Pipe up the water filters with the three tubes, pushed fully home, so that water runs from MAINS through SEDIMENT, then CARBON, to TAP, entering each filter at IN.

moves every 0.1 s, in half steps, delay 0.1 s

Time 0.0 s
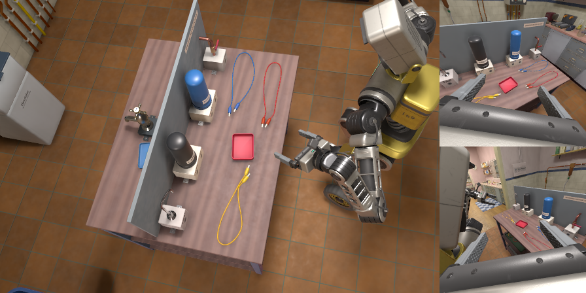C567 R585781487429525434430492571110e631830559 L519807376434547559572515568110e588843325

hold
B496500505
B485500519
B470499537
L506498493 B457498551
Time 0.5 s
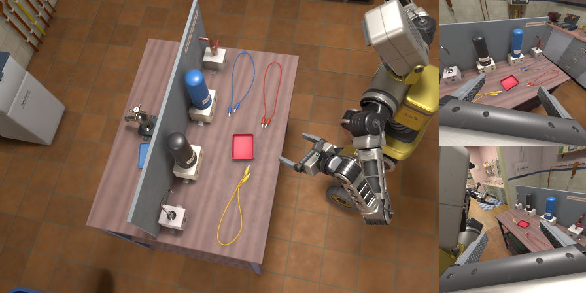C567 R586781483432525431428492569110e630830557 L525807370432547556569515571110e592843323

R505498496 B450497560
L504500498 B449497562
B453498558
B462498548
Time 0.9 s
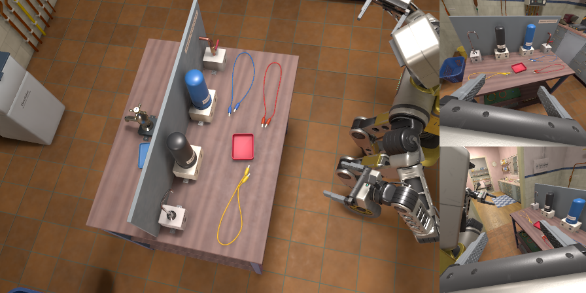C567 R598781463445525420417492554110e626830545 L557807341423547543555515582110e630843308

B474499533
L495500504 B489499514
L494500505 B505500503
B520500502
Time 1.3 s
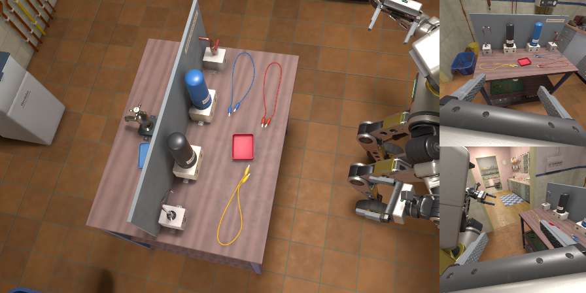C567 R604781456452525416412492547110e625830538 L574806330419547537548515586110e654843303

R495502503 B532500506
L496502500 B543500509
B552501511
B558501512
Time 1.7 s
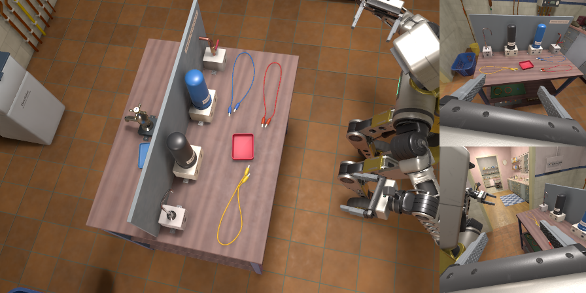C567 R588781460454525415412492546110e611830541 L560807334419547535546516587110e643843306

B561501513
B561501513
B558501512
B551500511
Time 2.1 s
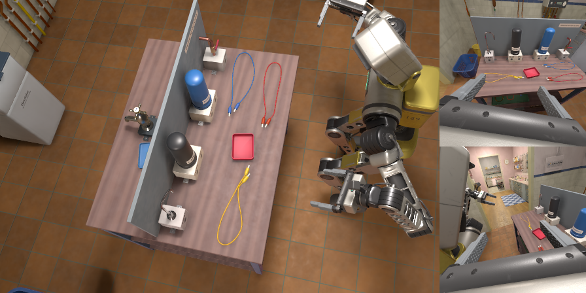C567 R561781465457525413410492542110e582830547 L538807338418547532543515589110e622843313

B542500509
B531500506
B519500504
hold
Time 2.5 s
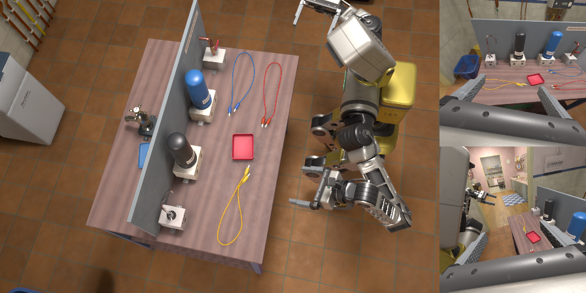C567 R543781467459525412409492540110e560830551 L523807340417547530541515590110e607843318

hold
B500500500
L498500501
L489502501497506497500
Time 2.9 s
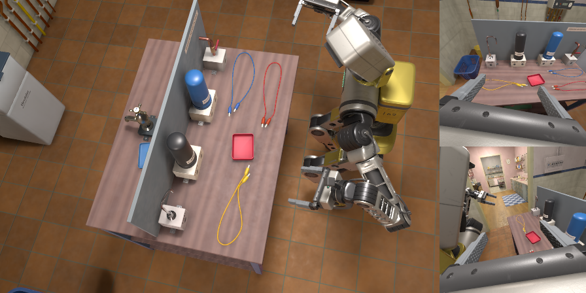C567 R543781467459525412409492540110e558830551 L523807340417547530541515590110e606843319

L483500501491512495500
L474502501489518494500e479470483
L460506503485526491500e470462479
L448512506482532491500e456454476
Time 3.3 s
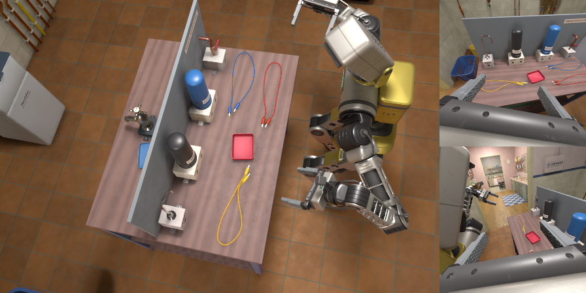C567 R542781467459525412409492540110e557830551 L518807340422552535551520584110e602839316

L439520511481538487500e444450475
L430530515480544485500e432446476
L422542521480548485500e418450480
L418556527483552486500e408456487
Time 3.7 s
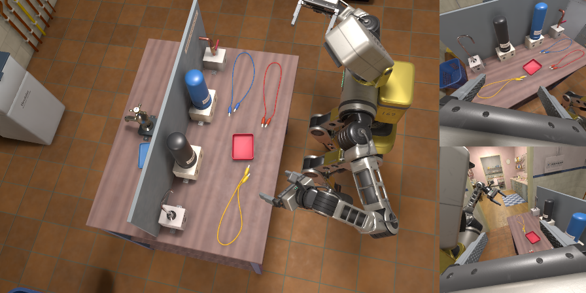C567 R542781467459525412409492540110e557830551 L504812343441565548576524560110e590828311

L418572531484554485500e403464494
L422588536488554484500e401474506
L429602542492554484500e396484513
L440612546495552485500
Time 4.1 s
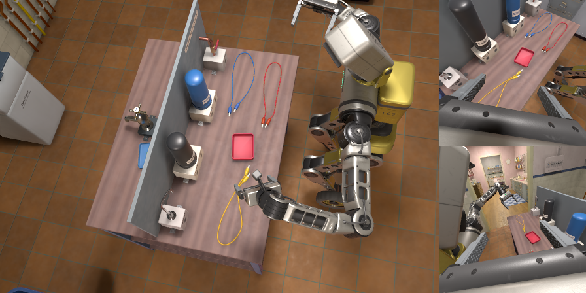C567 R542781467459525412409492540110e557830551 L486829351473576559596517522110e568820310

L453618546498548486500
L466618546500544487500
L478614543501540488500
L489604538502536490500
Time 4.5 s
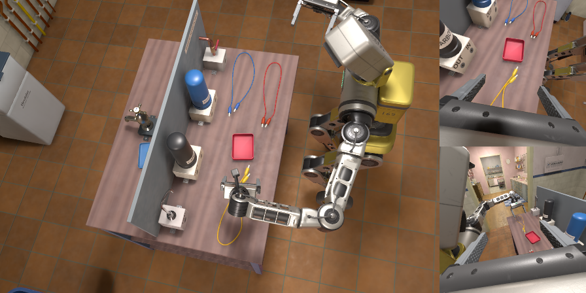C567 R542781467459525412409492540110e557830551 L477855361504578563599506486110e548820315

L497590532505530491500
L502572528504522494500
L503554521503516497500
L503532512503510497500
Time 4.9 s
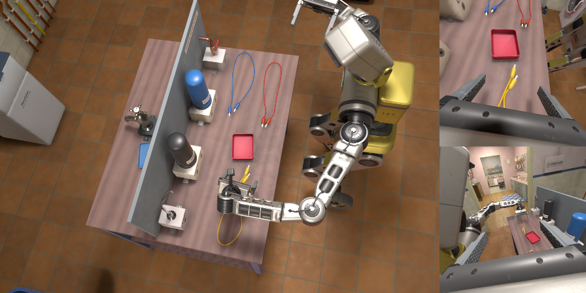C567 R542781467459525412409492540110e557830551 L476873368522575562594501466110e536826322

L503514505
hold
hold
hold
L503510507500500500460
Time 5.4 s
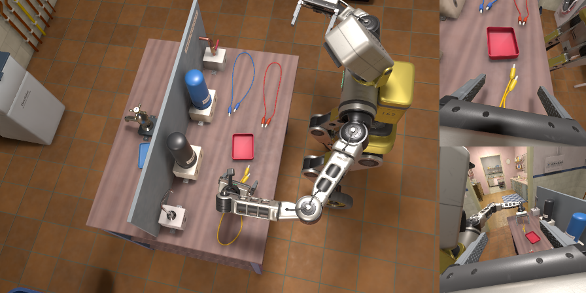C567 R542781467459525412409492540110e557830551 L477876369525574562593500463110e534827323

L506520517500500500460
L507524521500500500460
L510524522500502500460
L510522522500502500460
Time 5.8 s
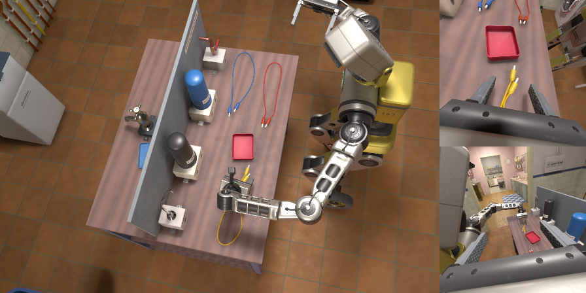C567 R542781467459525412409492540110e557830551 L478880372525574562593500463069e534828323

L509524520500500500484
L509524520
L509522520
L507522519
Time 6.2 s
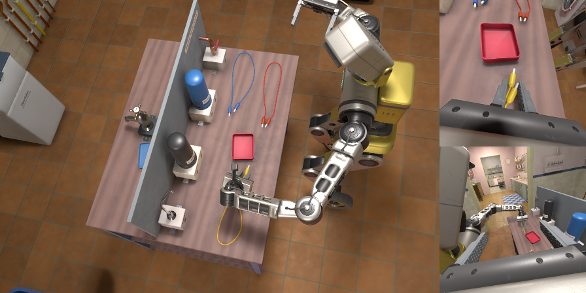C567 R542781467459525412409492540110e557830551 L480885376526574562593500462022e534830323

L506520517
L504514509
L503510503
L503510501498502501479
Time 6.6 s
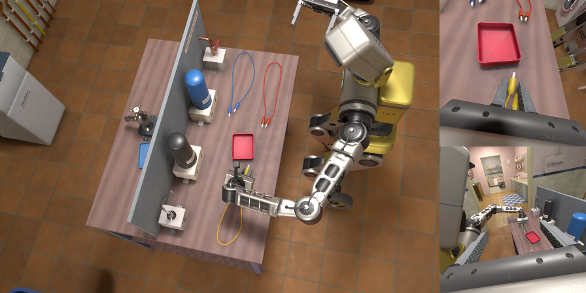C567 R542781467459525412409492540110e557830551 L481888380525574562593500462021e534831324

hold
hold
hold
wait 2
L498484496500496500500
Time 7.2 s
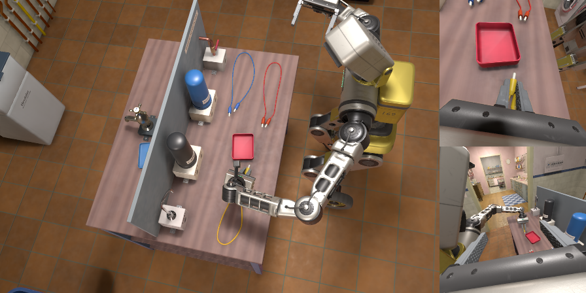C567 R542781467459525412409492540110e557830551 L482888380526574562592500462014e534831324

L496464495500490500500
L490448493500480500500
L483448488500470500500
L476458476500464500500
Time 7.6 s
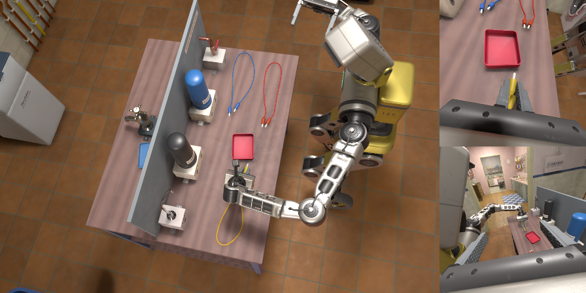C567 R542781467459525412409492540110e557830551 L480880379519574564596500472014e537829322

L469470466500464500500
L465482461500464500500
L463492458501464502500
L462498456501464502500
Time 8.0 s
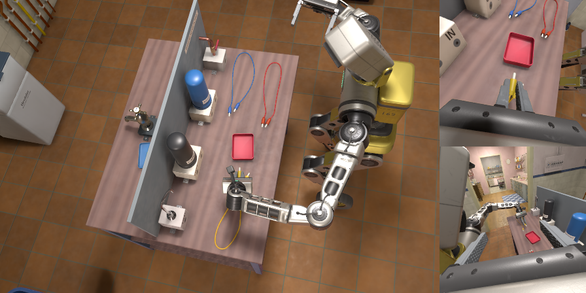C567 R542781467459525412409492540110e557830551 L473874372501574567600500499014e542826318

L462500456500464500500
L461502454500462500500
L463502453500464500500
L463502453500464500500
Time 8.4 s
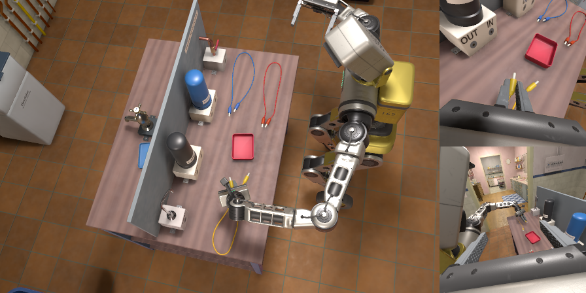C567 R542781467459525412409492540110e557830551 L465874362482574565596500527014e545825316

L463502453498464501500
L463504453498464501500
L463502453500464500500
L465502452500464500500
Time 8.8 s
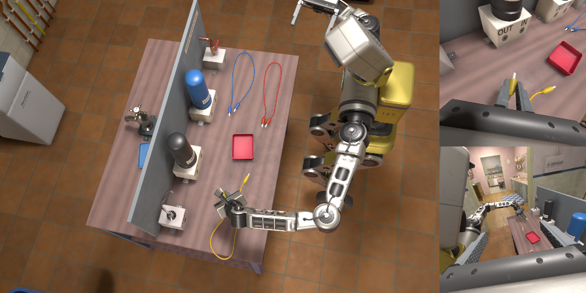C567 R542781467459525412409492540110e557830551 L457875351465574557585500552014e547824316

L465502452500462500500
L465502452500462500500
L465502452500464500500
L463502453498464501500
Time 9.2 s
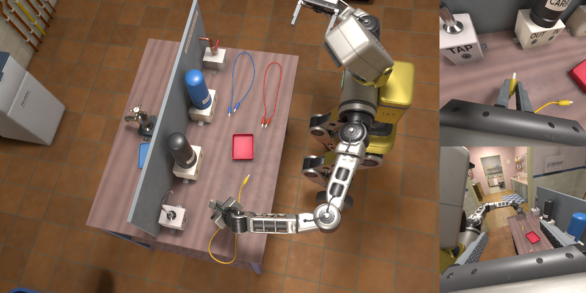C567 R542781467459525412409492540110e557830551 L449875341451574546568499574014e547824316

L463502453498464501500
L461504454501464502500
L459508459501464502500
L454516468500464500500
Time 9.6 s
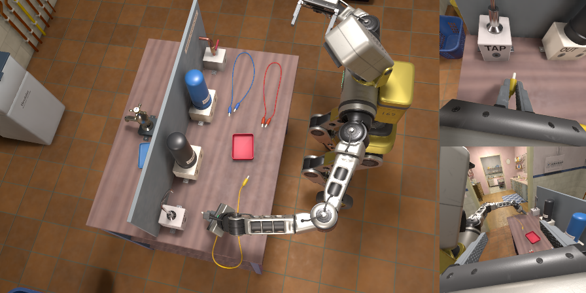C567 R542781467459525412409492540110e557830551 L440876331440574531545500589014e545825317

L452520476500464500500
L457522487498472501500
L465520496498482501500
L478512501
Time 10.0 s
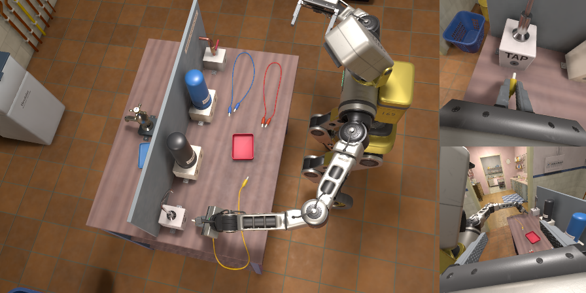C567 R542781467459525412409492540110e557830551 L431881327435574516524500597014e539828320

L494504501500498500500
L500500500
hold
L498500501
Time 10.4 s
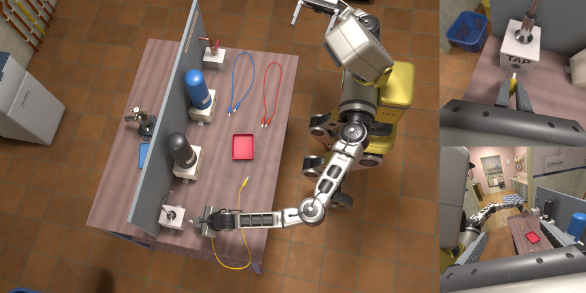C567 R542781467459525412409492540110e557830551 L429882327434574514522500598014e536828322

L492500502
L484500503500498500500
L480500505
L480500505
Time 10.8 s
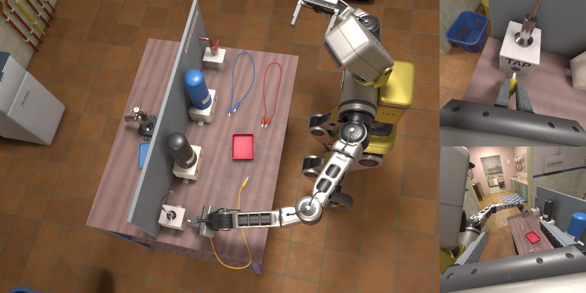C567 R542781467459525412409492540110e557830551 L427882327434574514521500598014e534829323

L482498504
L484498503
L488500503
hold
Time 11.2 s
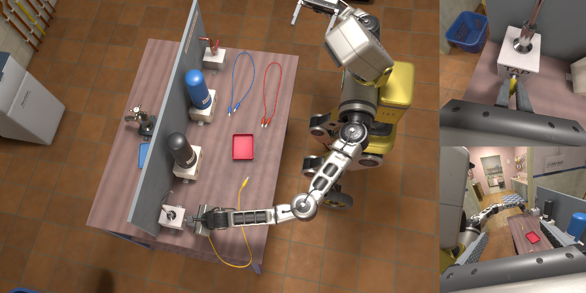C567 R542781467459525412409492540110e557830551 L423882328434574514521500598014e530830326

hold
hold
L486500502
L472500506
L466500507
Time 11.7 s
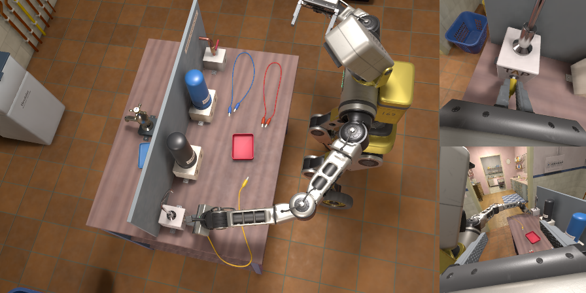C567 R542781467459525412409492540110e557830551 L422882328434574514521500598014e529830328

L466500507
hold
hold
L469500505
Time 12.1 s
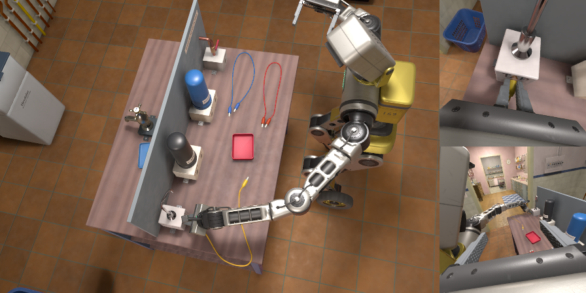C567 R543781467459525412409491540110e557830551 L420882329437576515522500597014e525831331

hold
hold
L486500502
L499500498
L502498499
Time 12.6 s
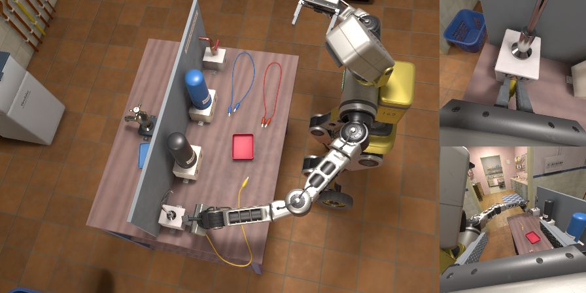C567 R542781467459525412409492540110e557830551 L420882329436575514522500598014e526831330

hold
hold
L500498500500500500515
R500500500
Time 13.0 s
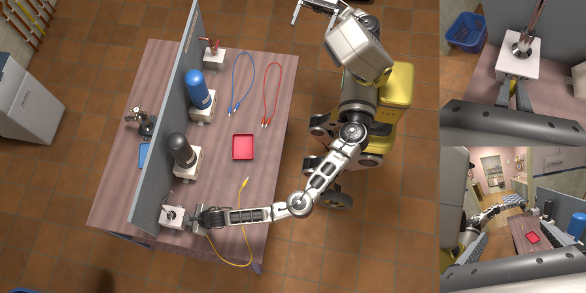C567 R542781467459525412409492540110e557830551 L420882329435574514521500598014e527831329

hold
hold
L502500499
L511486499500502500500
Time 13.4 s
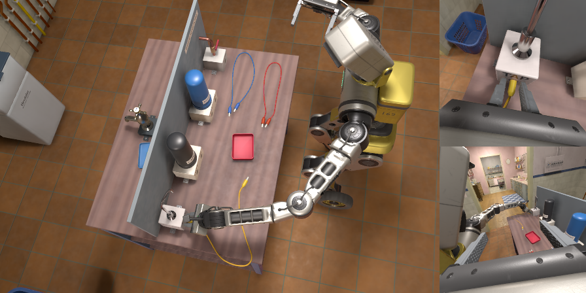C567 R542781467459525412409492540110e557830551 L420881329435574514521500598029e528831329

L522472499500506500500
L528468503500518500500
L528474509499530498500
L530480513498536496500
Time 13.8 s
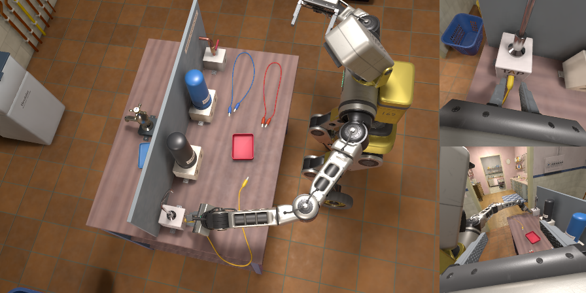C567 R542781467459525412409492540110e557830551 L425876329436574520530500595029e531829325

L532482516500538496500
L533486518500538496500
L533490520498538496500
L533494524499538498500
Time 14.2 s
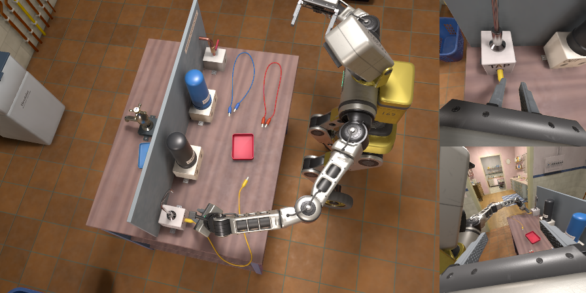C567 R542781467459525412409492540110e557830551 L432872332446576536556500583029e533828324

L535496523499536498500
L535498523497536497500e497492499
L533498524497536497500
L533498524497538497500
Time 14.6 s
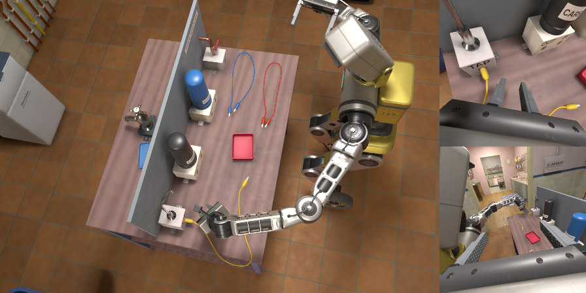C567 R542781467459525412409492540110e557830551 L440871338459578548576500564029e533827324

L535500523498538496500
L535500523499536498500
L535500523497536499500
L535500523497536499500
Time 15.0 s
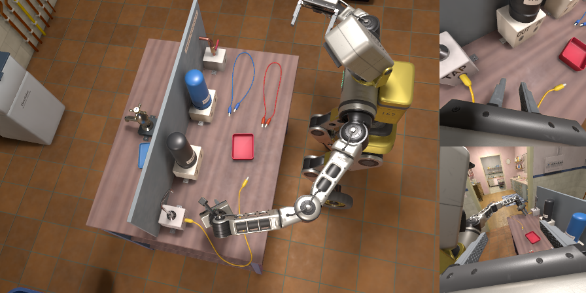C567 R542781467459525412409492540110e557830551 L447871343475579556591500541029e532827324

L534500522497538499500
L534500522497538499500
L534498522497536499500
L534498522497536499500
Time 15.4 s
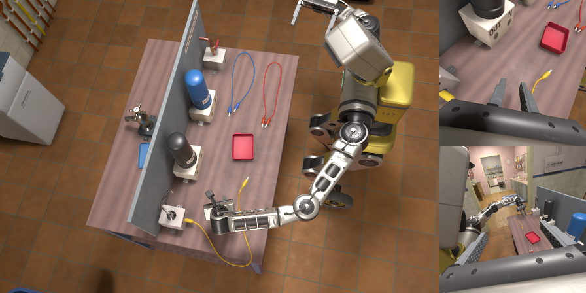C567 R542781467459525412409492540110e557830551 L455871348492581559599500513029e531827325

L536500521496536500500
L536500521496536500500
L535500519497538499500
L533502518497538499500
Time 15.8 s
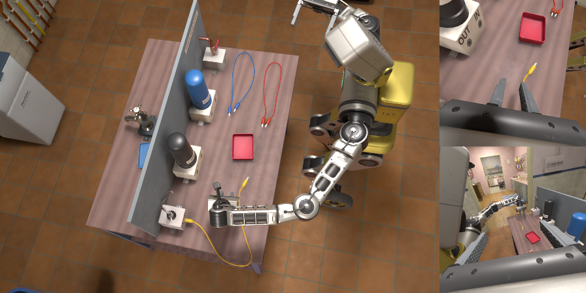C567 R542781467459525412409492540110e557830551 L463871352508582556599501486029e531827325

L533502520497536499500
L533502520496536502500
L533506518496536502500
L529514515498528501500
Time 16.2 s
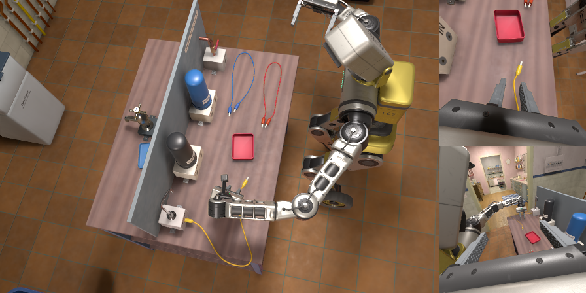C567 R542781467459525412409492540110e557830551 L470872356522584550591501459029e530827326

L523520516500518500500
L513514509
L503504503
hold
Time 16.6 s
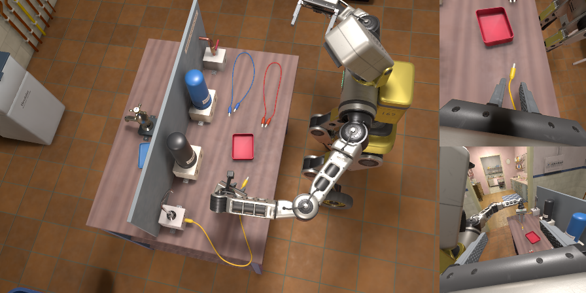C567 R542781467459525412409492540110e557830551 L474875359527584547586500449029e531828326

hold
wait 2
L508522512
L514546526500502500500
L519556531
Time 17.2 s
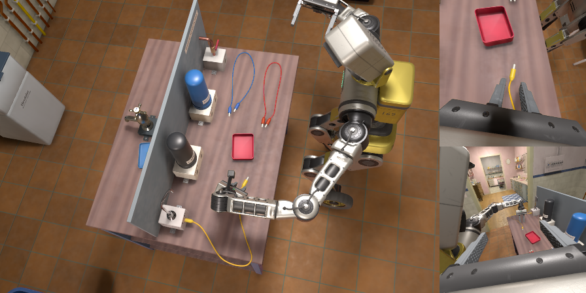C567 R542781467459525412409492540110e557830551 L475878360528584547586500449029e531828325

L518552529e503506497
L515542524
L509528516
L504516509
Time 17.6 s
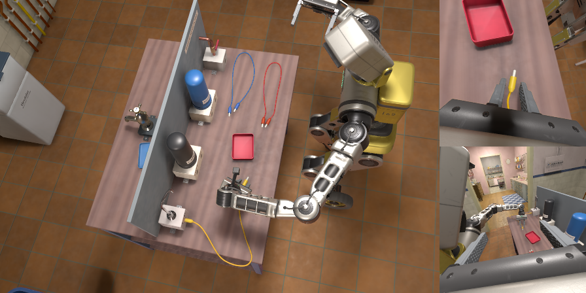C567 R542781467459525412409492540110e557830551 L479888366528584547585500448029e533830325

hold
L500500500
L500498500500500500471
hold
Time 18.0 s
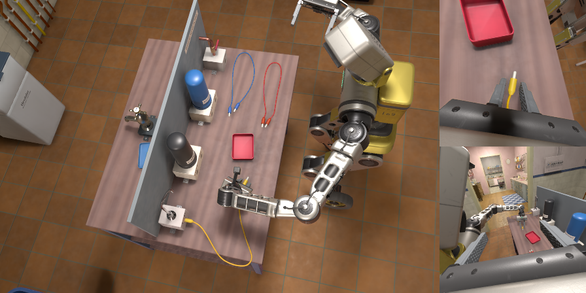C567 R542781467459525412409492540110e557830551 L479889367528584547586500448029e533831325

L500500500
hold
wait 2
L500482500500498500500
L498464501500496500500
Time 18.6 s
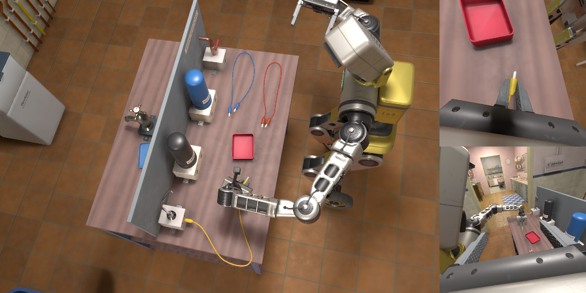C567 R542781467459525412409492540110e557830551 L479889367528584547586500448014e533831325

L495462503500484500500
L491470504499470498500
L488474503500464500500
L485476505500462500500
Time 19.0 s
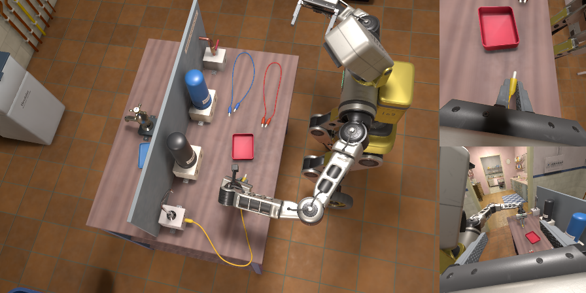C567 R542781467459525412409492540110e557830551 L478881368521584550593500462014e535828322

L481478507500462500500
L479482507500464500500
L477486508501464502500
L474488510501464502500
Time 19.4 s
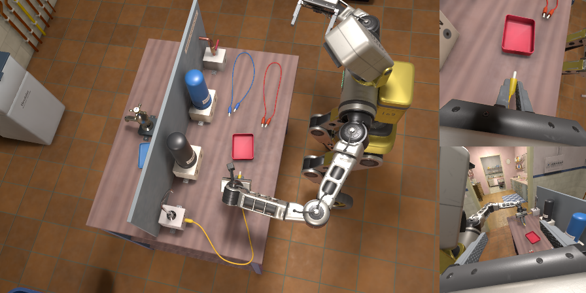C567 R542781467459525412409492540110e557830551 L473877369506584554599500490014e539827320

L471492509500464500500
L469494510500462500500
L471498509500462500500
L471500509500464500500
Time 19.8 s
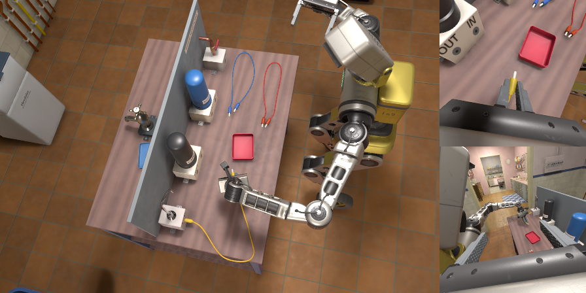C567 R542781467459525412409492540110e557830551 L467875371490584553598500518014e541826319

L470502507500464500500
L471504509500464500500
L473504508500462500500
L473504508501462502500
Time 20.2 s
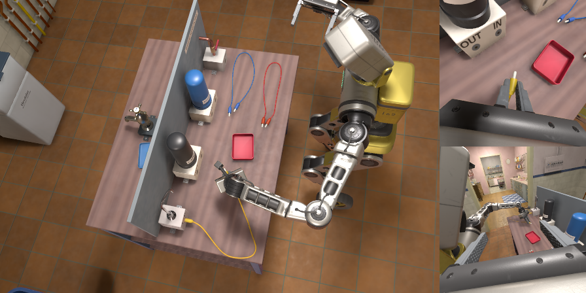C567 R542781467459525412409492540110e557830551 L461876373476584548590500544014e541826319

L470504507501464502500
L472504506502464499500
L471504504500462500500
L471506504500462500500
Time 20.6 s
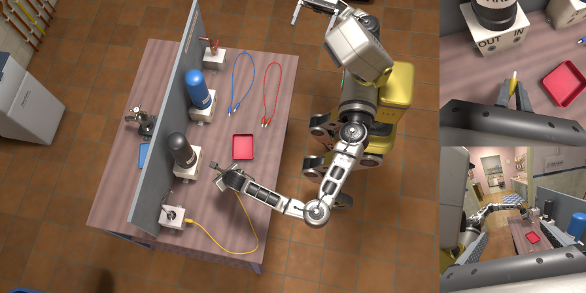C567 R542781467459525412409492540110e557830551 L455877374463584540574500567014e539826320

L474508505500464500500
L473508504500464500500e483494510
L473508504500462500500e478498515
L475508503500462500500e480502514
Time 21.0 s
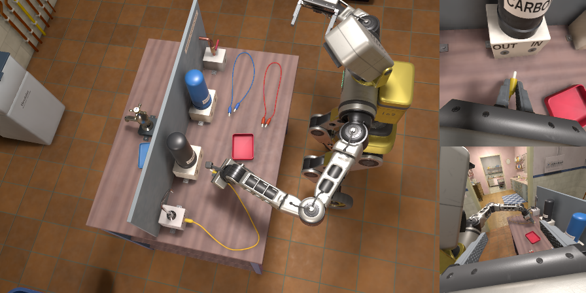C567 R542781467459525412409492540110e557830551 L448878375453584529553500585014e536827322

L476512500500462500500e477508517
L474512501500464500500e474508521
L475514503500474500500
L478514504500484500500
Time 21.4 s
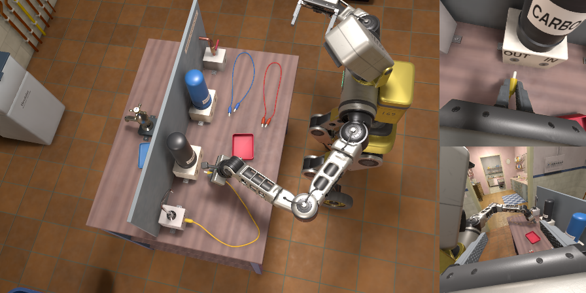C567 R542781467459525412409492540110e557830551 L443881376448584515528500596014e531828326

L486510502500492500500
hold
hold
hold
L492500502500498500500
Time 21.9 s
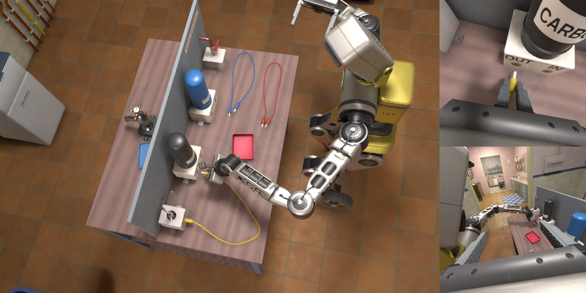C567 R542781467459525412409492540110e557830551 L440883376447584512523500597014e528829328

L484500503
L480498505500498500500
L481498502
L482500504
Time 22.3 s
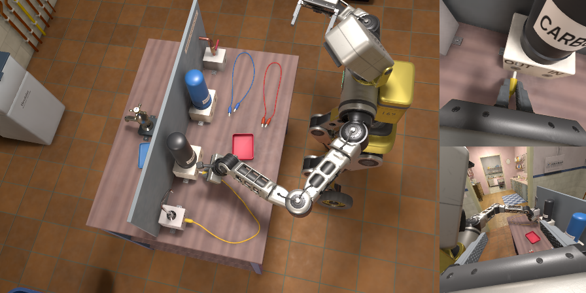C567 R542781467459525412409492540110e557830551 L437883377447584512522500598014e526829330

L482500504
L488500503
hold
hold
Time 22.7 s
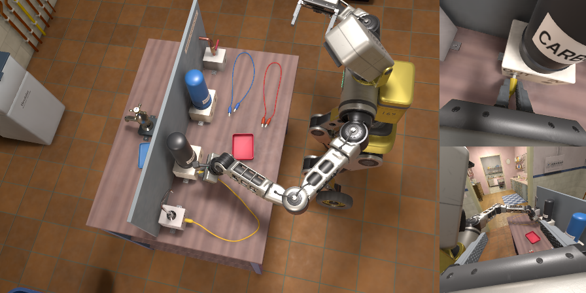C567 R542781467459525412409492540110e557830551 L434883378447584511522500598014e524830332

hold
L486500502
L474500505
L472500506
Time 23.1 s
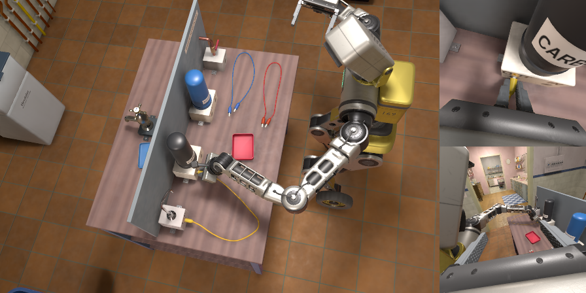C567 R542781467459525412409492540110e557830551 L433883378447584512522500598014e523830333

L472500506
L472500506
hold
L474500505
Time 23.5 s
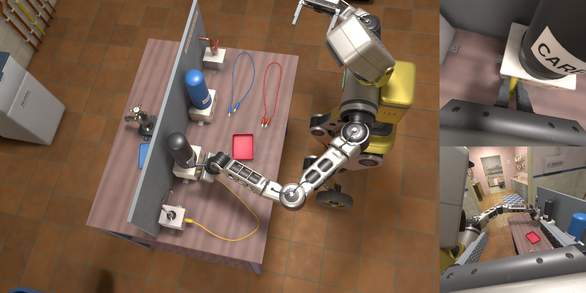C567 R543781467459525412409492540110e557830551 L432883378450586511522500598014e521830335

hold
L478498504
L487498501
L500498500
L502498499
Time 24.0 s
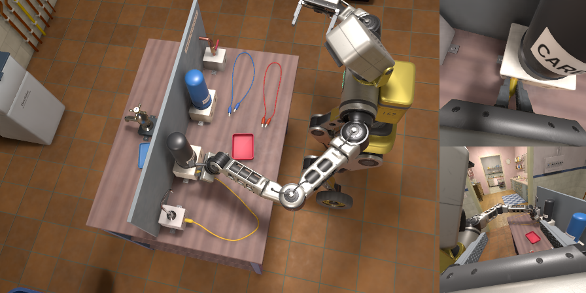C567 R543781467459525412409492540110e557830551 L432883378449585511522500598014e521830335

L503498501
hold
hold
L502498499500500500515
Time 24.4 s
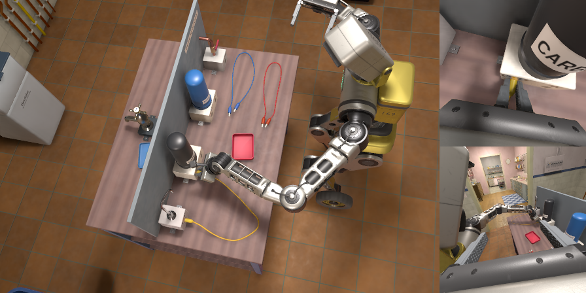C567 R542781467459525412409492540110e557830551 L432883378447584511522500598014e522830334

hold
hold
L500502500
L507490501
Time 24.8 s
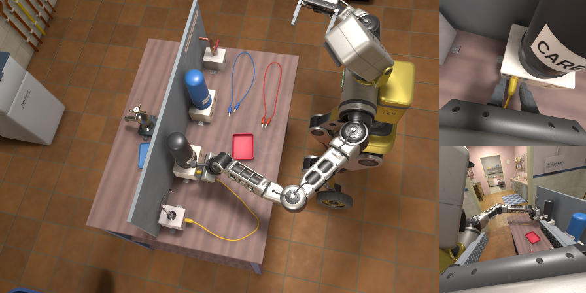C567 R542781467459525412409492540110e557830551 L432882378447584511521500598029e523830334

L521470502500496500500
L535456513500488500500
L545456536500476500500
L546466560500466500500
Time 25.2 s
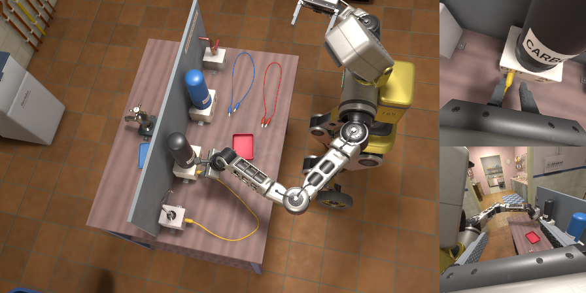C567 R542781467459525412409492540110e557830551 L438876380446584508515500599029e524828332

L542482577502464499500e466494536
L539494584502464499500e455496551
L538500586499464498500
L538500586499464498500
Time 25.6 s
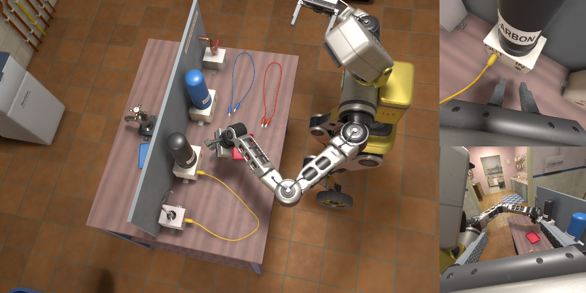C567 R542781467459525412409492540110e557830551 L447872397446584494488500599029e518827338

L538498586500464500500
L538498586500462500500
L538498588500462500500
L538498588500464500500
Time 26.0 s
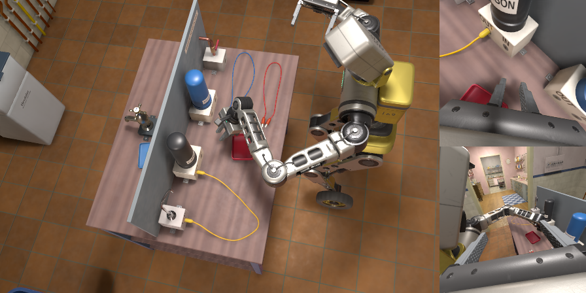C567 R542781467459525412409492540110e557830551 L455872416450584479461500592029e508828356

L538498588502464499500e477490603
L538500588502464499500e483466607
L540498587500464500500e492456607
L540498587500464500500e501458612
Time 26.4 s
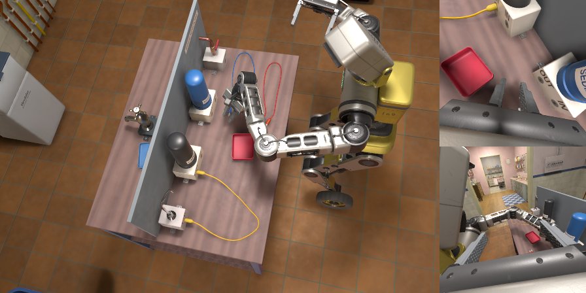C567 R542781467459525412409492540110e557830551 L464871435458584466438500578029e502826380

L540498587500464500500e515458614
L539500585500466500500e525462616
L539502585502466499500e536472611
L531508572502472499500e538488597
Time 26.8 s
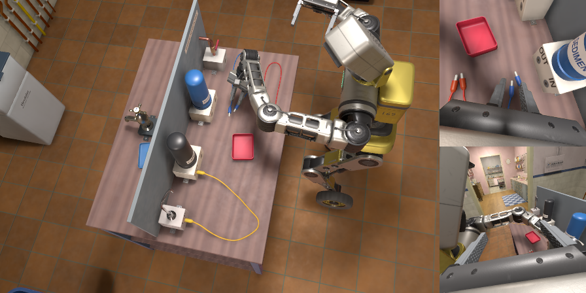C567 R542781467459525412409492540110e557830551 L473871454468584456419500559029e505817405

L520518548500482500500e532502565
L510520526500492500500e519512535
hold
L501502502503500501500
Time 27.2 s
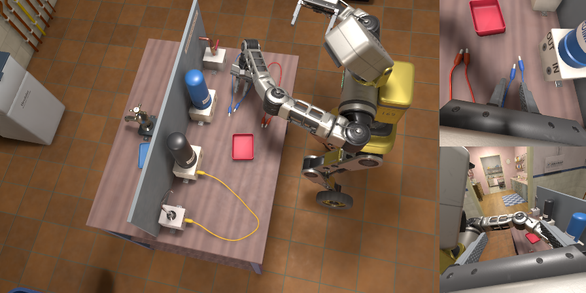C567 R542781467459525412409492540110e557830551 L477874463474584452413500549029e512817421

hold
L500500500500500500500
hold
hold
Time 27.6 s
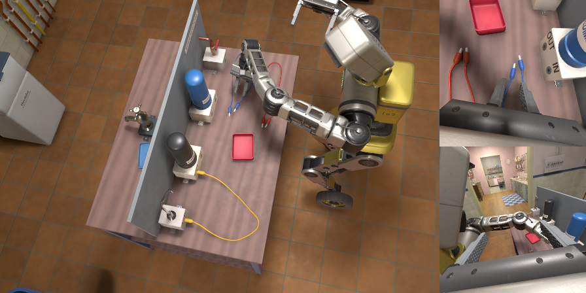C567 R542781467459525412409492540110e557830551 L477874463474584453412500548029e512817421

L491522486
L484546474
L481556469
L484552470
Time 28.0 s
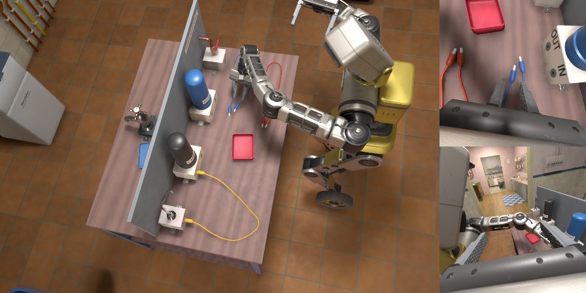C567 R542781467459525412409492540110e557830551 L475881460474584453413500548029e511819419

L486542475
L490530483
L494516492
hold
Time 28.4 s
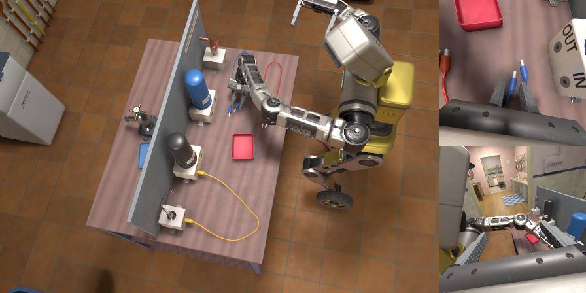C567 R542781467459525412409492540110e557830551 L472889455474584453413500549029e509824415

hold
L502500499500502500471
hold
L500498500500500500500
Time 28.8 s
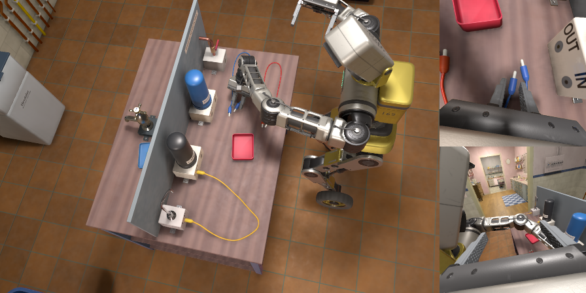C567 R542781467459525412409492540110e557830551 L472889455473584453413500549014e509824415

hold
hold
hold
L500476500500502500500
L498452496500508500500
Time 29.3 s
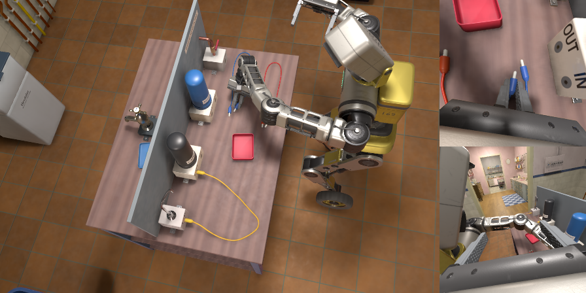C567 R542781467459525412409492540110e557830551 L472889455474584453413500549014e509824415

L492440482500520500500
L487442466500530500500
L481458449500534500500
L480478437499536498500
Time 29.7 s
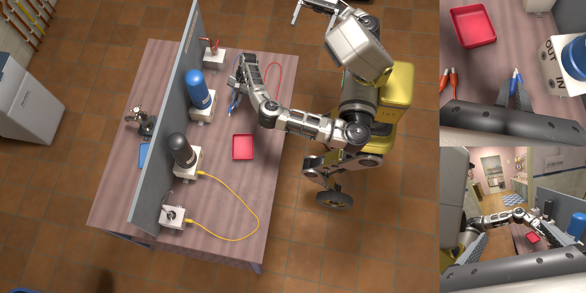C567 R542781467459525412409492540110e557830551 L470878451467584458421499561014e506815406

L477494431499536498500
L478500429500534500500
L478502429500534500500
L479504430500534500500
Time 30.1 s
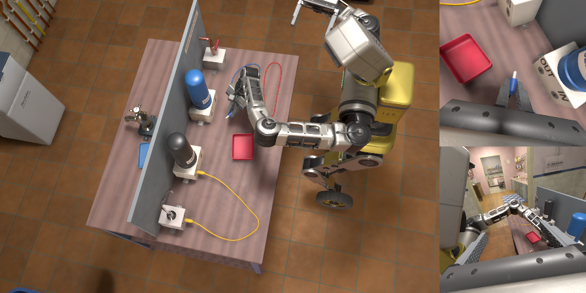C567 R542781467459525412409492540110e557830551 L466875437457584468440500580014e503810386

L479504430500536500500
L479504430500536500500
L479502430500534500500
L479502430500534500500
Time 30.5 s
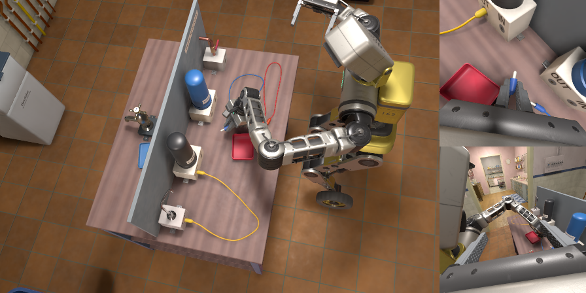C567 R542781467459525412409492540110e557830551 L461876421450584481463500593014e506809365

L482502431500536500500e539496414
L482504431500536500500
L480504432498536501500
L473508433498536501500
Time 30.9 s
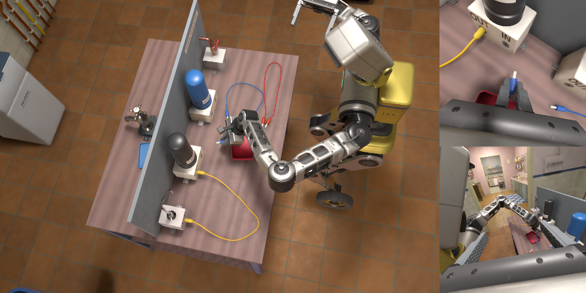C567 R542781467459525412409492540110e557830551 L457876406446584495490500599014e514809346

L463516444500534500500
L457524458500532500500
L457526478500524500500
L463522495500516500500
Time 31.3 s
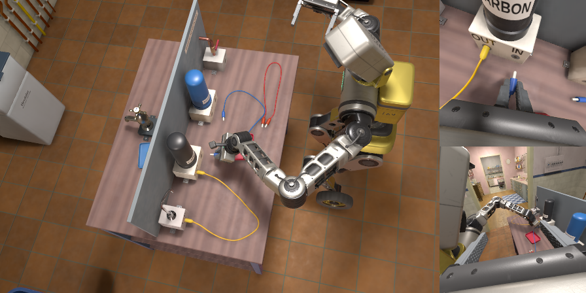C567 R542781467459525412409492540110e557830551 L449880394447584508515500599014e521813335

L479512503
hold
L500500500
hold
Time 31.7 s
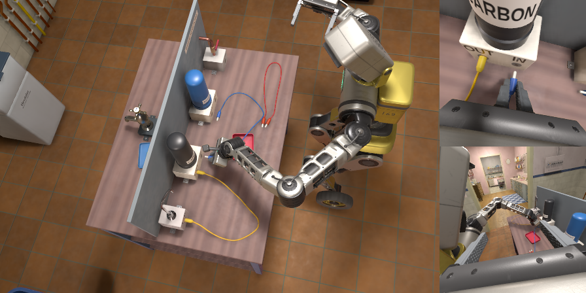C567 R542781467459525412409492540110e557830551 L444882394448584512522500597014e520814336

hold
hold
hold
hold
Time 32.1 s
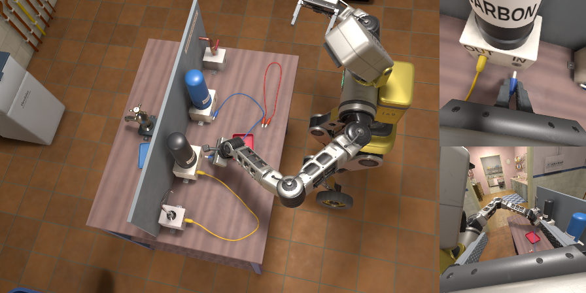C567 R542781467459525412409492540110e557830551 L444883394448584512522500598014e520814336

hold
L492500502
L484500503500502500500
L483500506
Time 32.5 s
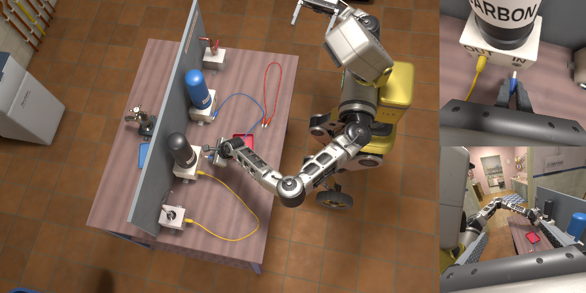C567 R542781467459525412409492540110e557830551 L444883394448584512522500598014e519814337

L482500504e491492513
L480500505
L482498504
L488500503
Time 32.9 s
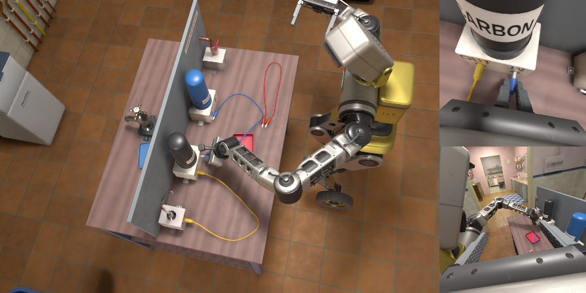C567 R542781467459525412409492540110e557830551 L440883395448584512523500597014e517814340

hold
hold
hold
L486500504
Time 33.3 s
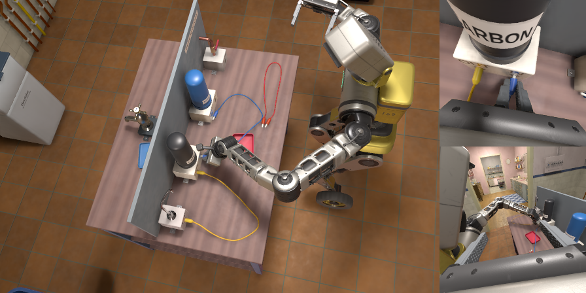C567 R542781467459525412409492540110e557830551 L438883395448584512523500597014e516814341

L474500505
L472500506
L472498506
L470498507
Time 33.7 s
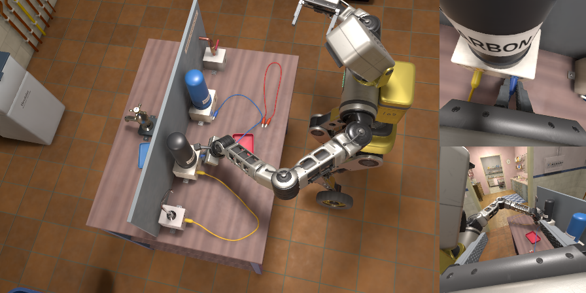C567 R543781467459525412409491540110e557830551 L436883395450586512523500597014e515814343

hold
L474498505502500508500
hold
hold
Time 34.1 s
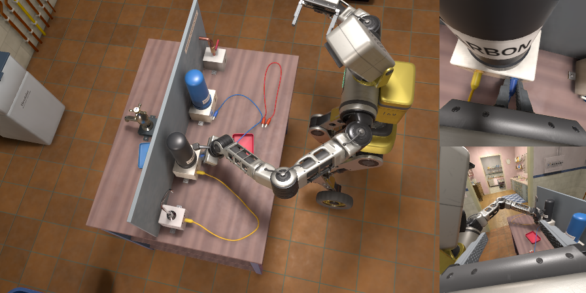C567 R543781467459525412409492540110e557830551 L436883395450586511522500597014e514814344

L488498503
L500498500
L502498499
hold
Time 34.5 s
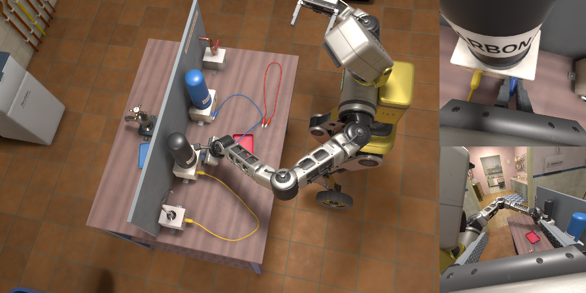C567 R542781467459525412409492540110e557830551 L436883395448585512523500597014e515814343

hold
hold
L501498502501500502515
hold
hold
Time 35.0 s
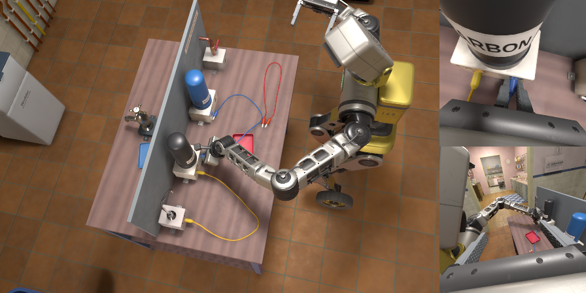C567 R542781467459525412409492540110e557830551 L436883396448584512523500597027e515814342

hold
L502498499
L514480496
L527460492
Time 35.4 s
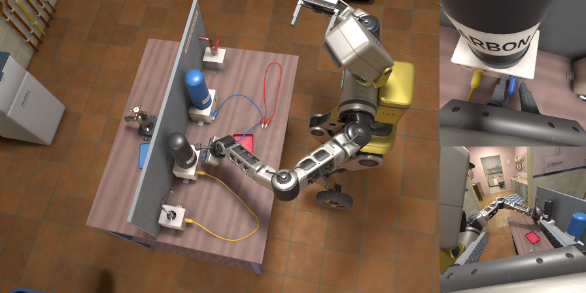C567 R542781467459525412409492540110e557830551 L437882396447584512523500597029e516814342

L545444488
L559438486
L568442486499500498500
L570450485e545484459
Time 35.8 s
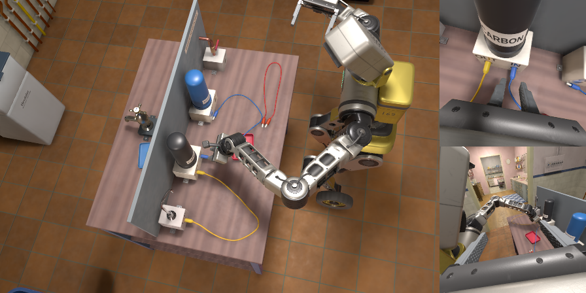C567 R542781467459525412409492540110e557830551 L447870393447584512523500597029e522811334

L559462486
L546474490
L524488495
hold
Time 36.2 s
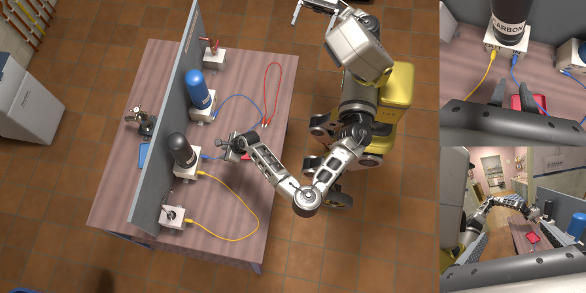C567 R542781467459525412409492540110e557830551 L459862390447584512523500597029e531809327

L500500500
hold
hold
R489500501499500498500
R466500503498502496500
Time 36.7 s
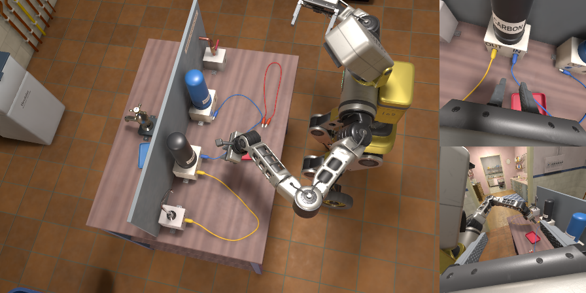C567 R542781467459525412409492540110e557830551 L459862390448584512523500597029e531809326

R432504505497506493500
R394516505496510486500
R359536506497514484500e476532472
R333570505502518481500e472540464
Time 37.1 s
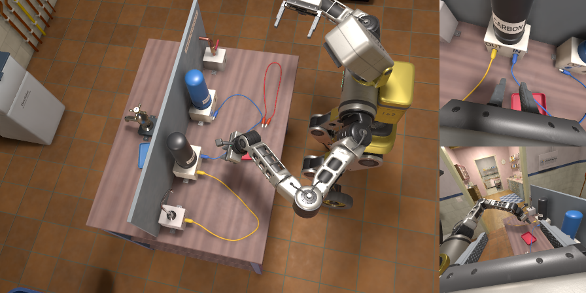C567 R524783468457526414411500545110e555832549 L459862390448584512523500597029e531809326

R318612502510520478500e473542460
R319654500519522474500e476546458
R336692499528520474500e480546456
R365716499537516474500e484546457
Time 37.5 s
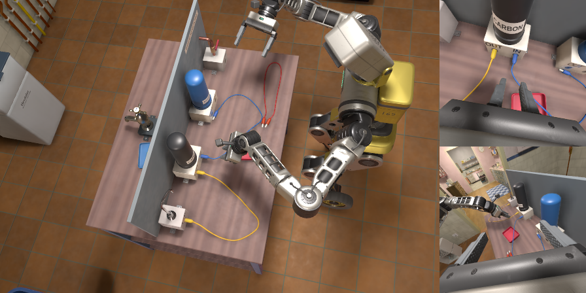C567 R486811469451543424419510557110e549842540 L459862390448584512523500597029e531809326

R399724500542512476500e487544458
R431714503542508481500e491540462
R459686506538504482500e496534467
R481644507532500488500e496526473
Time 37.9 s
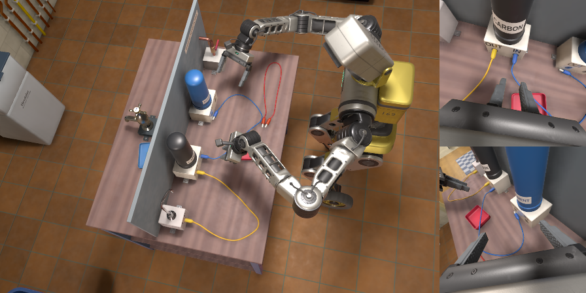C567 R466857469456570444424505565110e546851531 L459862390448584512523500597029e531809326

R494596505523498492500
R498548505511500495500
R499514503504500498500
hold
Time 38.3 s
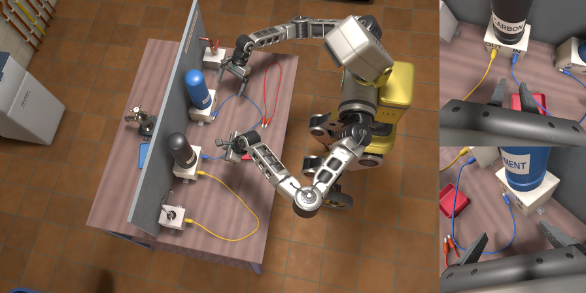C567 R464875470461580454424501565110e546855527 L459862390448584512523500597029e531809326

hold
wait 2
R496508495502502499460
R490518489504502498460
R490522487503502497460
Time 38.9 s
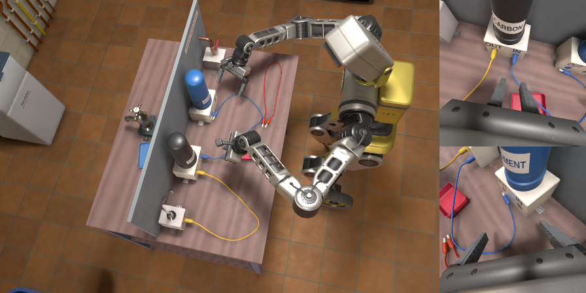C567 R464876470461580455424500565096e546855527 L459862390448584512523500597029e531809326

R490520489503500497460
R489520490504500498466
R489522490504502498500
R490524487503502497500
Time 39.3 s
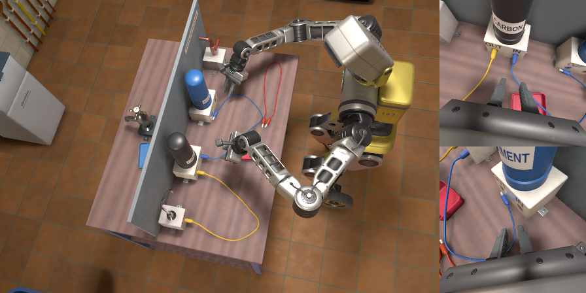C567 R462880467463582457424500566022e543855523 L459862390448584512523500597029e531809326

R490522487503502497500
R490522489
R490522489502500499500
R491522491
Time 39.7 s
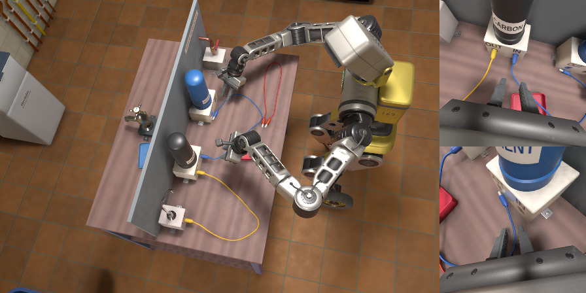C567 R459885464464584459425500566022e542855519 L459862390448584512523500597029e531809326

R491520491
R495512494
hold
R500500500
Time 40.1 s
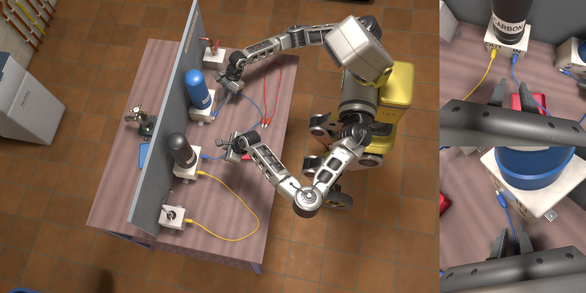C567 R458889463464584459425500566022e541856517 L459862390448584512523500597029e531809326

R500500500500500500478
hold
hold
hold
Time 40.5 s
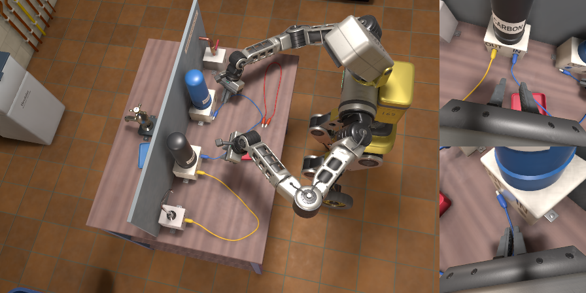C567 R458889462464584459425500566003e541856517 L459862390448584512523500597029e531809326

hold
hold
R516496506
R533492509
R542492514
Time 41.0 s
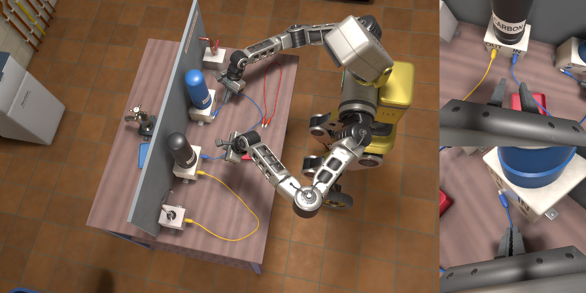C567 R460889463464584459425500566003e542856518 L459862390448584512523500597029e531809326

R543494513
R545500512
R545502512
R541506512
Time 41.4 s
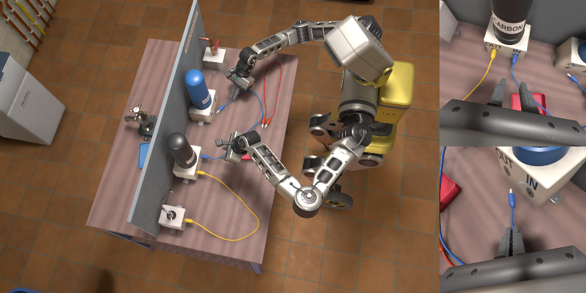C567 R470888466464584459425500566003e547859525 L459862390448584512523500597029e531809326

R533506509500500500524e525518515
R520506504e514512507
hold
R500500500
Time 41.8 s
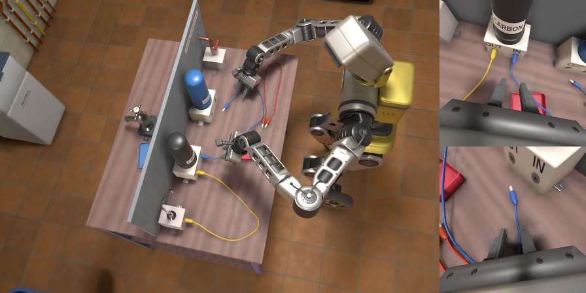C567 R475889467463584459425500567027e552862529 L459862390448584512523500597029e531809326

hold
hold
R481500487498498501500
R464500475497498503500
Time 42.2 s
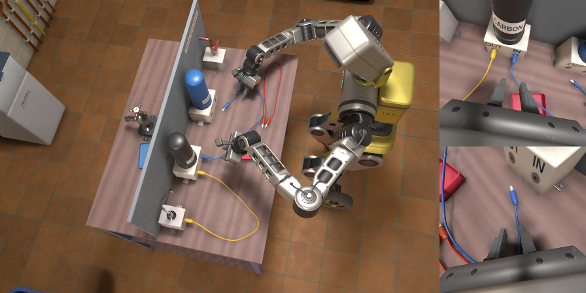C567 R475889467464584459425500566027e552862530 L459862390448584512523500597029e531809326

R457500469495496504500
R457500469495496504500
R461498472495498504500
R467500476497498503500
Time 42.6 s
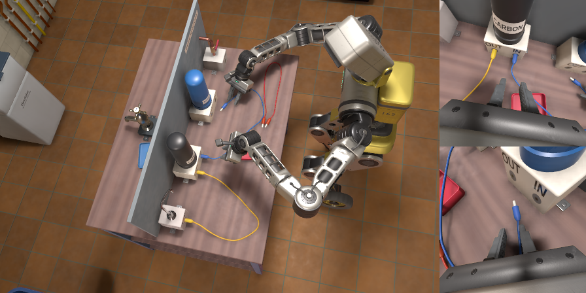C567 R466889461463581456423500564027e547861523 L459862390448584512523500597029e531809326

R471500480497498503500
R476498482
R486498489
hold
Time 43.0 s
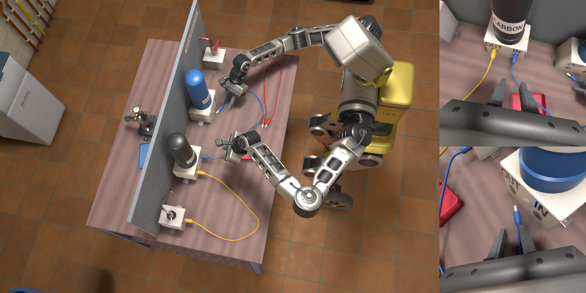C567 R460889456462580454423500563027e543859517 L459862390448584512523500597029e531809326

hold
hold
hold
hold
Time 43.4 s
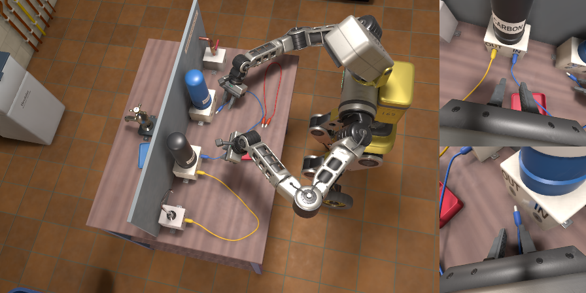C567 R460889456462580454423500563027e542858516 L459862390448584512523500597029e531809326

R501500502500500500473
hold
hold
hold
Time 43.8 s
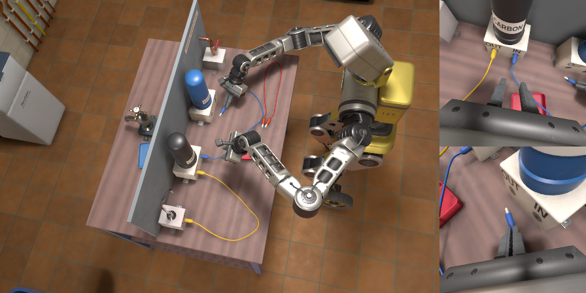C567 R460889456462580454423500563003e543859517 L459862390448584512523500597029e531809326

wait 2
R513496509500510500500
R525494521500520500500
R532494527499528498500
R532494527499532498500
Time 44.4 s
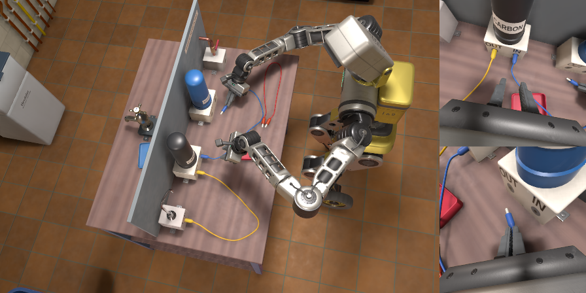C567 R463888459458580457428499569003e545860520 L459862390448584512523500597029e531809326

R530494528502534499500
R530496528501534497500
R532500527501534497500
R532502527501534497500
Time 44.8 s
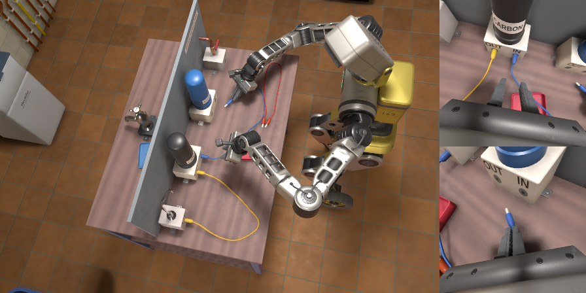C567 R470887465450581469447500585003e551863525 L459862390448584512523500597029e531809326

R532506527501534497500
R531508530501534497500e524520504
R530508528501532497500e522520501
R528508522501528497524
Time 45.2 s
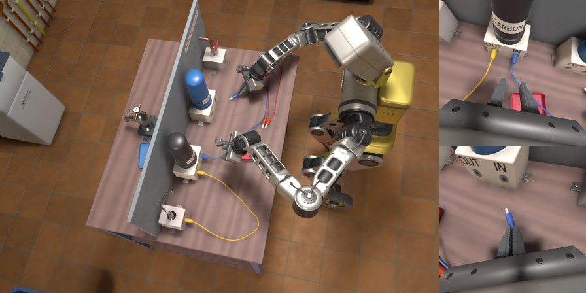C567 R477888471445581483471500596003e556867528 L459862390448584512523500597029e531809326

R517506514500518500500
hold
hold
hold
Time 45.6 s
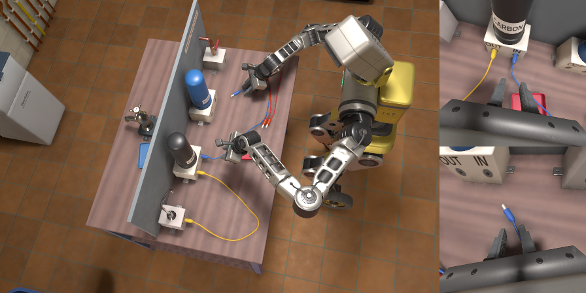C567 R481889474443582491485500599027e559869528 L459862390448584512523500597029e531809326

hold
hold
R509480500500498500500
R516462501500494500500
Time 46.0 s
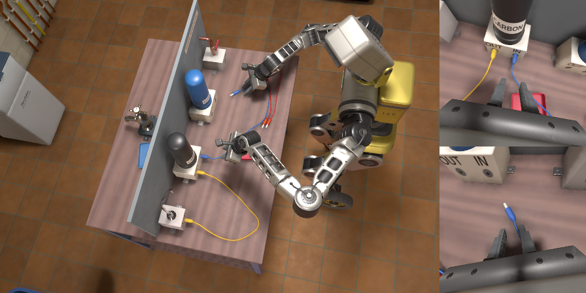C567 R481889474443582491484500599027e558869528 L459862390448584512523500597029e531809326

R518454505501482502500
R511452506499470503500
R502454510499466503500
R492460512499468503500
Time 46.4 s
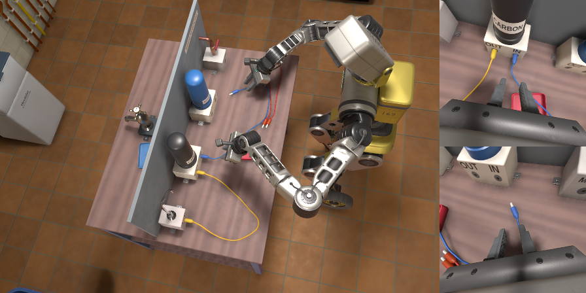C567 R484879475444581483472500596027e558866532 L459862390448584512523500597029e531809326

R484480512499474503500
R478500510499482503500
R486506504
hold
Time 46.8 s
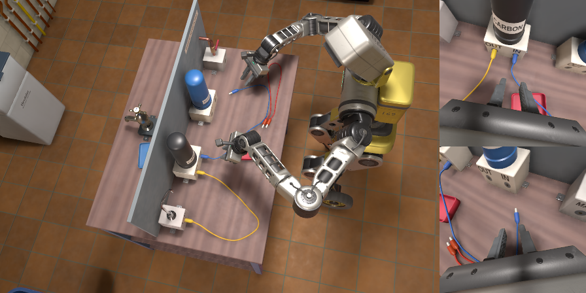C567 R481875477447580472453500588027e558862536 L459862390448584512523500597029e531809326

hold
hold
R481522498500506500500
R464544494500512500500
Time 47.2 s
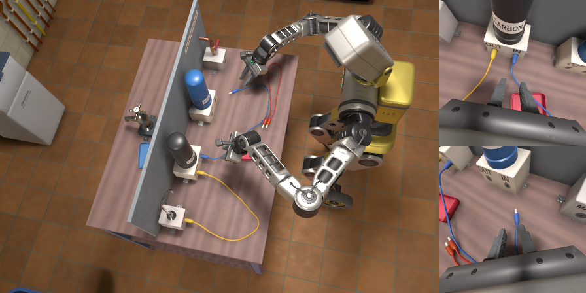C567 R480875477446580472453500588027e558862536 L459862390448584512523500597029e531809326

R460554490499514498500
R461550492500512500500
R470540492501508502500
R479528492
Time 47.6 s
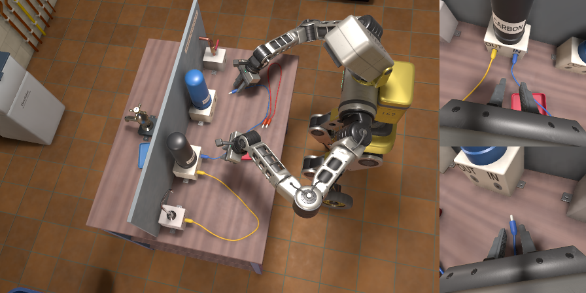C567 R471886476445580477462500592027e556865531 L459862390448584512523500597029e531809326

R489514496
R497504499
hold
R500500500500500500473
hold
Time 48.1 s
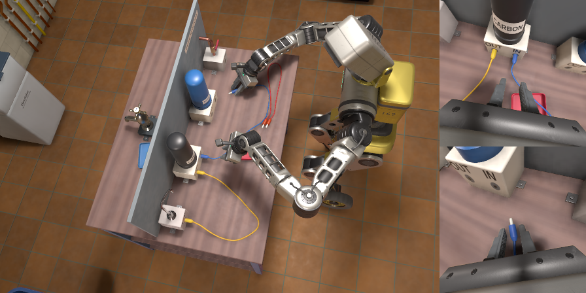C567 R469889475444580477462500593027e555866529 L459862390448584512523500597029e531809326

R500500500
hold
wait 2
R500474500500504500500
R499448494500508500500
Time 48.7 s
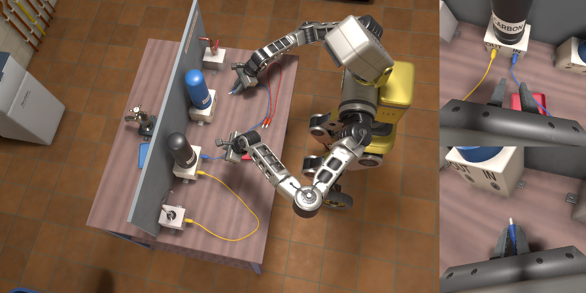C567 R469889475444580477462500593013e555866529 L459862390448584512523500597029e531809326

R495436474500518500500
R490440450500530500500
R486462427500536500500
R486488412500538500500e446474421
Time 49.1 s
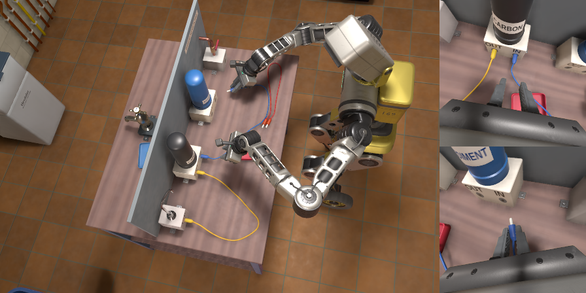C567 R468877469441580485475500597013e548862523 L459862390448584512523500597029e531809326

R486502407500536500500e444456427
R483508411500536500500e447444423
R471518423500536500500e458444418
R459526440500532500500e469450418
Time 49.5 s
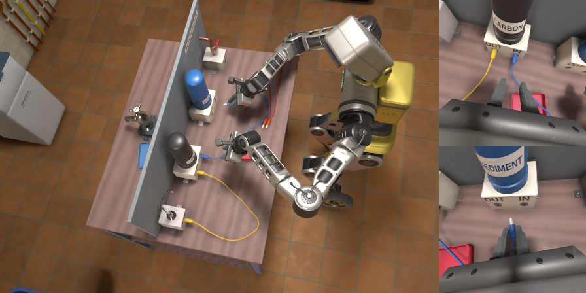C567 R465876450440580502503500600013e536854506 L459862390448584512523500597029e531809326

R457528469498522501500e480462443
R464524493498512501500e488472470
R479514503
hold
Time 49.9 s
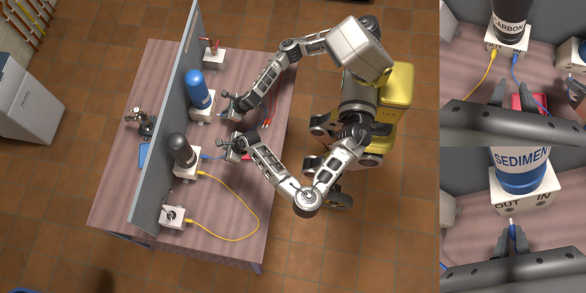C567 R456882442441579513521499598013e531845492 L459862390448584512523500597029e531809326

R500502500
hold
R498500501
R492500502
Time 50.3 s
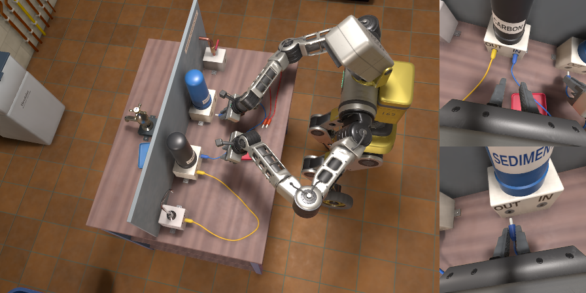C567 R455882442441579513521500598013e531844492 L459862390448584512523500597029e531809326

R486500502e496486495
R482500504e494480496
R482498504e493480494
R482500504e495484494
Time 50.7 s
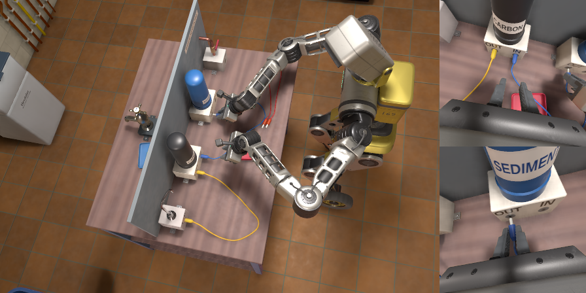C567 R452882443441579513521500598013e531842491 L459862390448584512523500597029e531809326

R482500504e497488493
Re497492495
R496500502
hold
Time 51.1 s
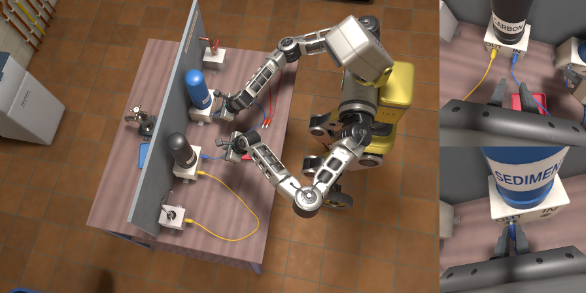C567 R449882443441580513521500598013e530839490 L459862390448584512523500597029e531809326

hold
R486500502500502500500
R474500505e497480484
R472500506e497480484
R472500506e498486486
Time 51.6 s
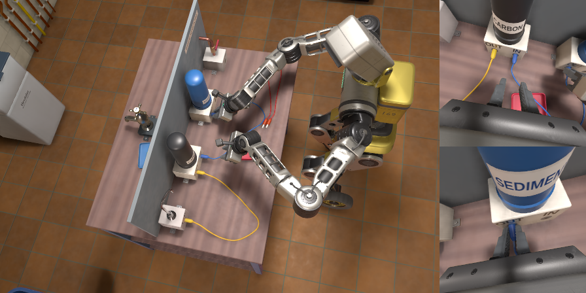C567 R447882444442580513522500598013e529837488 L459862390448584512523500597029e531809326

R470500507e500492491
Re500498496
hold
hold
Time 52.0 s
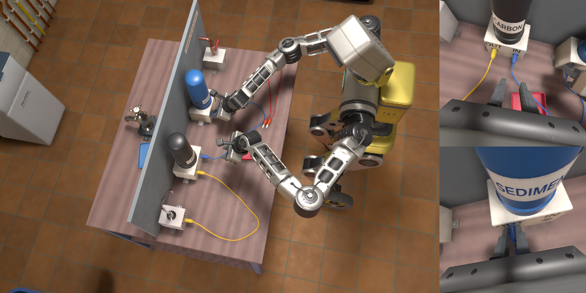C567 R447882444443581514522499597014e529836486 L460862390448584512523500597029e531809326

R488500503
R500500500
R502500499
hold
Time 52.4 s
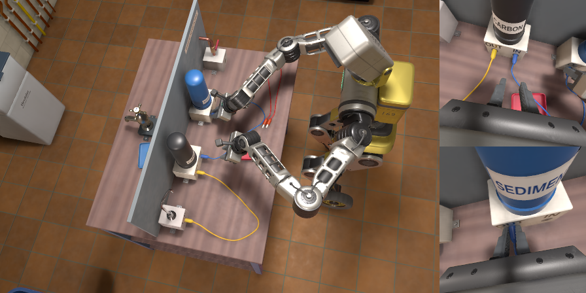C567 R447883444441580513522500598013e529836488 L459862390448584512523500597029e531809326

hold
hold
R500498500500500500515
hold
hold
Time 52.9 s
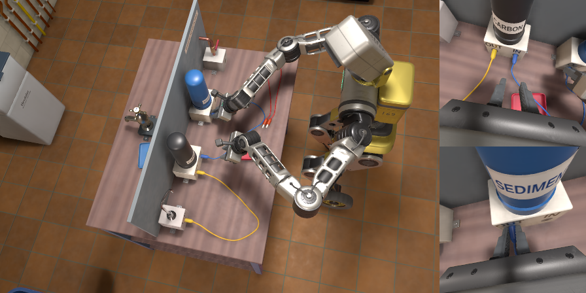C567 R447882444441580513522500598024e529836489 L459862390448584512523500597029e531809326

hold
R503498501
R514484498500496500500
R526468495500492500500
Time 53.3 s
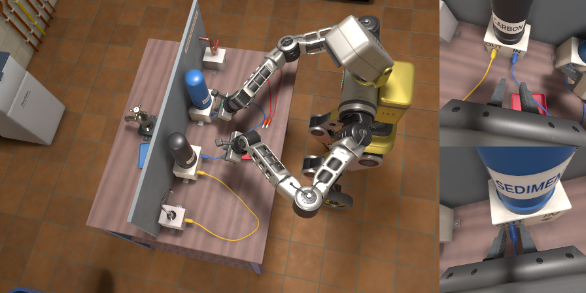C567 R447882444441580513521500598028e529836489 L459862390448584512523500597029e531809326

R534464493500480500500
R539468493499470498500
R544474495498466496500
R548480495501464497500
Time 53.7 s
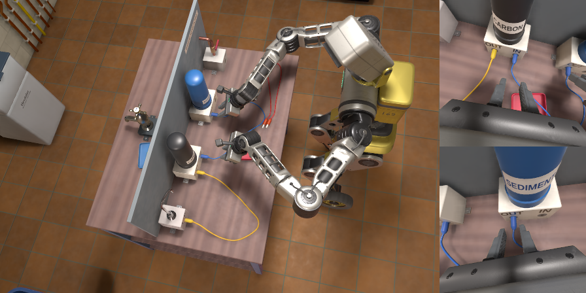C567 R455874442440580503505500600028e529835499 L459862390448584512523500597029e531809326

R552488498501464497500
R555494499501464497500
R555498501501464497500
R555500501500464496500
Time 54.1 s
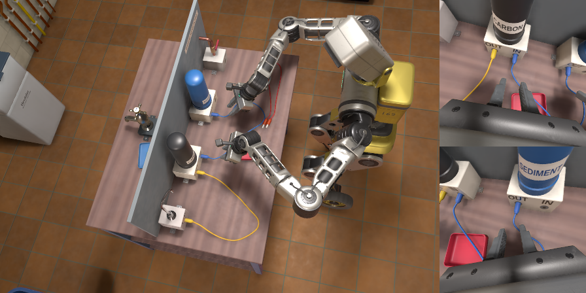C567 R467872442443581487477499597028e531835511 L459862390448584512523500597029e531809326

R555500501500464496500
R555498499501464497500
R555498501501464497500
R555500501501464497500
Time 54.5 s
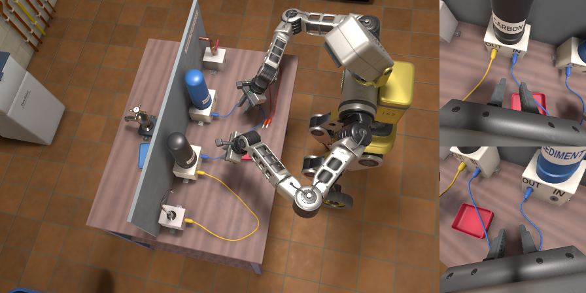C567 R479871442450582473451500587028e535835521 L459862390448584512523500597029e531809326

R556500503501464497500
R555498501501464497500
R556498503501464497500
R556500503501464497500
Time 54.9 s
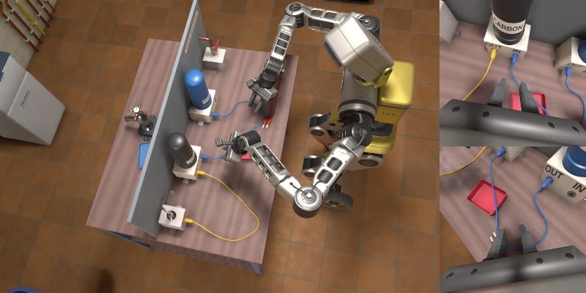C567 R492871442461583461430500571028e539836529 L459862390448584512523500597029e531809326

R556502503502464499500
R555506501502466499500
R546514499502474499500
R533520496501482497500
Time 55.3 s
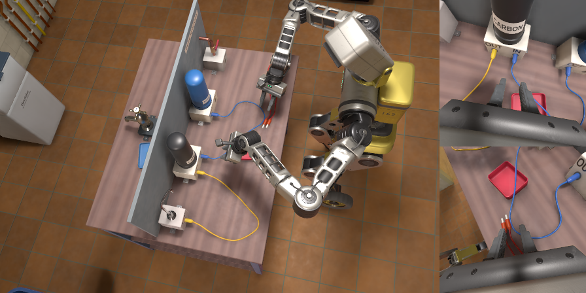C567 R504872443472584453414500550028e543836535 L459862390448584512523500597029e531809326

R518516496
R506506499500498500500
hold
hold
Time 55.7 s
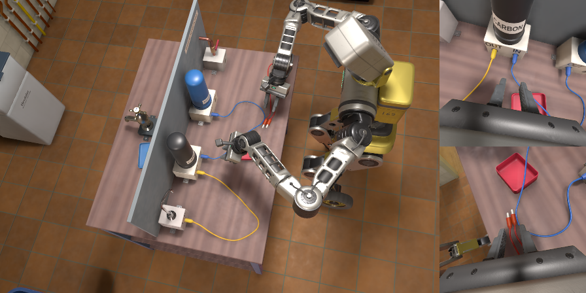C567 R507875442475584452411500545028e544838536 L459862390448584512523500597029e531809326

R500508524502486499492
R503516549502470499489
R504520562502464499500
R507520563502464499500
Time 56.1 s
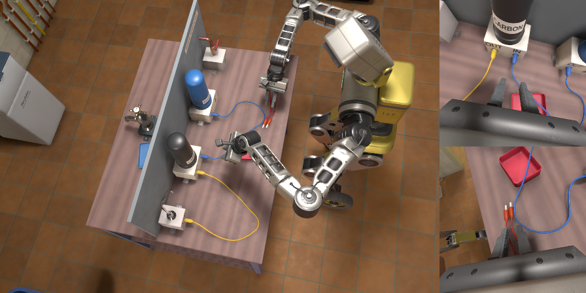C567 R508877449483585450405500532017e548838540 L459862390448584512523500597029e531809326

R507520563502464499500
R505522559502464499500
R503534545502470499500
R504544527501478502500
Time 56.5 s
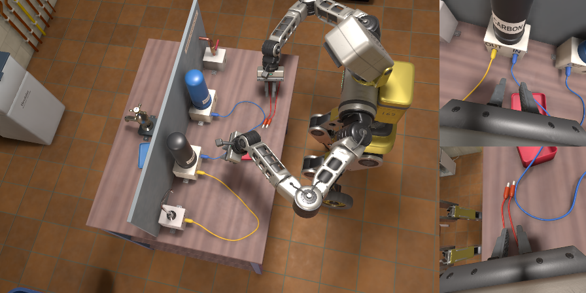C567 R509882462497585448400500506017e555839547 L459862390448584512523500597029e531809326

R503540507501488502500
R501528493
R500514491
hold
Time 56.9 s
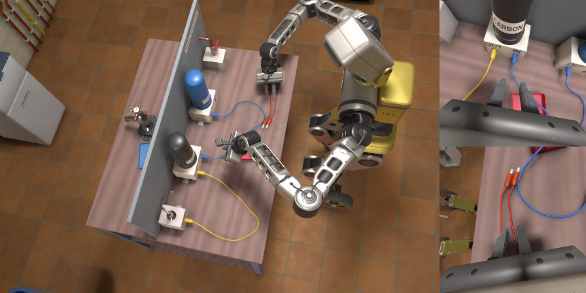C567 R509889463501586448400500499017e556842547 L459862390448584512523500597029e531809326

hold
R500500500500500500482
hold
hold
hold
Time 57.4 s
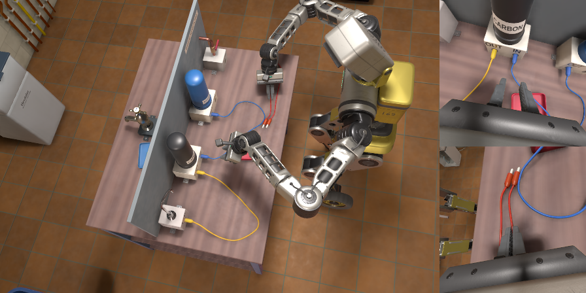C567 R509889463500586448400500499003e556843547 L459862390448584512523500597029e531809326

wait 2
R502496519
R502494539
R503492549
R502494552
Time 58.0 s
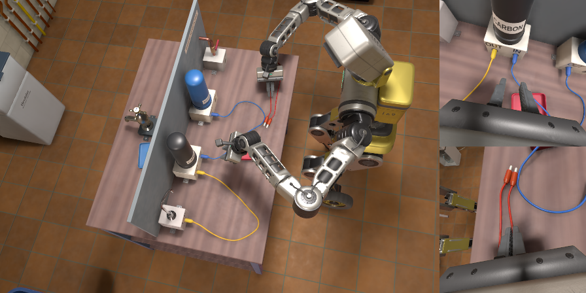C567 R510889467500586448400500499003e558842549 L459862390448584512523500597029e531809326

R499496555
R497500556
R497502554
R494504554502500499500
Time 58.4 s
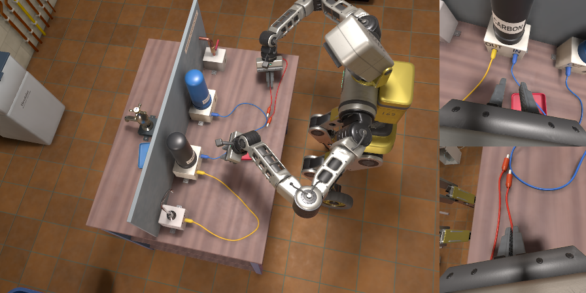C567 R510888479500585448400500499003e565840554 L459862390448584512523500597029e531809326

R493506547
R493506538500500500524
R497504521
hold
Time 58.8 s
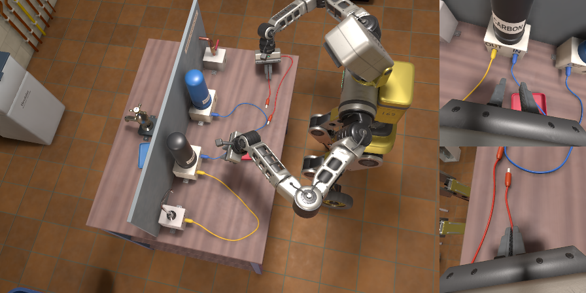C567 R508889489501586448400500499014e569839556 L459862390448584512523500597029e531809326

hold
hold
R500500500
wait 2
R517482494500502500500
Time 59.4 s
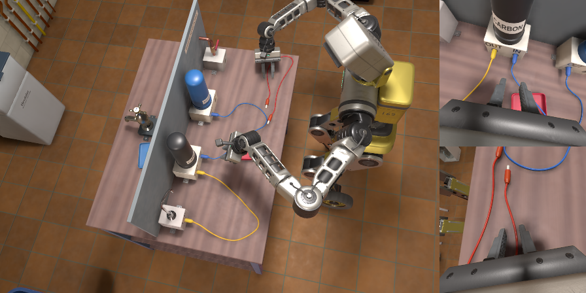C567 R508889490501586448400500499027e569839557 L459862390448584512523500597029e531809326

R532460483500506500500e515476513
R529442462498514501500
R516438440497522499500
R491448423497526499500
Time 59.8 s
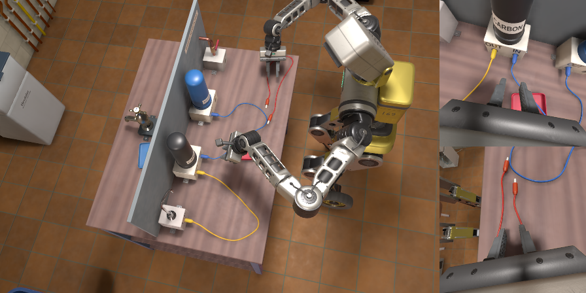C567 R514880484496585448400500507027e572836559 L459862390448584512523500597029e531809326

R472464416497524499500
R471486432497516499500
R479504455498510501500
R489508476
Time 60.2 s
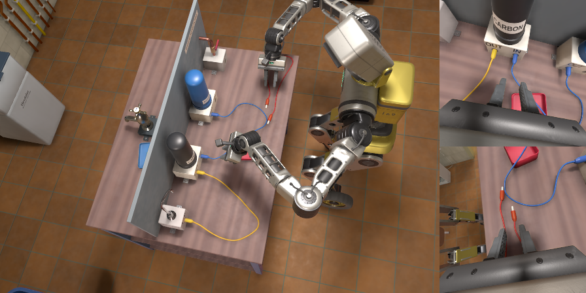C567 R509874469489585448402500521027e562835553 L459862390448584512523500597029e531809326

R498504492498502501500
R500500500
hold
hold
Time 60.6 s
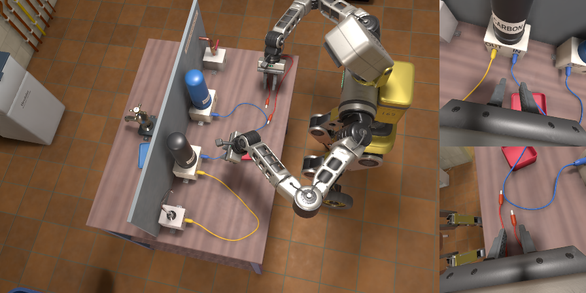C567 R508874467488584447403500523027e560836552 L459862390448584512523500597029e531809326

hold
R496524486
R492546473
R491556467
R492554468
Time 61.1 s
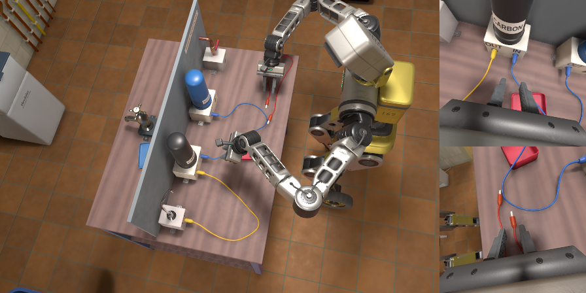C567 R507879464488584447403500523027e558838550 L459862390448584512523500597029e531809326

R493542475
R496528482
R498514490
hold
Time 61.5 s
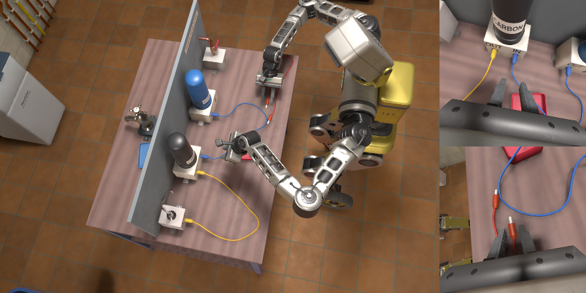C567 R505889458488584447403500523027e555843546 L459862390448584512523500597029e531809326

hold
R500500500500502500473
hold
hold
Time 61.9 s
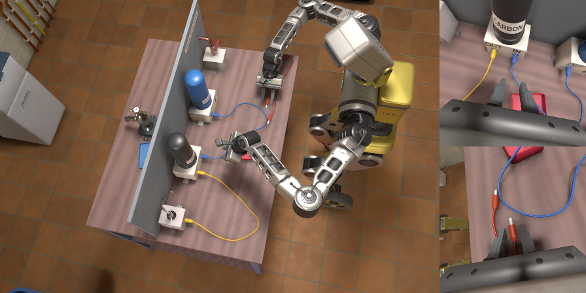C567 R505889458487584448403500523023e555843545 L459862390448584512523500597029e531809326

hold
hold
hold
R501480502500502500500
R497458503500506500500
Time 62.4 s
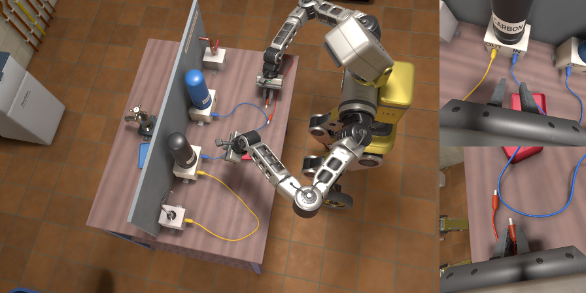C567 R505889458487584448403500524013e555843545 L459862390448584512523500597029e531809326

R493450508500518500500
R489454514500530500500e504472514
R485462525500534500500e507470515
R480470533500536500500e512478516
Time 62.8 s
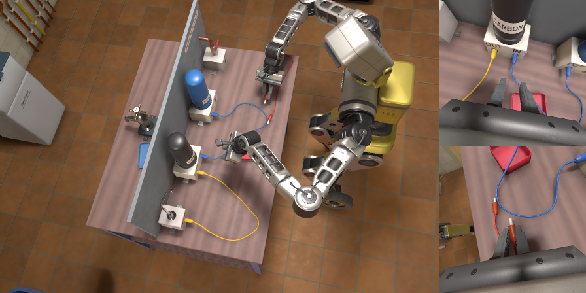C567 R504880460480584450407500536013e555839547 L459862390448584512523500597029e531809326

R475480540500536500500
R474490543500536500500
R473496546500536500500
R473500546500534500500
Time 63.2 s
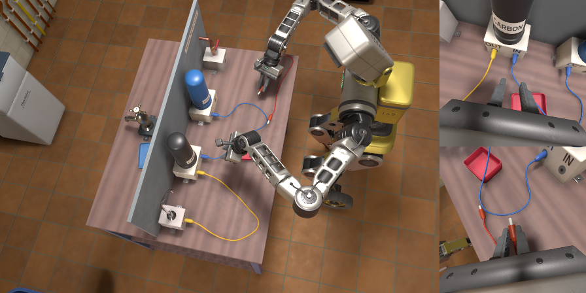C567 R499875468468584457420500560013e558835551 L459862390448584512523500597029e531809326

R473502546500534500500
R473504548500536500500
R473504548500536500500
R473502548500536500500
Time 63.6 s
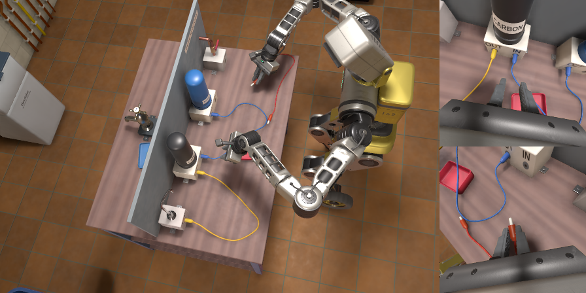C567 R493875478457584467439500579013e561835553 L459862390448584512523500597029e531809326

R475502547502536499500
R475504547502536499500
R475504547500536500500
R476502548500534500500
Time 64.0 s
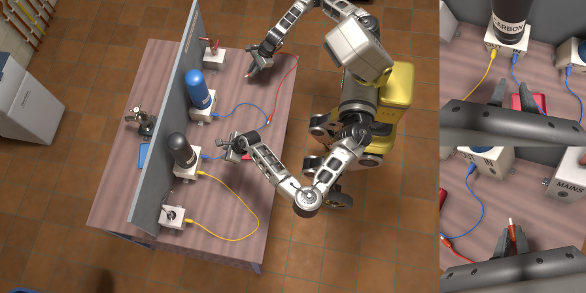C567 R488876489450584480463500593013e562835554 L459862390448584512523500597029e531809326

R475502547501534502500
R473504546501536502500
R471508542500536500500
R468510541500536500500
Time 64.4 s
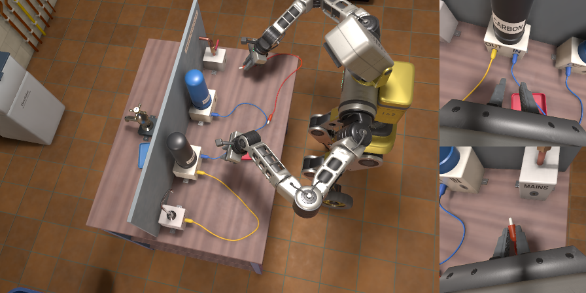C567 R482877499446584494489500599013e562836554 L459862390448584512523500597029e531809326

R466516536500536500500e480502485
R465518529500534500500
R466520522502526499500
R469520514502516499500
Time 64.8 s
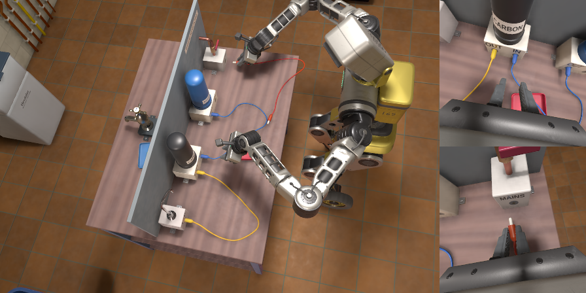C567 R475880507447584508516500599013e558837550 L459862390448584512523500597029e531809326

R481512507501508502500
hold
R500500500
hold
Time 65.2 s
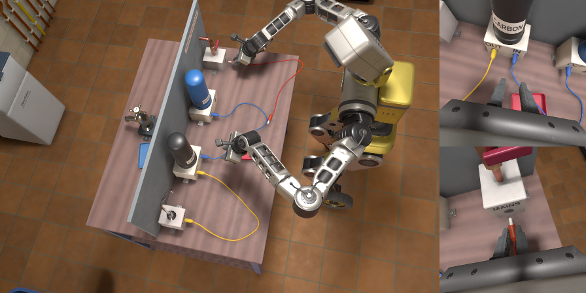C567 R470883509447584513523500597013e555838548 L459862390448584512523500597029e531809326

hold
R493500503
R485500505
R482498504
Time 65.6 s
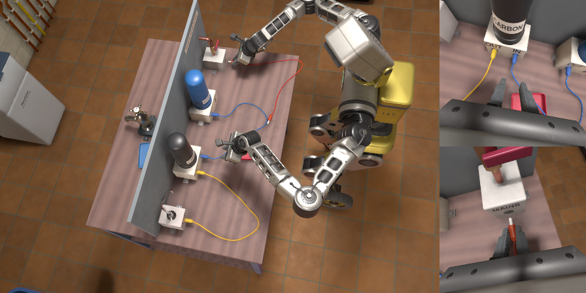C567 R469883510447584513523500597013e555838548 L459862390448584512523500597029e531809326

R482498504
R480500505
R482500504
R488498503
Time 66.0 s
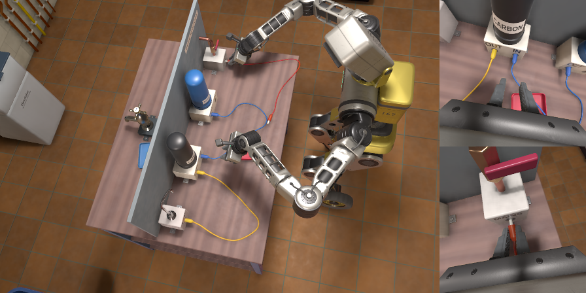C567 R465883510447584513523500597013e553838546 L459862390448584512523500597029e531809326

hold
hold
hold
R486500502
R474500505
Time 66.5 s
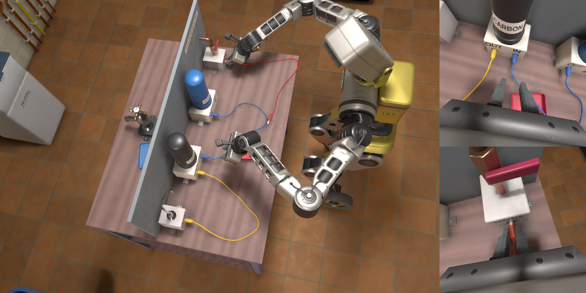C567 R464883511447584513523500597013e552838545 L459862390448584512523500597029e531809326

R472500506
R472500506
R470500507
hold
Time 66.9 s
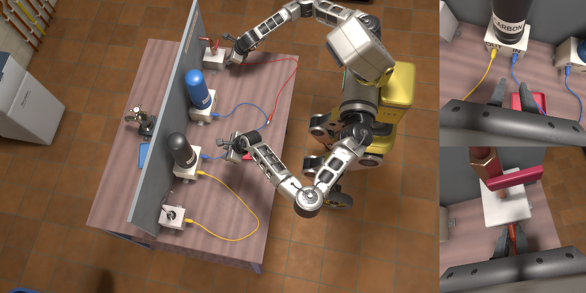C567 R462883511450586513523499597014e550837543 L460862390447584512523500597029e531809326

hold
hold
R488500503
R500500500
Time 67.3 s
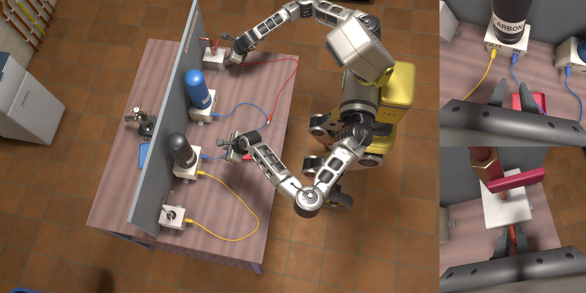C567 R462883511450586513523499597013e550837543 L460862390448584512523500597029e531809326

R502500499
hold
hold
hold
R502498499500500500515
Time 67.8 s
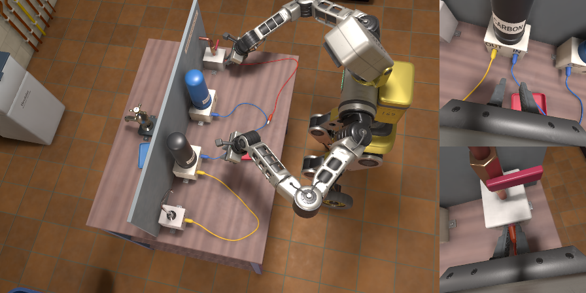C567 R462883511447584513523500597013e551838544 L459862390448584512523500597029e531809326

hold
hold
hold
R505492497
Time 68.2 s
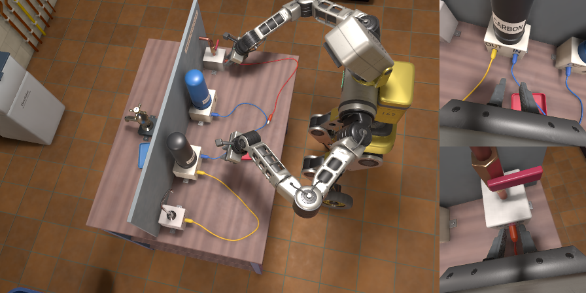C567 R462882511447584513523500597028e551838544 L459862390448584512523500597029e531809326

R519474493500496500500
R530462484500486500500
R538462472499476498500
R539468460499468498500
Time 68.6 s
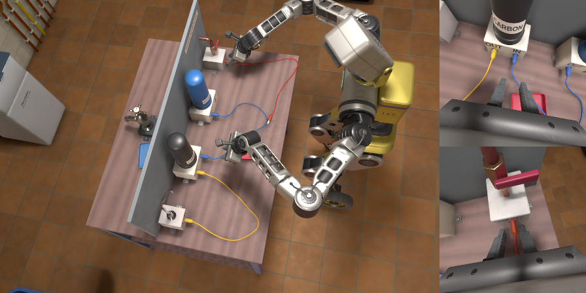C567 R466878509447584510519500598028e553836546 L459862390448584512523500597029e531809326

R539476451499464498500
R541486446499464498500
R540492444501466497500
R539496442501466497500e501494502
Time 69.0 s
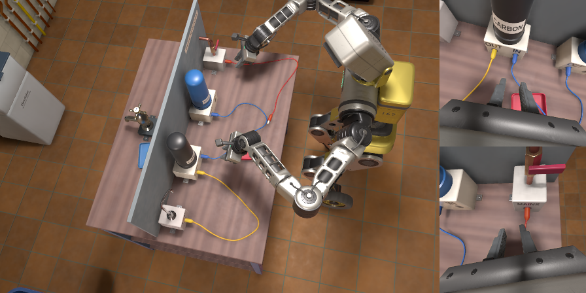C567 R475872499447585496493500600028e557834550 L459862390448584512523500597029e531809326

R537498441499466498500e497492499
R538498443499466498500
R539498442501464497500
R539496442501464497500
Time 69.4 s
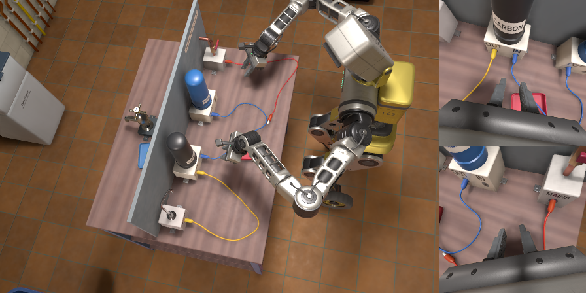C567 R483872486451585484468500595028e557833550 L459862390448584512523500597029e531809326

R539496442501466497500
R539498442499466498500
R539498442501464497500
R540498444501464497500
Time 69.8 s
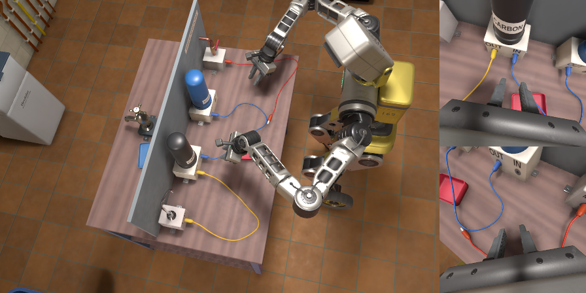C567 R492871474458586472444500583028e555833548 L459862390448584512523500597029e531809326

R540496444501466497500
R540498444501466497500
R540498444502466499500
R540498444500466500500
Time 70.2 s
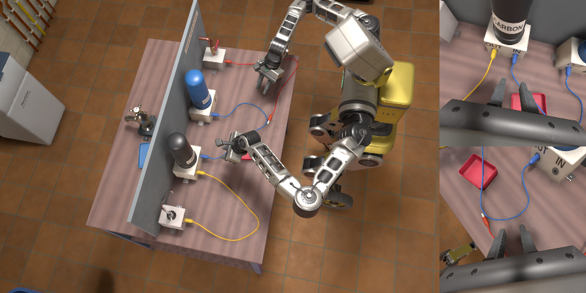C567 R501870461468587463424500565028e551834545 L459862390448584512523500597029e531809326

R540502444500466500500
R536510448502470499500
R525518460501478497500
R514518474499488498500
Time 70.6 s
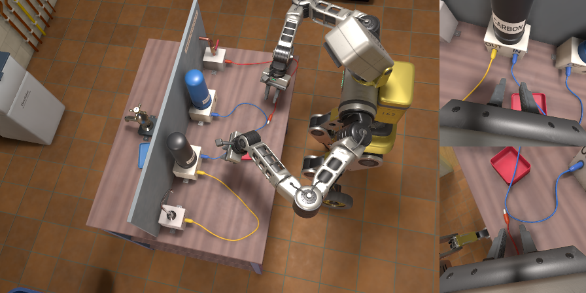C567 R509871449478588457410499544028e546835539 L459862390448584512523500597029e531809326

R504510489500496500500
hold
hold
hold
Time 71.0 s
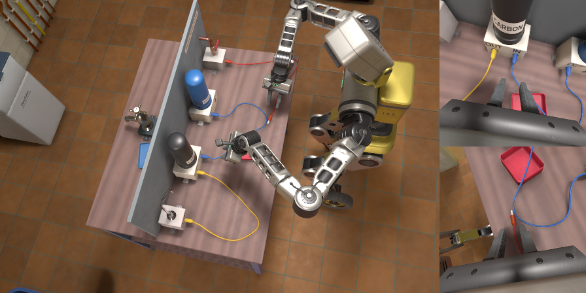C567 R511873446481588456408500539028e545836537 L459862390448584512523500597029e531809326

hold
R500518500496502502493
R500536500491502504500
R499546498489502505500
R497544495491502504500
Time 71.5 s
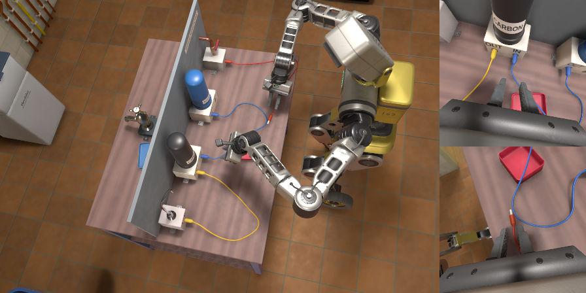C567 R511879446479586453408500540021e546839538 L459862390448584512523500597029e531809326

R496540491493500503500
R495534489e502514495
R493528485
R492520482
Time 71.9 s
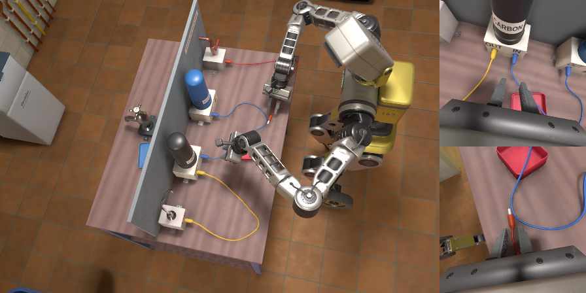C567 R510887444477583450409500540021e549845539 L459862390448584512523500597029e531809326

R491514480
R492506482
R492500484
R494500487
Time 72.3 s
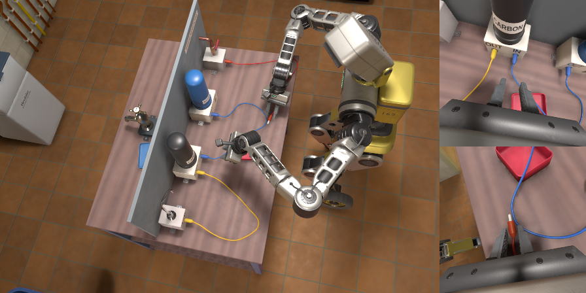C567 R508889440478583450409500541021e547846535 L459862390448584512523500597029e531809326

R497500493
hold
hold
R500500500500500500478
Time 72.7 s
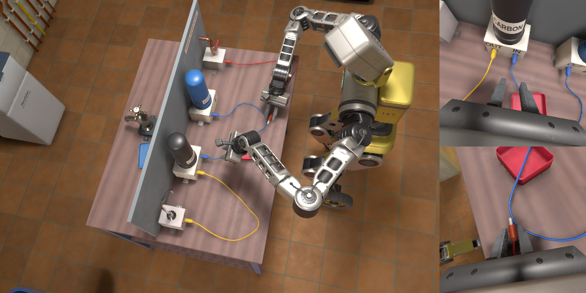C567 R507889438477583450409500541021e546847533 L459862390448584512523500597029e531809326

hold
hold
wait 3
R498478501500504500500
R496456502500510500500
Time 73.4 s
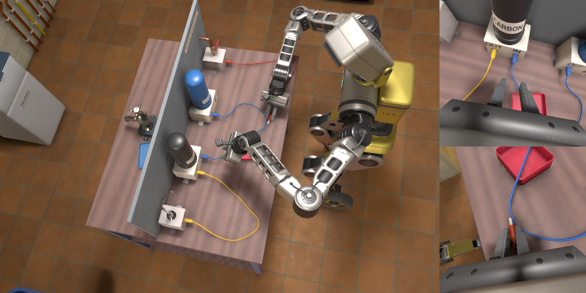C567 R507889438477583450409500541013e546847533 L459862390448584512523500597029e531809326

R489448505500520500500
R482454508500532500500
R468462512500538500500
R461472516500538500500
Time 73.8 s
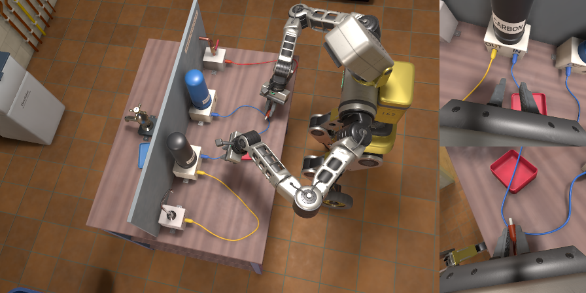C567 R505879439470583453416500554013e544843533 L459862390448584512523500597029e531809326

R454482519500538500500
R450492521500536500500
R448498522500536500500
R449502523500538500500
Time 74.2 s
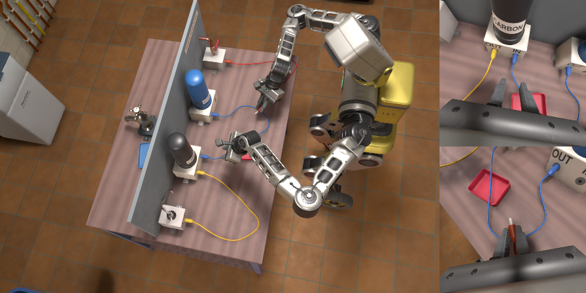C567 R495875443458583464434500575013e541841531 L459862390448584512523500597029e531809326

R451504523500538500500
R451504523500538500500
R451504523501538502500
R451502523501538502500
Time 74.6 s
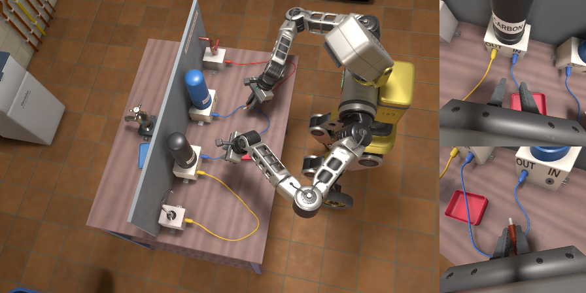C567 R484876448450584477459500591013e539841527 L459862390448584512523500597029e531809326

R453504522500536500500
R453506522500536500500
R453508522500538500500
R455510521500538500500
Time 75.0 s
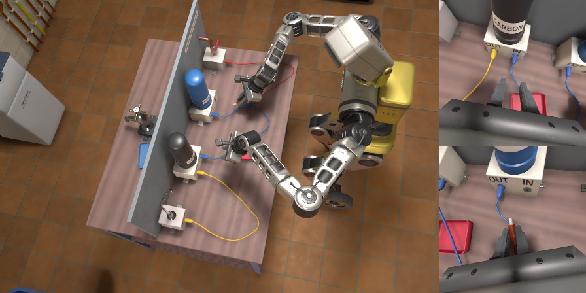C567 R474877453445583492486500599013e537841521 L459862390448584512523500597029e531809326

R454514519500538500500
R456518518501536502500
R459520517501528502500
R466520511500518500500
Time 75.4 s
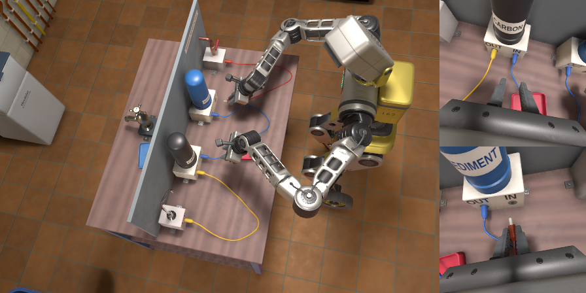C567 R464880458445583508514500599013e534841513 L459862390448584512523500597029e531809326

R481512507500508500500
R494504501
hold
R500500500500500500500
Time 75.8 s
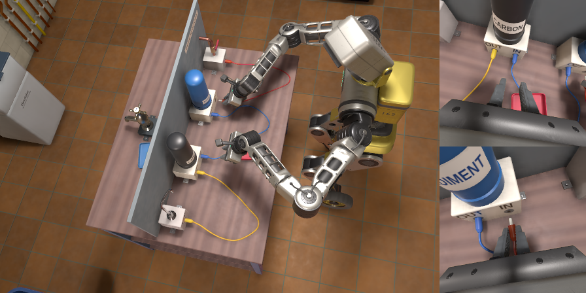C567 R459883459446583512523500597013e533842510 L459862390448584512523500597029e531809326

hold
R493500503
R485500505
R482498504
R481498502
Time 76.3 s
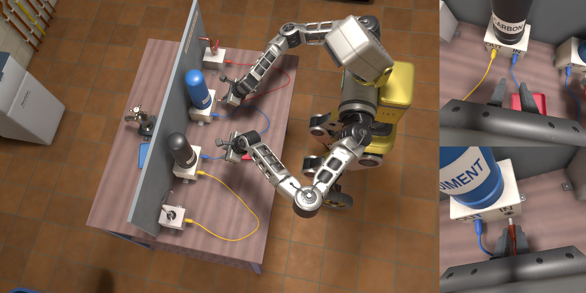C567 R457883460446583512523500597013e532842509 L459862390448584512523500597029e531809326

R481500502
R482500504
hold
hold
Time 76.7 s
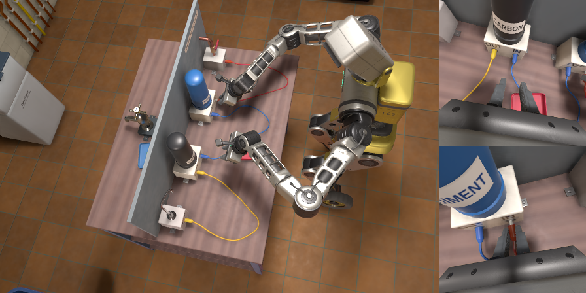C567 R454883461446583512523500597013e532841507 L459862390448584512523500597029e531809326

R498500501
hold
R496500502
R486500502
R476500505
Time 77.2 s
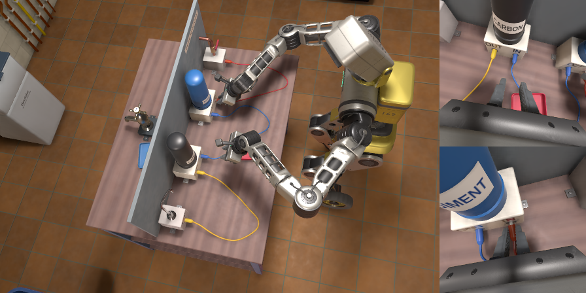C567 R453883461446583512522500597013e532841507 L459862390448584512523500597029e531809326

R474500505
R472500506
R470500507
hold
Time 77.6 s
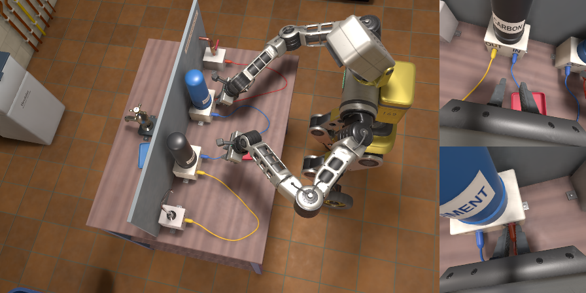C567 R451883461449585512522499597014e531840504 L460862390447584512523500597029e531809326

hold
hold
R488500503
R500500500
R502500499
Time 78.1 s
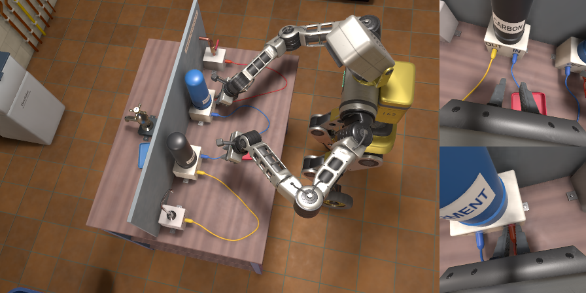C567 R451883461448585512522500597013e531840504 L460862390448584512523500597029e531809326

hold
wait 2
R502498499
hold
R502498499500502500515
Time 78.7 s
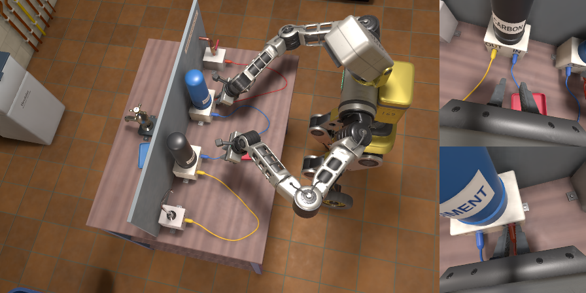C567 R451883461446583512523500597013e531840506 L459862390448584512523500597029e531809326

hold
hold
hold
R506490499
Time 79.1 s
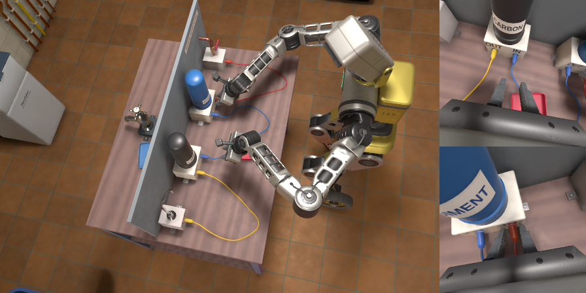C567 R451883461446583513523500597028e531840505 L459862390448584512523500597029e531809326

R520470495
R536452492
R552442489
R564440486500500500520
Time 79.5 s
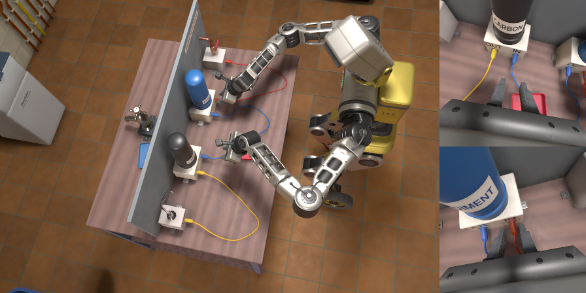C567 R455877460446583513523500597028e531838508 L459862390448584512523500597029e531809326

R572444484
R566454485500500500530
R552468489
R534480493
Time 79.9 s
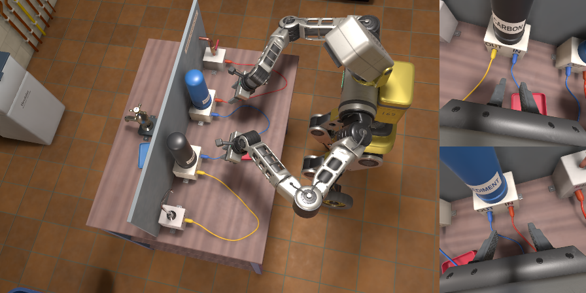C567 R470865457446583512523501597070e532835513 L459862390448584512523500597029e531809326

hold
hold
hold
hold
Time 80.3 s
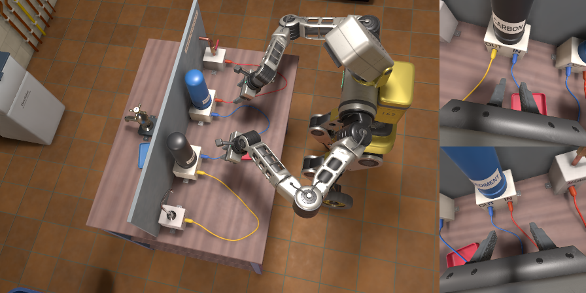C567 R474862456446583513523500597069e532834513 L459862390448584512523500597029e531809326

hold
hold
hold
hold
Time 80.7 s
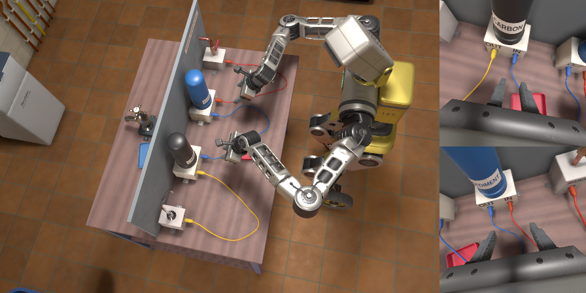C567 R474862456446583513523500597069e532834513 L459862390448584512523500597029e531809326

hold
hold
hold
hold
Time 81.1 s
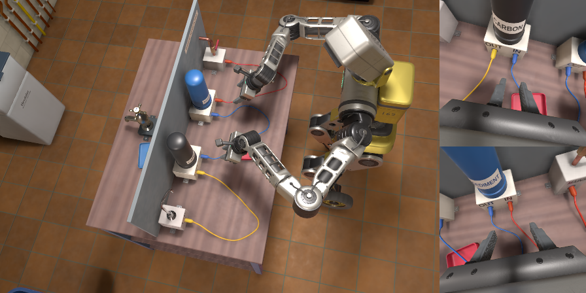C567 R474862456446583513523500597069e532834513 L459862390448584512523500597029e531809326

done
